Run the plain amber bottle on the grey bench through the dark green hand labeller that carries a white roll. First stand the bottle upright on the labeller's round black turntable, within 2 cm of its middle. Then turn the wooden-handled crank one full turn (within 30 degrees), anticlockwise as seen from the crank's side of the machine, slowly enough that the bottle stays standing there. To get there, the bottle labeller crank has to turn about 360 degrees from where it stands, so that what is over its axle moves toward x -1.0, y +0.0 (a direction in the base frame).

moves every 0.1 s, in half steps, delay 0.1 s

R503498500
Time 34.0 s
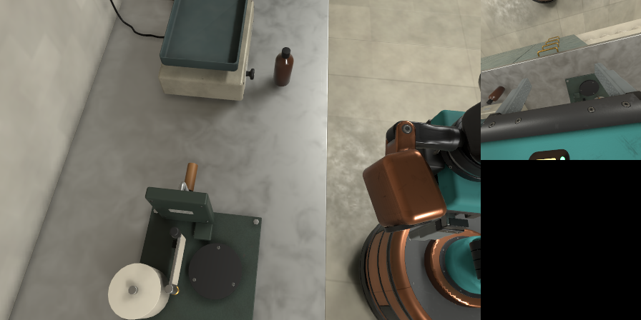C567 R558617284500600500489500401110

R501504512500502503500
R498512530502504506500
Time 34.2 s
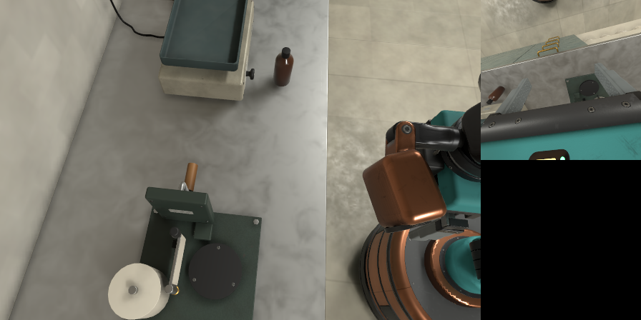C567 R558617284500600500489500401110

R493524556505506514500
R489536580508508519491
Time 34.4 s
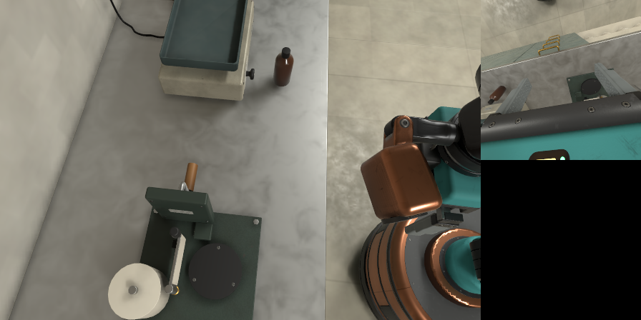C567 R557618288498600500487500401110

R486548599507510525500
R485552611508510527500
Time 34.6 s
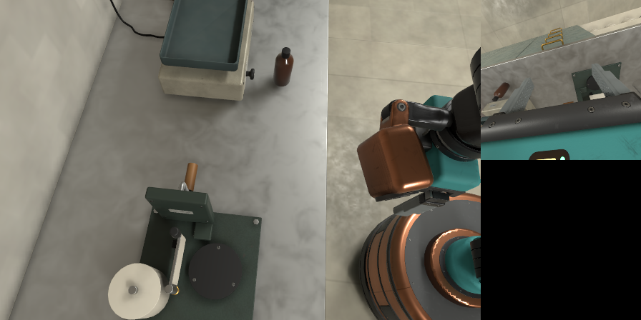C567 R556622295491600503485501401101

R483552615509512528500
R483552615511512527495
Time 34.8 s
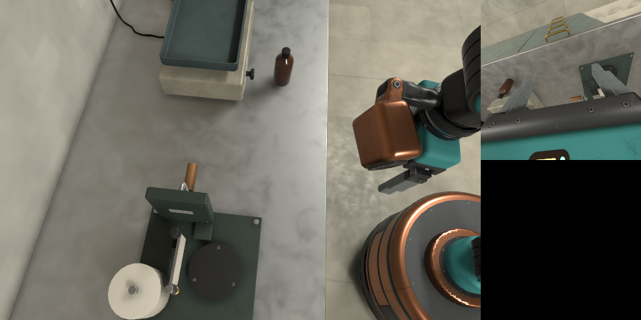C567 R554627305483598505481502402101

R483554615512512529500
R483552615512512529500
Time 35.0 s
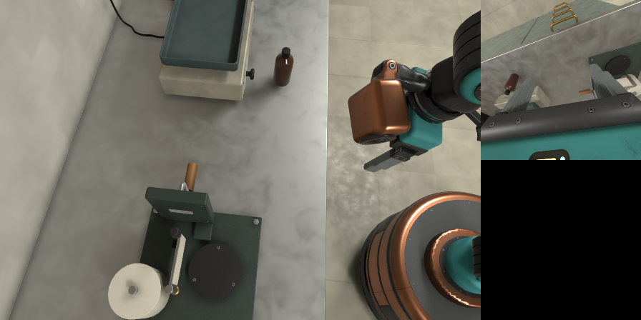C567 R552632316476597508477503403096

R483552615511512530500
R484552616509512528495
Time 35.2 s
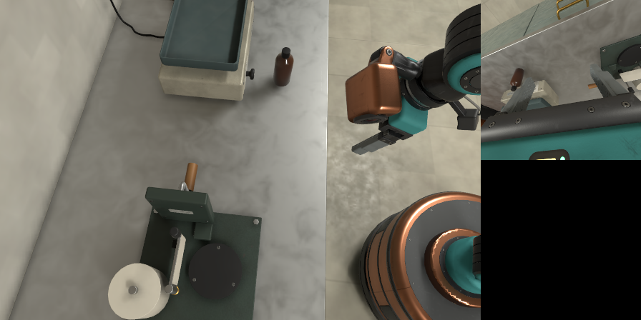C567 R551637326468594513473504404096

R486552615509512528500
R486552615511512527500
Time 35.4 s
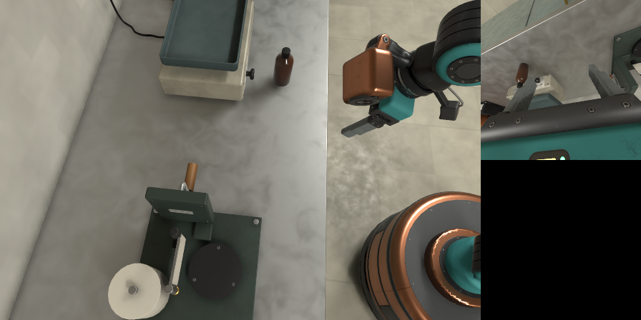C567 R549642337460590516470503405091

R484550614512512529500
R484550616512512529494
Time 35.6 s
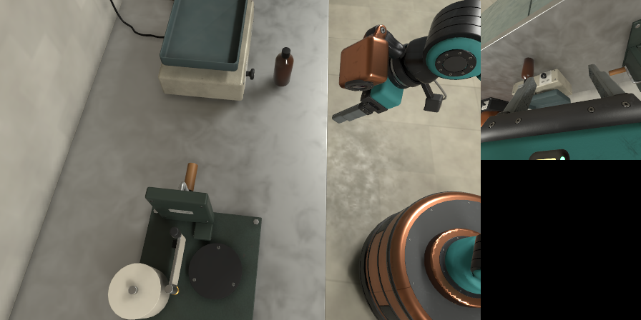C567 R547647347453586520466503406091

R486550615511512530500
R486550615509514528500
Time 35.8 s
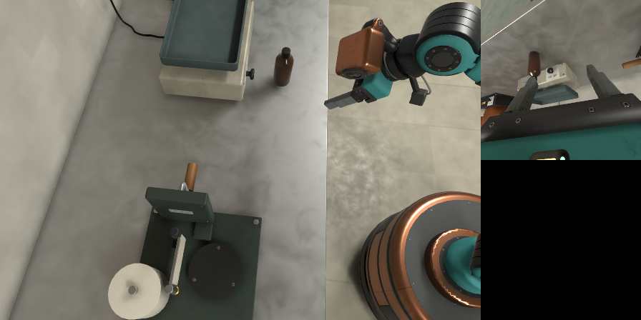C567 R546652357447581524462503407085

R486548612511514527500
R485548608510512525500
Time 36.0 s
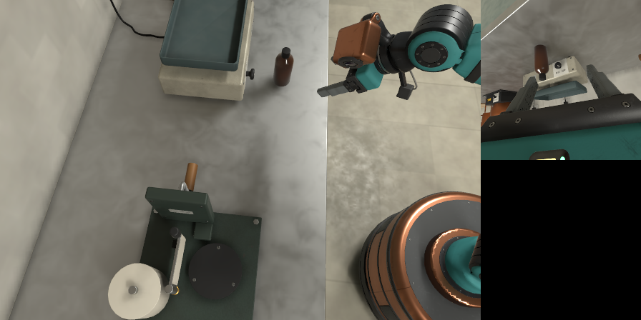C567 R544656368441576528458501409085

R488540593509510521500
R491530570506508518500
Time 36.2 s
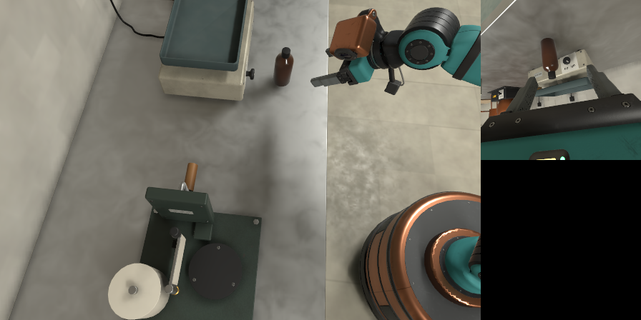C567 R543661378437570532455501411085

R496516541506506511500
R500508520
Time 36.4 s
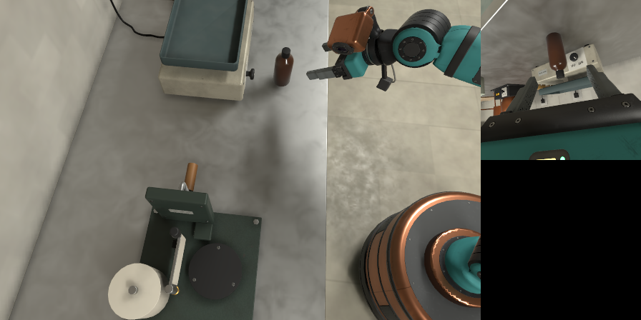C567 R542664384434566535453500412085

hold
R502496499501500502500
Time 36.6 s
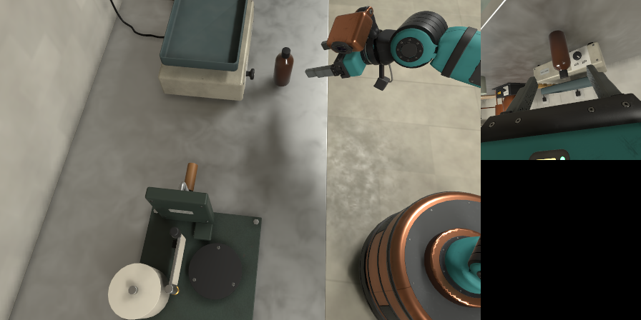C567 R542664385434565536452500412085

hold
hold
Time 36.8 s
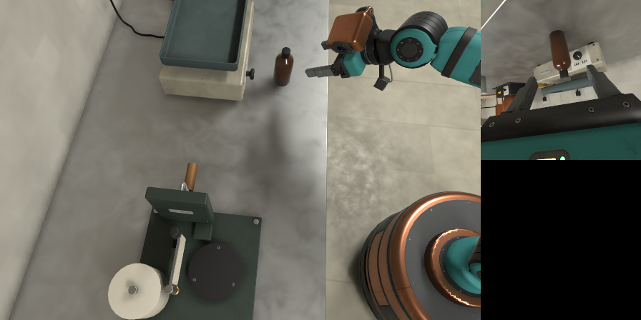C567 R542664385433565536452500412085

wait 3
R502496496
hold
R502494496
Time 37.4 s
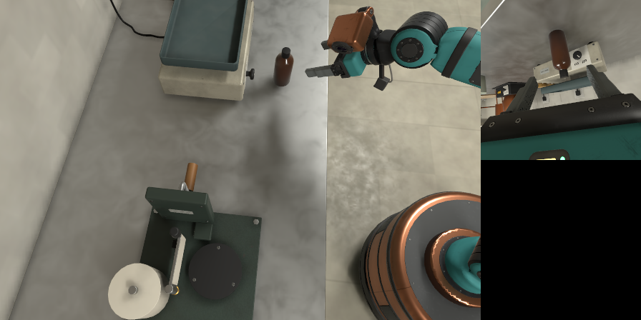C567 R542664385433565536452500412085

hold
hold
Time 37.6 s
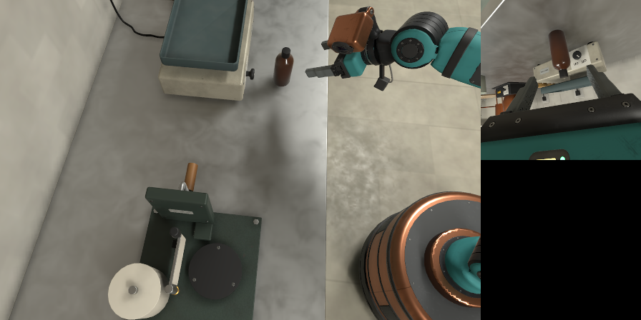C567 R542664385433565536452500412085

hold
R491510505
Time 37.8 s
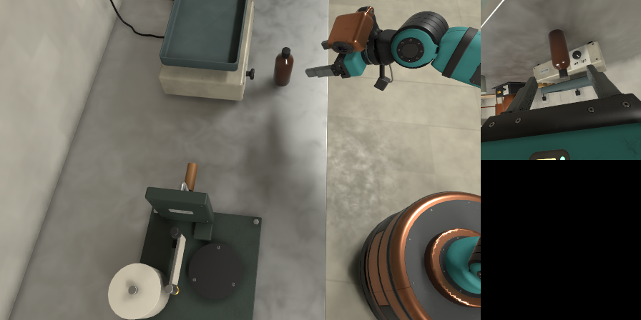C567 R542664385433565536452500412085

R477524513
R456544524
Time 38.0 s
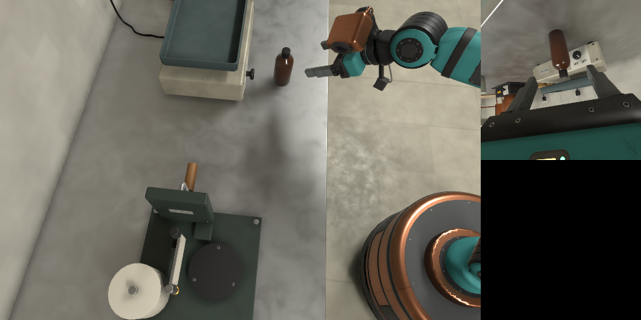C567 R541665385433565536452500412085

R442556533
R433566537
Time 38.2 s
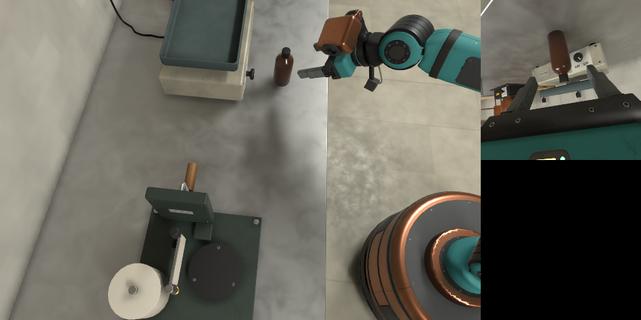C567 R536669388433565536452500412085

R433566537500500500500
R440560534
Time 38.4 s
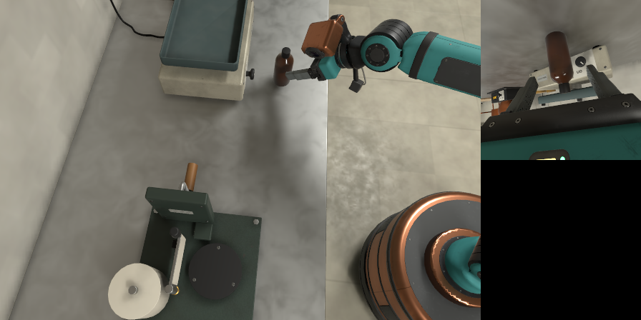C567 R530676392433565536452500412085

R448550528
R460536521
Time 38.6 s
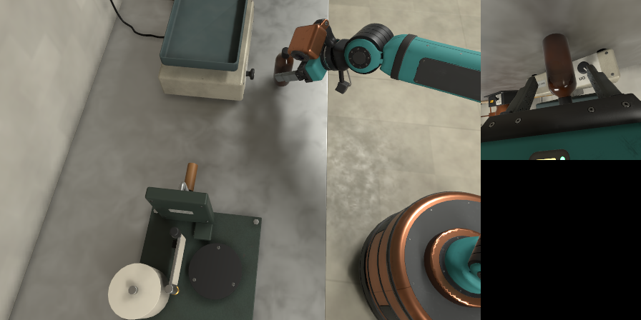C567 R524682395433565536452500412085

R473524514
R488510507
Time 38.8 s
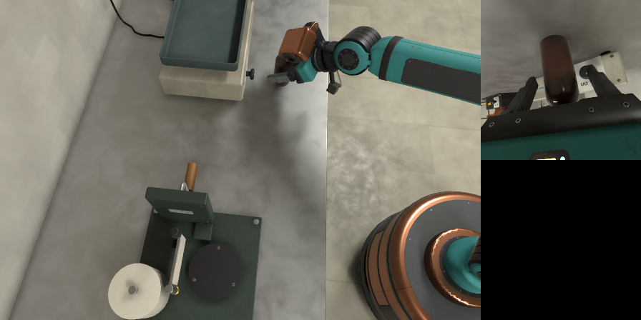C567 R520685397433565536452500412085

hold
hold
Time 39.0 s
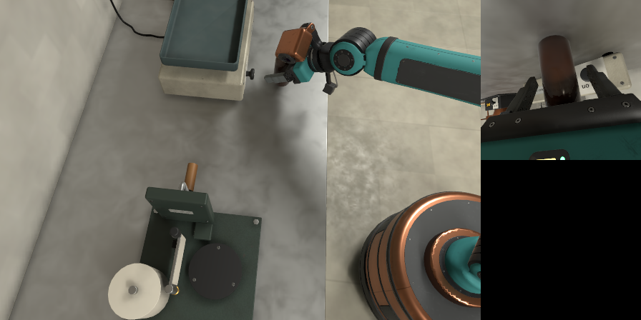C567 R519686398433565536452500412085

R502498496500500500460
R502498496500500500460
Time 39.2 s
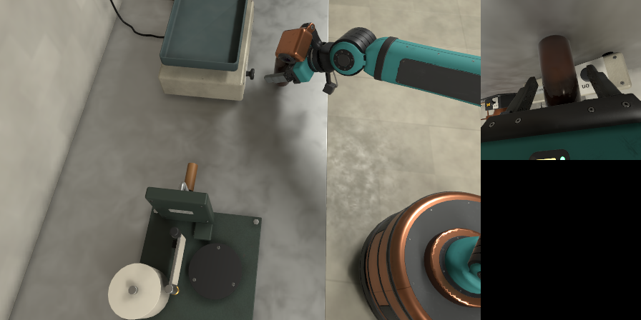C567 R519686398433565536452500412085

R502498499500500500460
R502496499500500500460
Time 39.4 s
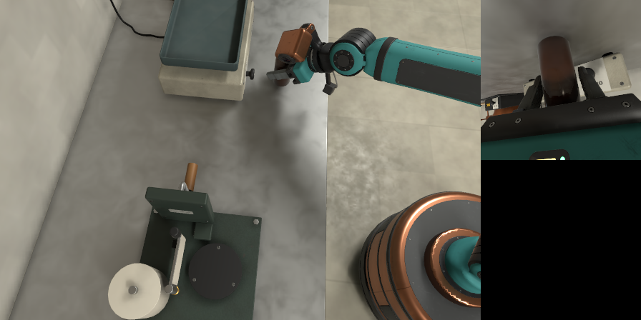C567 R519686397433565536452500412048

R502496499500500500490
R503496498500500500490
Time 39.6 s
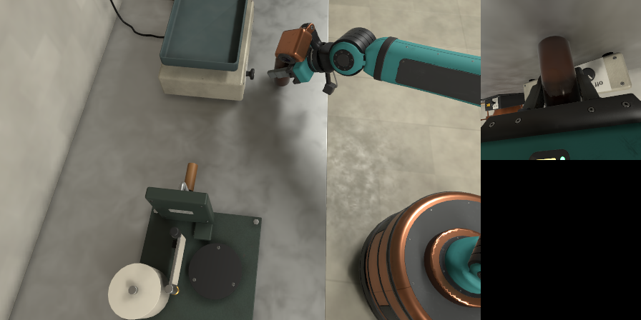C567 R519686398433565536452500412047

R503496498500500500490
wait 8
R506478498
R508456497
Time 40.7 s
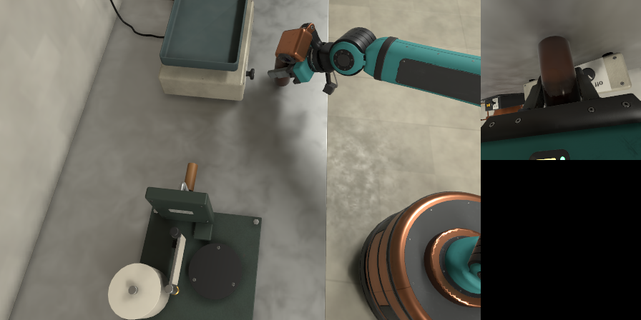C567 R519686398433565536452500412047

R512422493
R513402485
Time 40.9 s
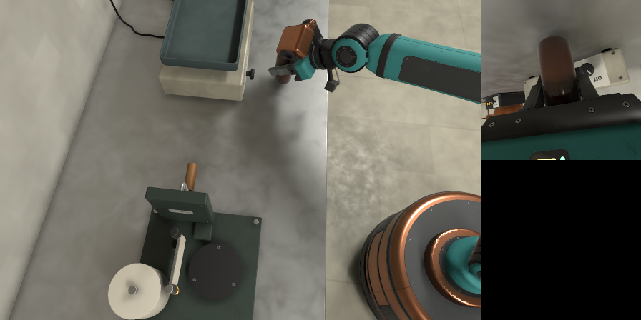C567 R520682397433565536452500412047

R507400457501494502500
R497412421501488502500
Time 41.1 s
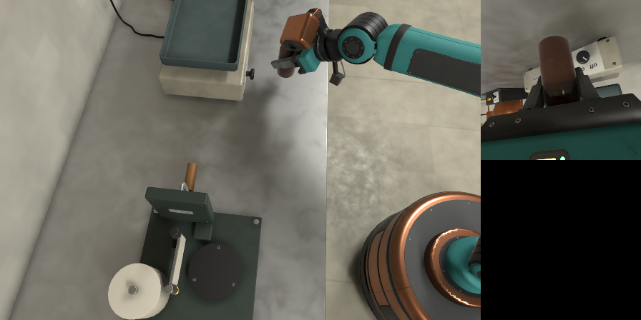C567 R521673396433565536452500412047

R486440391501484502500
R479460375500482500500
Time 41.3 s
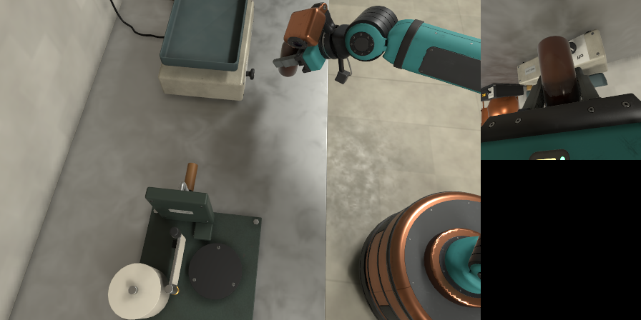C567 R520666388432565533456500410047

R475476370500482500500
R474484368500482500500
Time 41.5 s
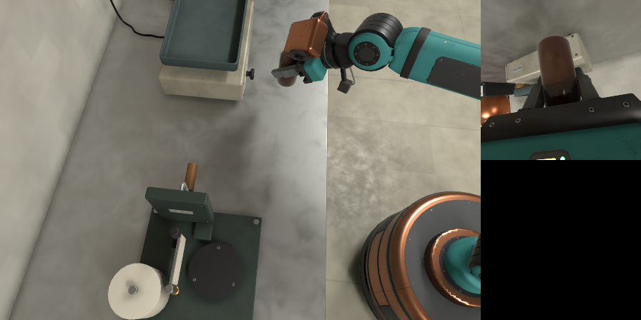C567 R518663377430565530461500408047

R474490368498482501500
R471494368498482501500
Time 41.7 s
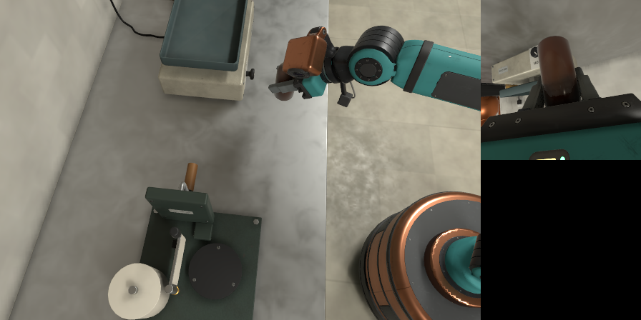C567 R516662366429565527466501406047

R471496368497480500500
R471500368499480498500
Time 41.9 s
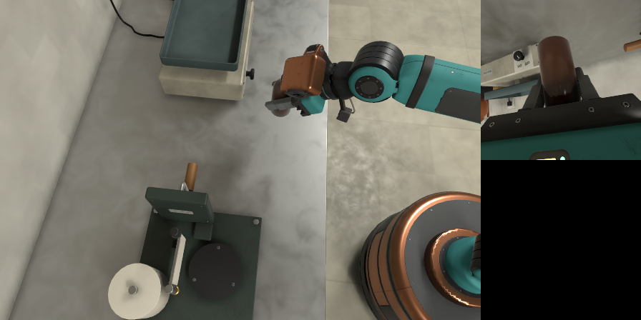C567 R513662354427565523471500404047

R471502368500482500500
R469504369500482500500
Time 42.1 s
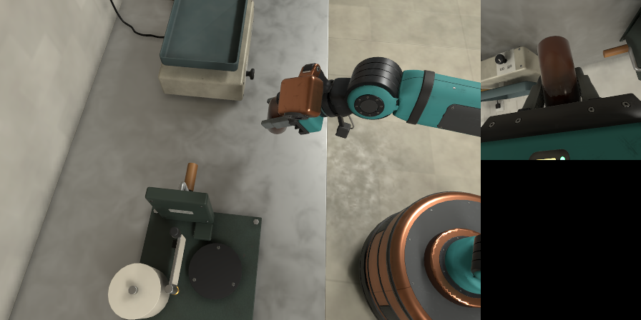C567 R510662342426565518477500403047

R468506368498482501500
R468506371498482501500
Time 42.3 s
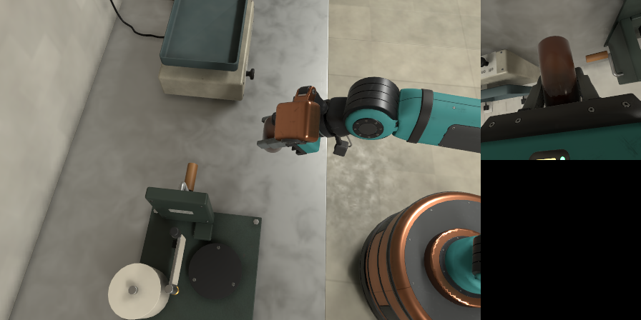C567 R507662330425565514482501402047

R465508370498482501500
R463508371500480500500
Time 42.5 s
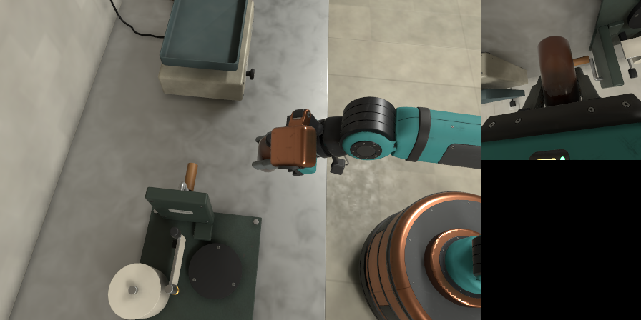C567 R504663319425565510487500401047

R460508371499480498500
R457508374497482500500
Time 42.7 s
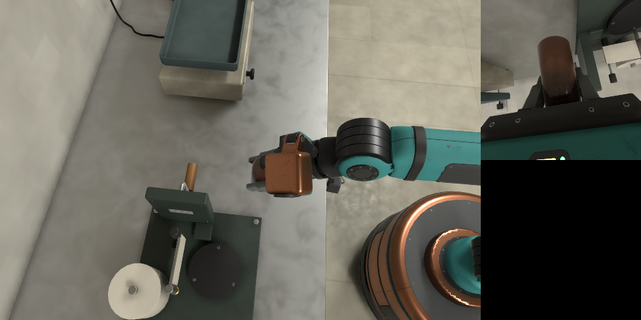C567 R501664307424565506493501400047

R454508373498482501500
R451508376498480501500
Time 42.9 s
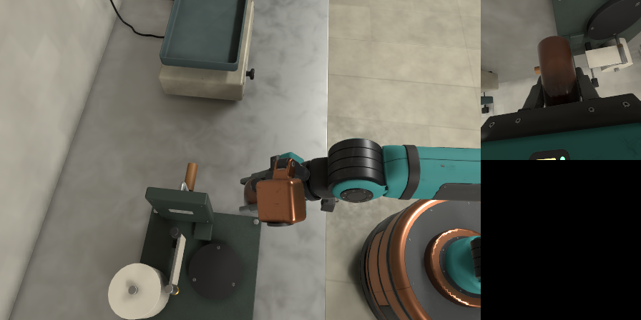C567 R497665296424565502498500400047

R451510381500480500500
R452508390500482500500
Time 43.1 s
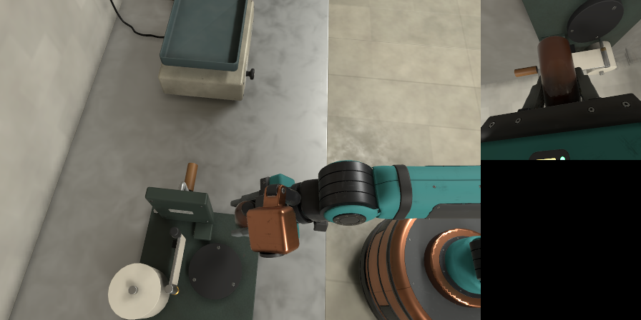C567 R492666285424565497504500400047

R463506410498486501500
R473504432498488501500
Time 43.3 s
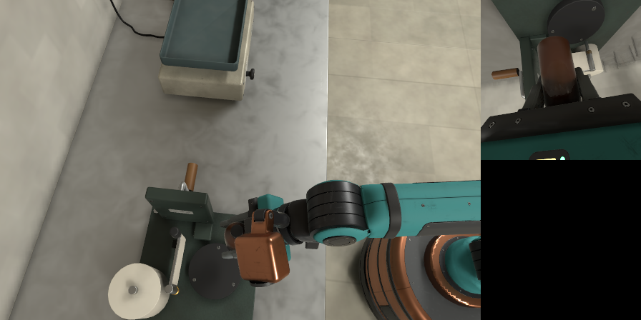C567 R488667275425565494509501400047

R486500463
hold
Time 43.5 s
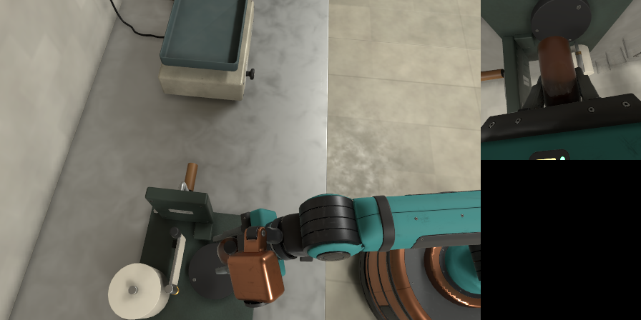C567 R485667269425565491513500401047

hold
hold
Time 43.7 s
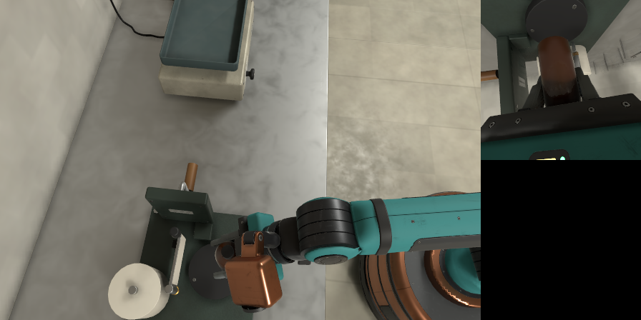C567 R485667268425565490513500401047

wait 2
R501498502
R501498504
hold
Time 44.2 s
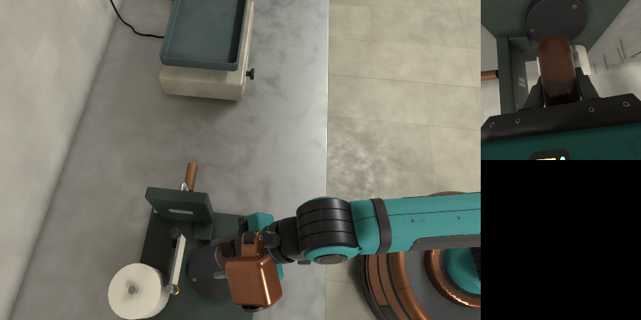C567 R485668268425565490513500401047

hold
hold
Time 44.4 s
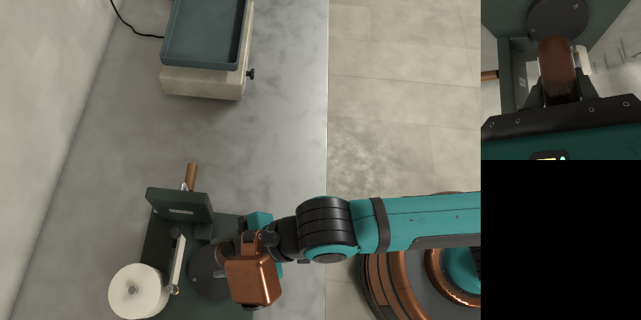C567 R485668269425565490513500401047

R492510493
R480524488
R468538482
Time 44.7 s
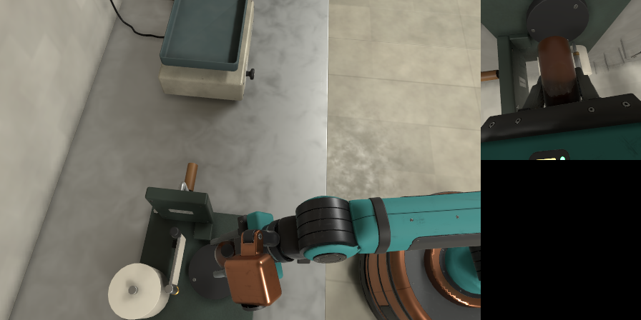C567 R485668268425565490513500401047

R465542481
R476542486
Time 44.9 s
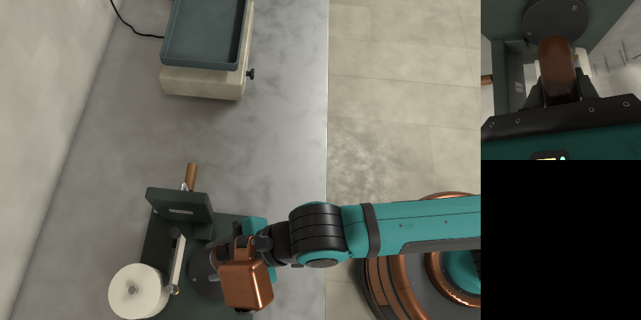C567 R481672267425565490513500401047

R487538493
R496528498
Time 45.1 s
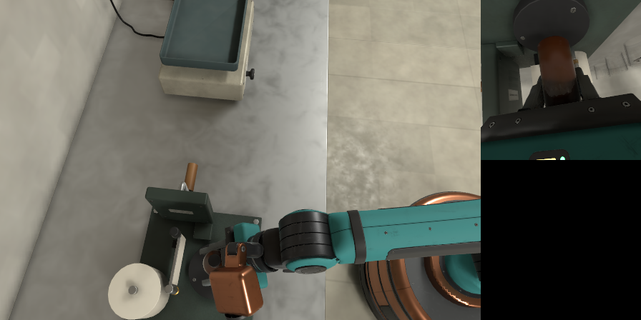C567 R478676265425565490513500401047

R500520500
R503510500
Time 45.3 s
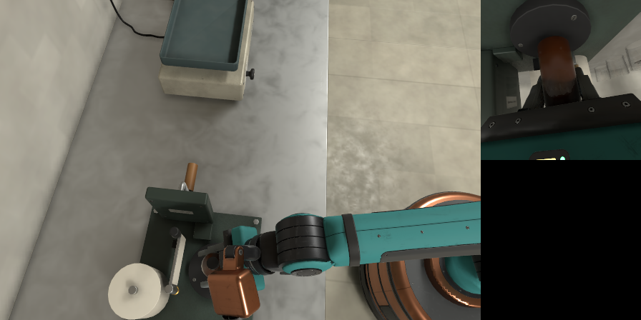C567 R478679265425565490513500401047

hold
hold
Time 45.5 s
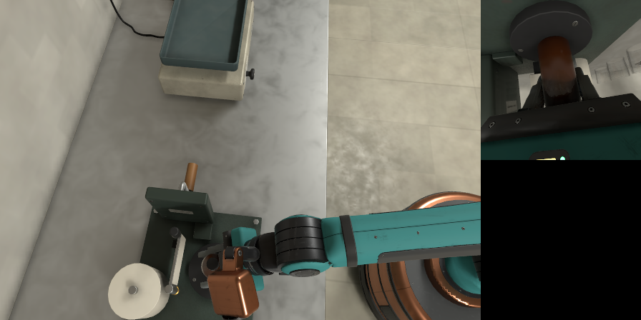C567 R478681265425565490513500401047

hold
R501500502500500500528
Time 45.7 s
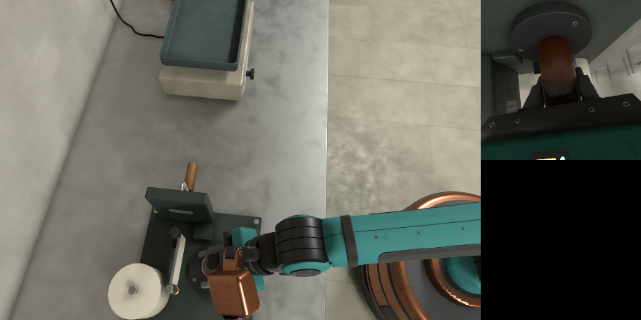C567 R478681265425565490513500401047

hold
hold
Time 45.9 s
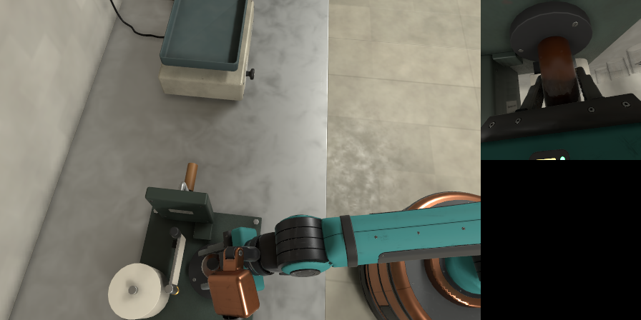C567 R478681265425565490513500401064

R503496500
R511488501
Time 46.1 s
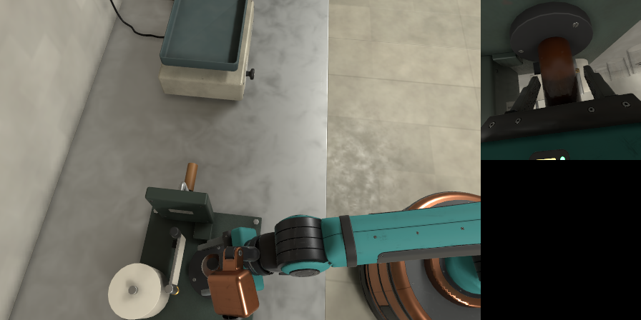C567 R478681265425565490513500401075

R528476503
R549456508501498502500
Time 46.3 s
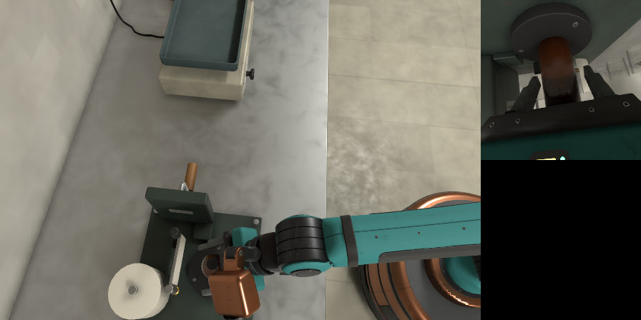C567 R478680265425565490513500401075

R570438509504494502500
R579428517509488505500
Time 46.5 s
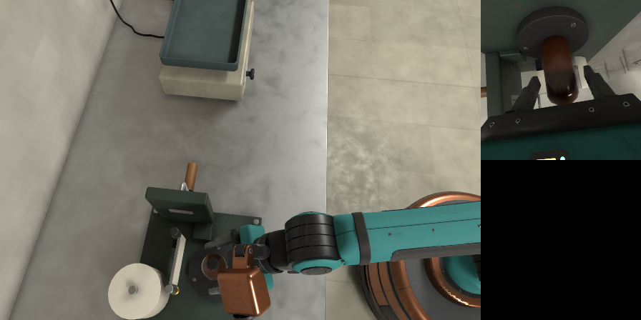C567 R483677265424565490514501401075

R575430528516478508500
R558444539520472510500
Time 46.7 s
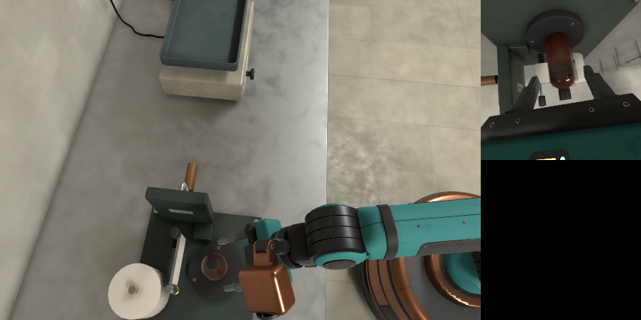C567 R490670267424564489518504402075

R534462544524468512500
R515476549524466512493
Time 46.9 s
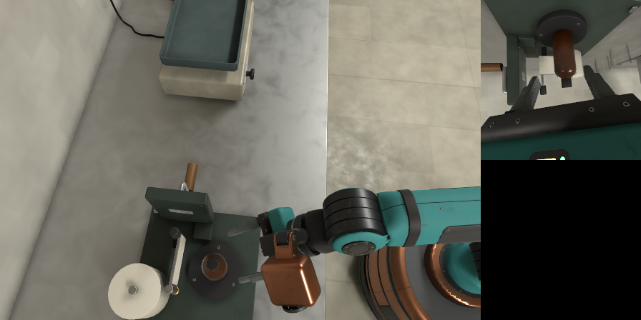C567 R495665271423562486527512404075

R506484553524466512500
R501488560524466512500
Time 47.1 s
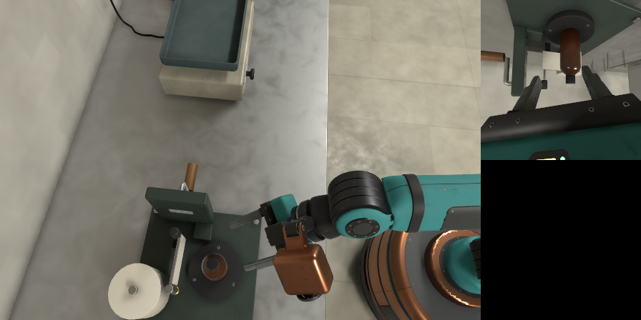C567 R496664275422560482537520409068

R501490563523468513500
R495494565524468512496
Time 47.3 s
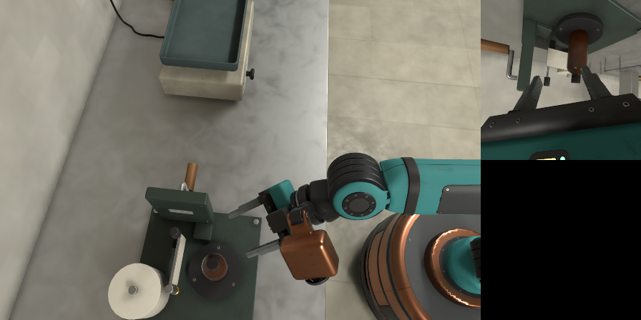C567 R496663280422559478545528415068

R492496565524466512500
R486500567525466513500
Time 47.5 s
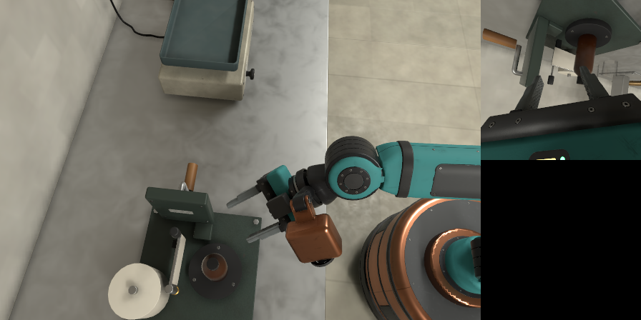C567 R496662286422558475552536423064

R483504566525466513500
R482506568524468512495
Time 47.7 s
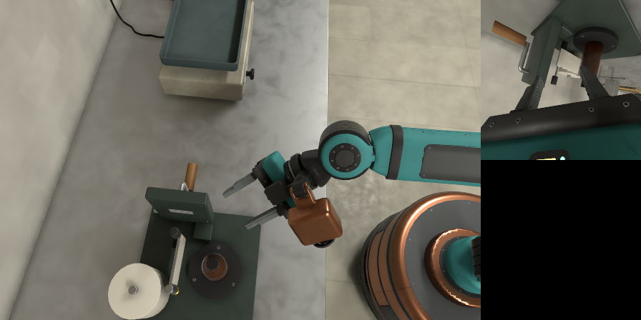C567 R494663292423556470558544432064

R480506569524468512500
R477508571524468512500
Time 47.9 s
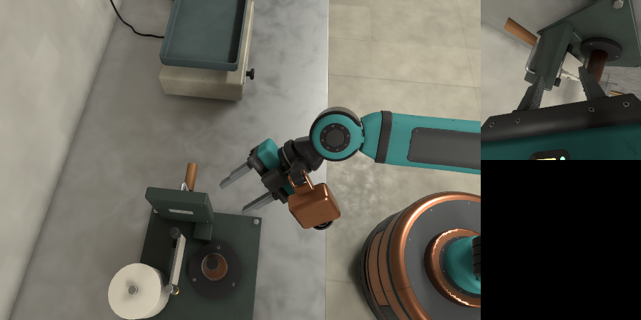C567 R492663299424556467563551442059

R474508568524466512500
R474510568524466512496
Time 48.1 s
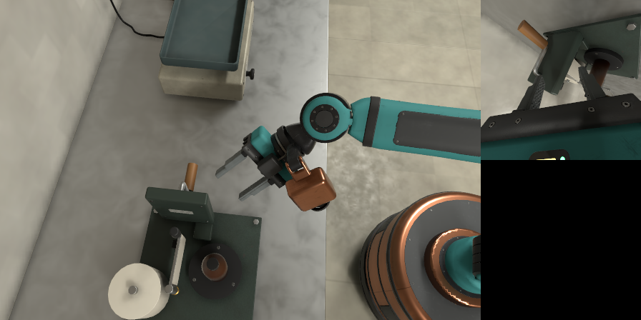C567 R490664305426556463567558453059

R473512569523468513500
R474512568523468513500
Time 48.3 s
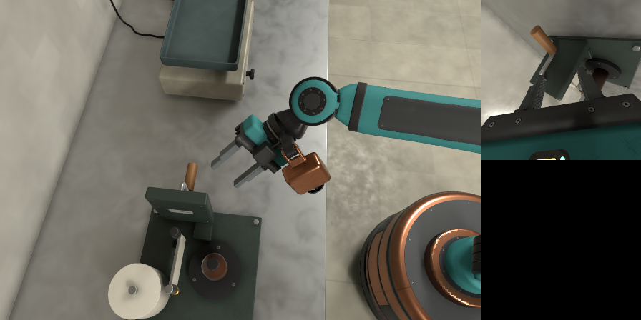C567 R488665311428556459569563465055

R472512565523470513500
R476510557520474510500
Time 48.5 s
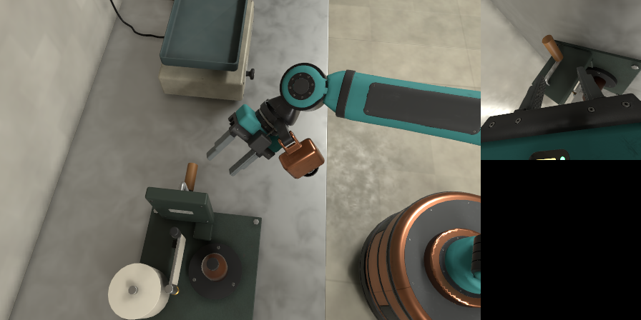C567 R485667318430556456569568477055

R482508542516480508500
R491504527511488504500
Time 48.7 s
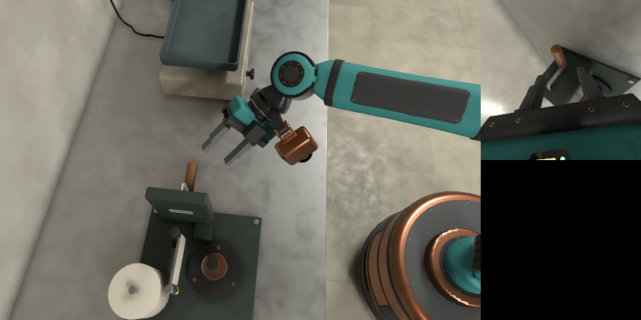C567 R483668323432557454569572487055

R497498510505494504500
R501498502
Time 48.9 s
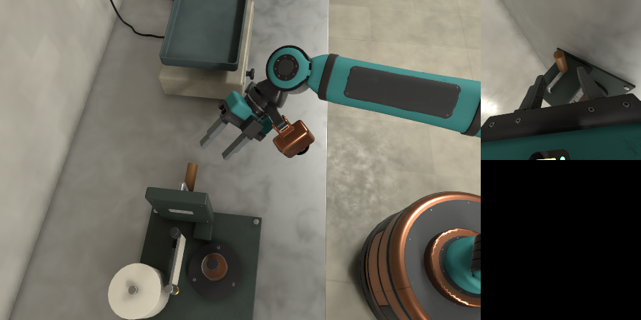C567 R482668326433557453568573492055

hold
hold
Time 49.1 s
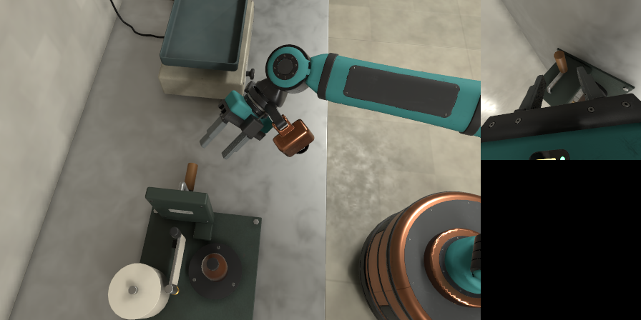C567 R482668326433557453568573492055

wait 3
R501496494
hold
hold
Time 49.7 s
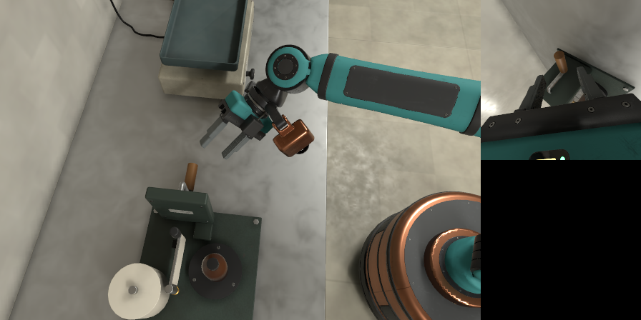C567 R482668326433557453568573492055

hold
R490506490
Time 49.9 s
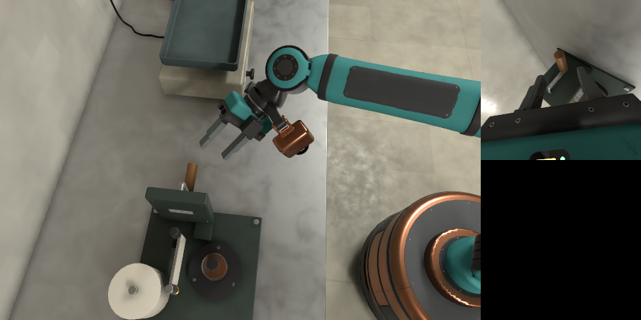C567 R481668325433557453568573492055

R478516482
R462532471
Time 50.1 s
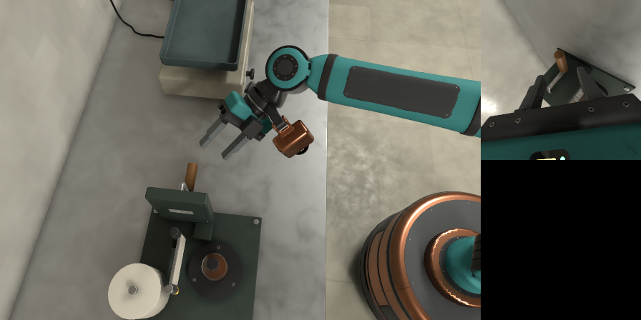C567 R481669325433557453567573492055

R453540463
R446544461
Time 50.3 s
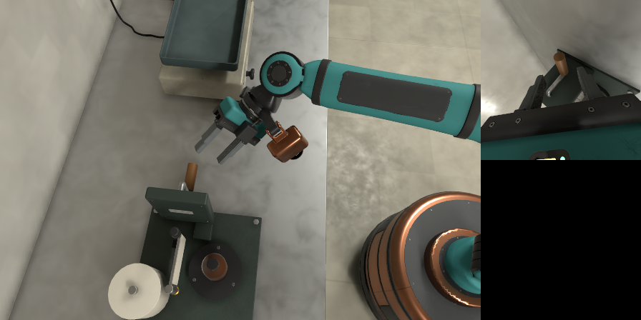C567 R478671323433557453568573492055

R446544461500500500495
R451540462
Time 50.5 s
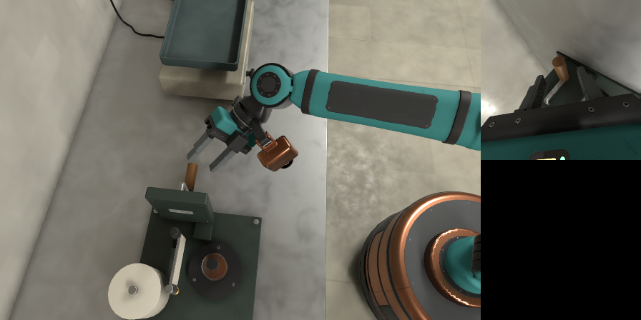C567 R473676319433557453568573492055

R459536466
R469526473500500500500
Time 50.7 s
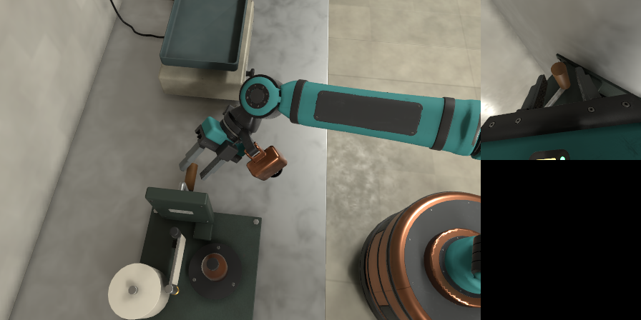C567 R468680316433557453568573492050

R479516483
R491508492
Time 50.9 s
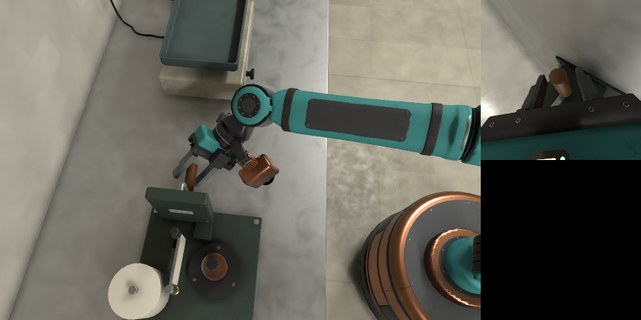C567 R464683313433557453568573492050

R496500495
hold
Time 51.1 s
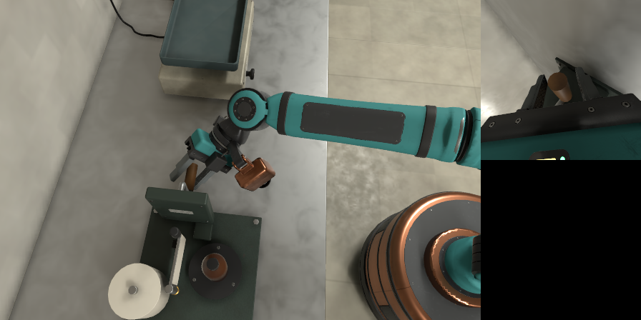C567 R463684313433558453568573492050

R502496499500500500469
hold
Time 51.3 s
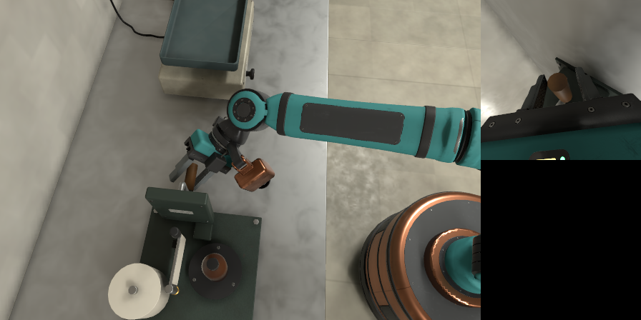C567 R463684312433557453568573492050

hold
hold
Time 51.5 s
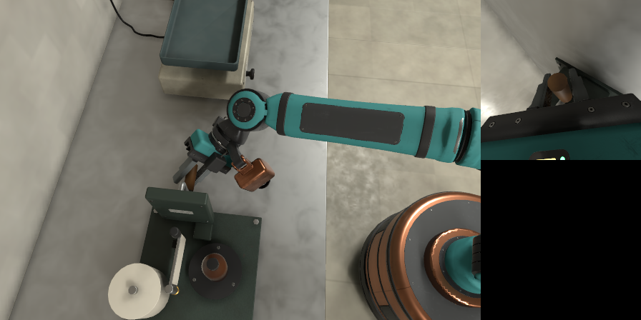C567 R463684312433557453568573492024

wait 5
R503496500
hold
hold
R488496501
R472494504
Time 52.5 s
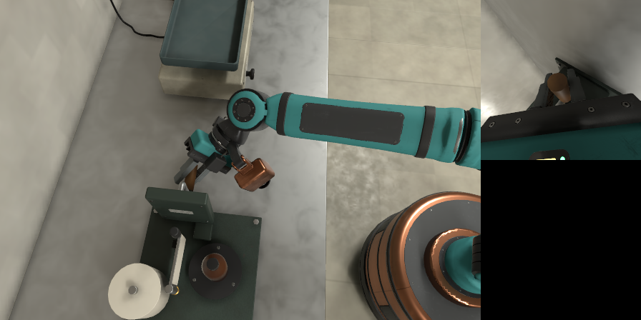C567 R463684312433558453568573492024

R451486505
R439474507
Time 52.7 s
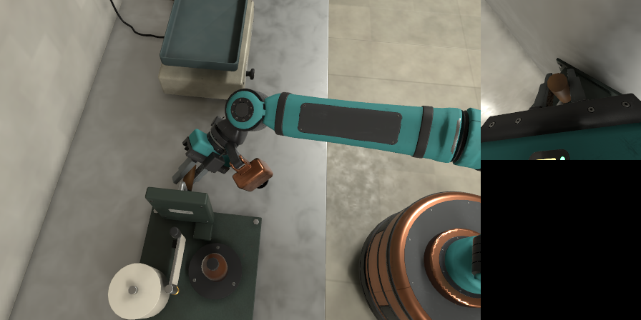C567 R461684313433557453568573492024

R435456508
R439440507
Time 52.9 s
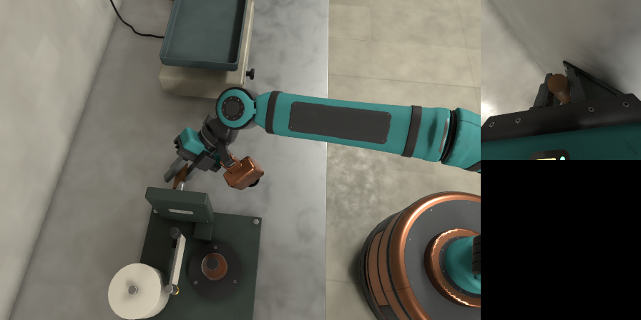C567 R456683313433557453568573492024

R455424504
R471414502
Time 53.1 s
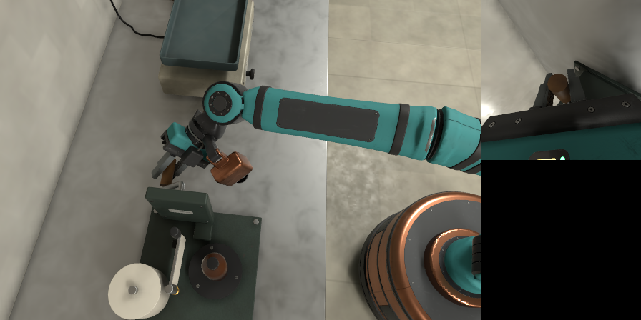C567 R450679314433558453568573492024

R493408501
R512408499
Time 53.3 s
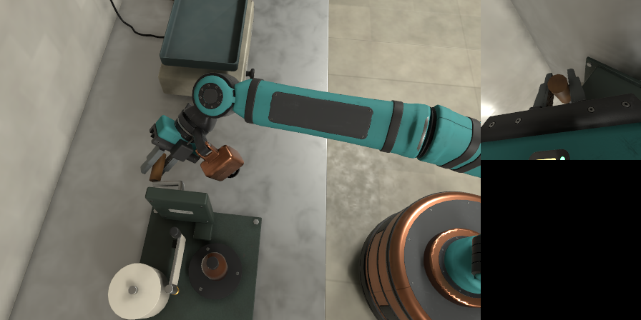C567 R446672314433558453568573492024

R528412496
R543418494
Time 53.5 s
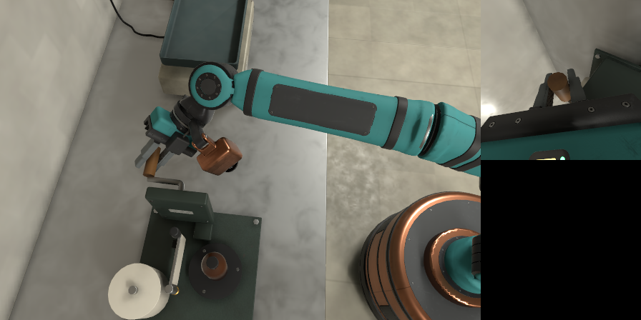C567 R446664314433558453568573492024

R559428492500500500505
R571440490
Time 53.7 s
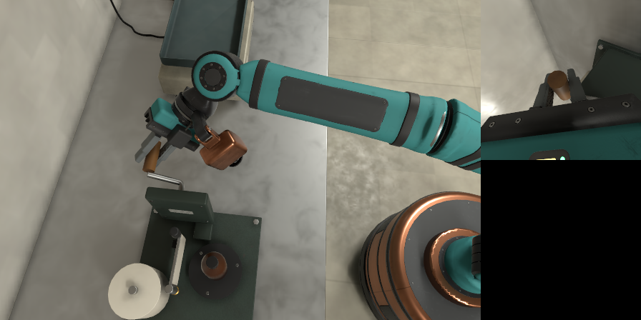C567 R449657314433558453568573492024

R578458490
R585474489
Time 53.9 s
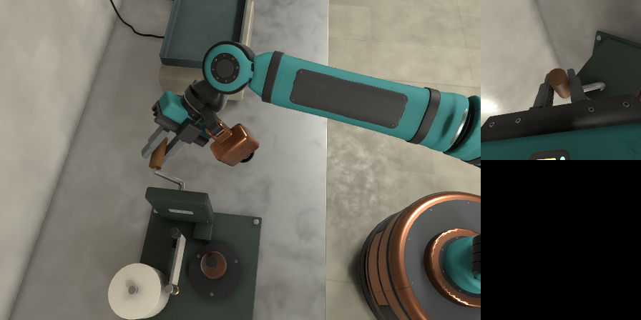C567 R455651314433557453568573492024

R585494489
R587510488
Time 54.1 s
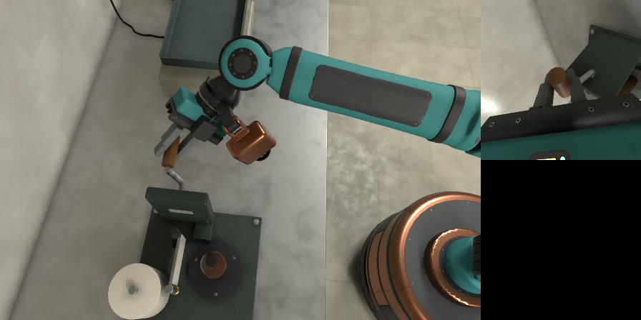C567 R462648313433558453568573492024

R583530489
R574548491
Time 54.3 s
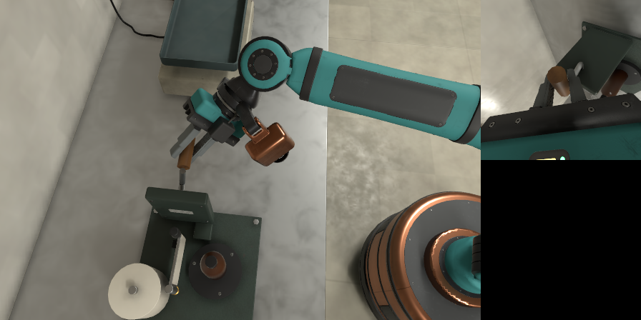C567 R470648312432557453567574492024

R558566493
R539580495
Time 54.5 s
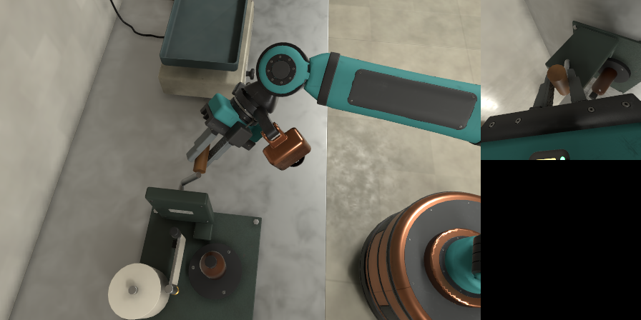C567 R477651311432557453567574492024

R520588497
R502590499
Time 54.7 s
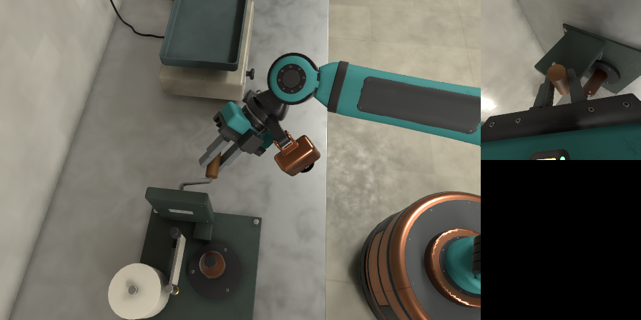C567 R481658311432557453567574493024

R483586501
R467580503
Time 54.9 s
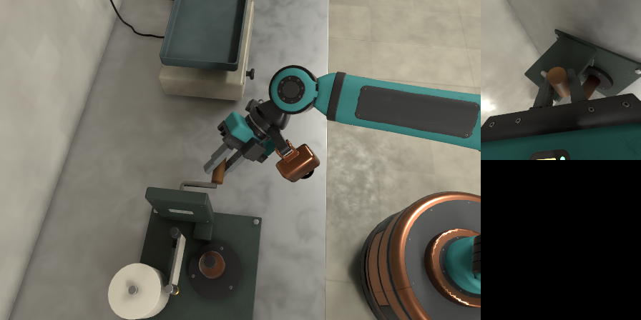C567 R482666310433557453567573492024

R450572504
R440560504
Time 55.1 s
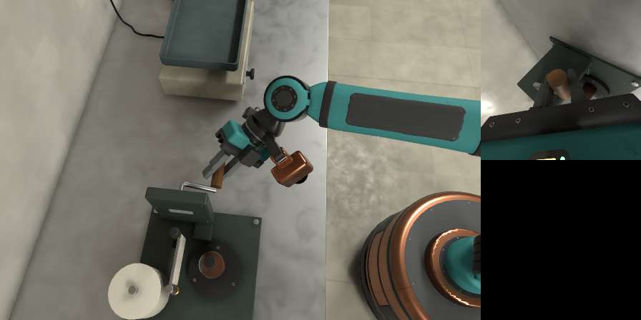C567 R480674311433557453568573493024

R434544506
R432528507
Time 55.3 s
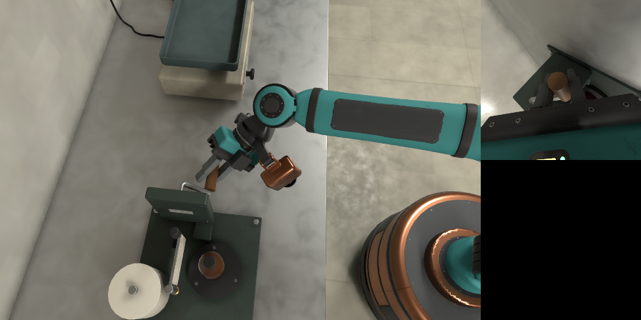C567 R474680311433557453568573492024

R444512506
R457502503
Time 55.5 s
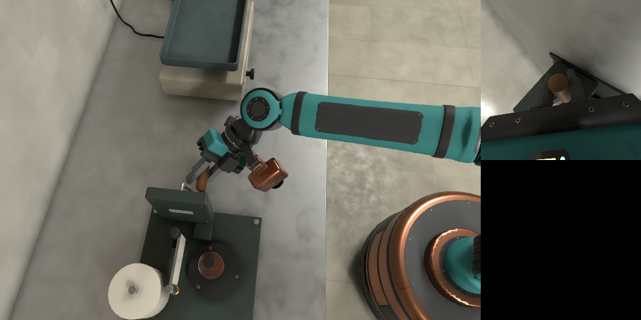C567 R468683312433557453568573492024

R476496501
hold
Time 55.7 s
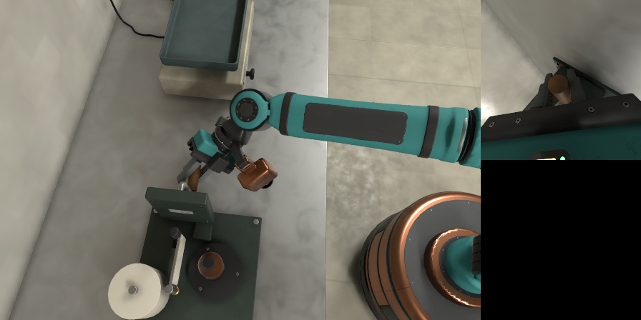C567 R464685313433558453568573492024

hold
hold
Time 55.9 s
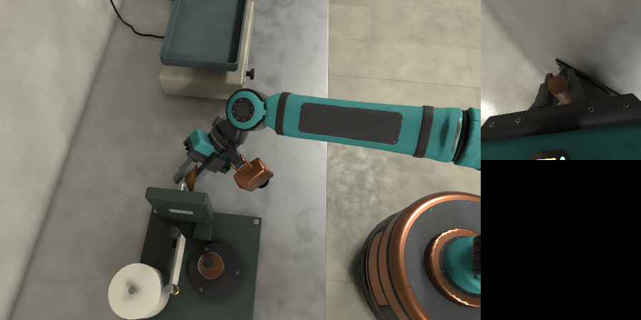C567 R462685313433558453568573492024

R502494499500500500531
hold
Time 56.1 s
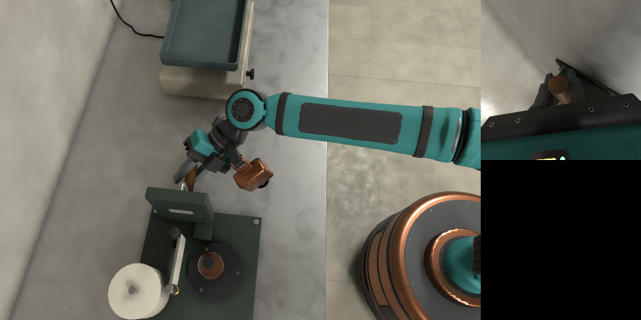C567 R462685313433558453568573492024

hold
hold
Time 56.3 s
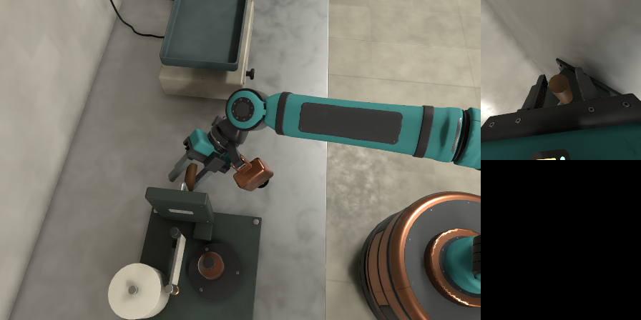C567 R462684313433558453568573492055

R504494499500500500505
R520480510
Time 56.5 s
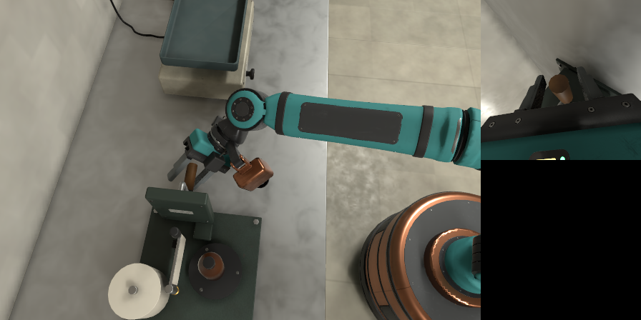C567 R462684313433558453568573492055

R540464525500500500508
R563444542
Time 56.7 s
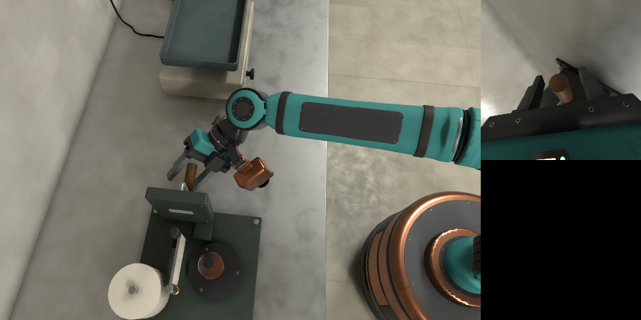C567 R463684313433558453568573492060

R578432551500500500512
R584428556
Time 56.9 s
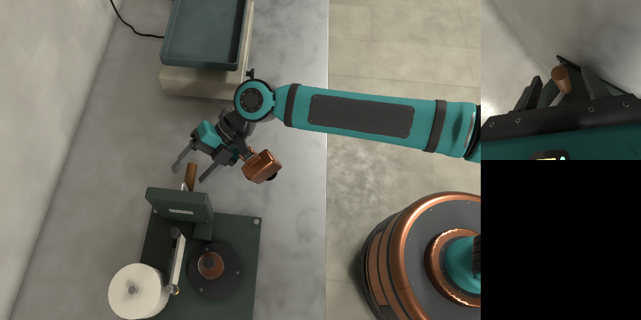C567 R468679317433558453568573492068

R583428554
R567440544
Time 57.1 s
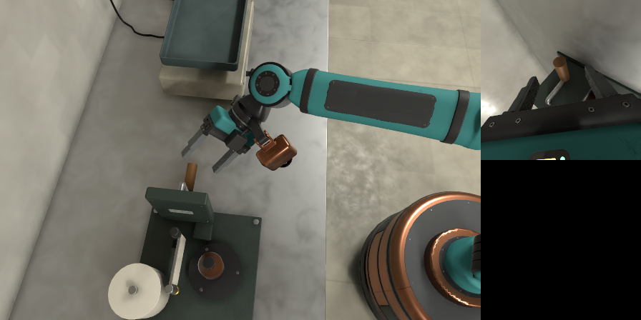C567 R476673322433557453568573492080

R550456532
R528474516
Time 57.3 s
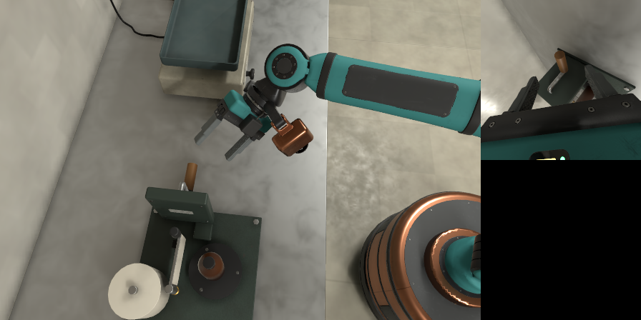C567 R483667327433557453568573492080

hold
hold
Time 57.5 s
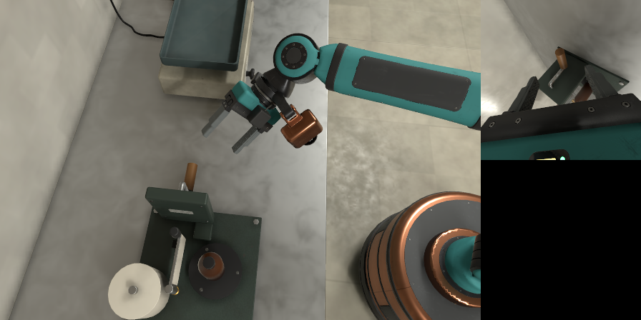C567 R486664329433557453568573492080

hold
hold
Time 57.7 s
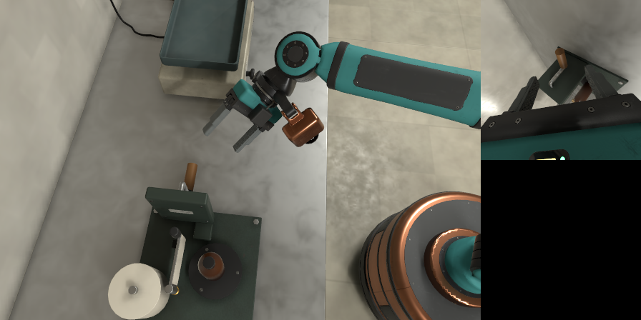C567 R486664329433558453568573492080

hold
R502498499
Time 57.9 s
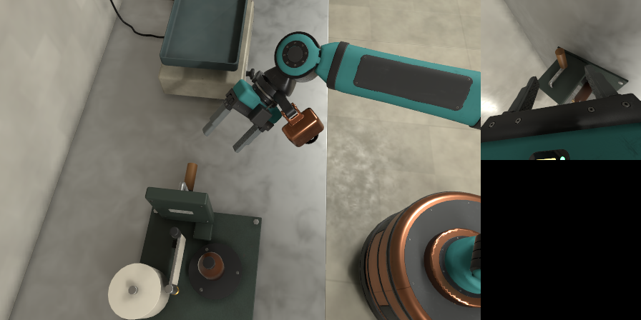C567 R486664329433558453568573492080

hold
hold
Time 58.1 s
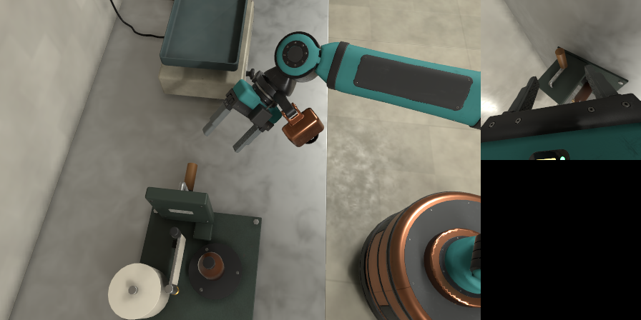C567 R486664329433558453568573492080

hold
hold
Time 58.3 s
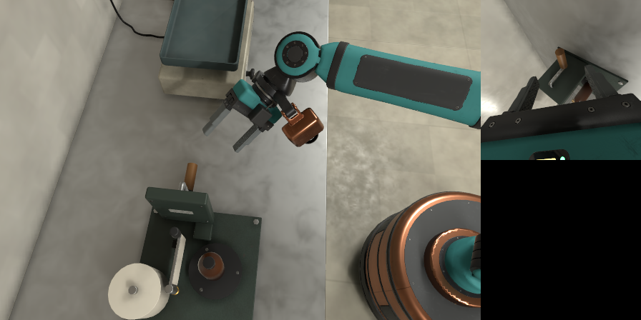C567 R486664329433558453568573492080

done
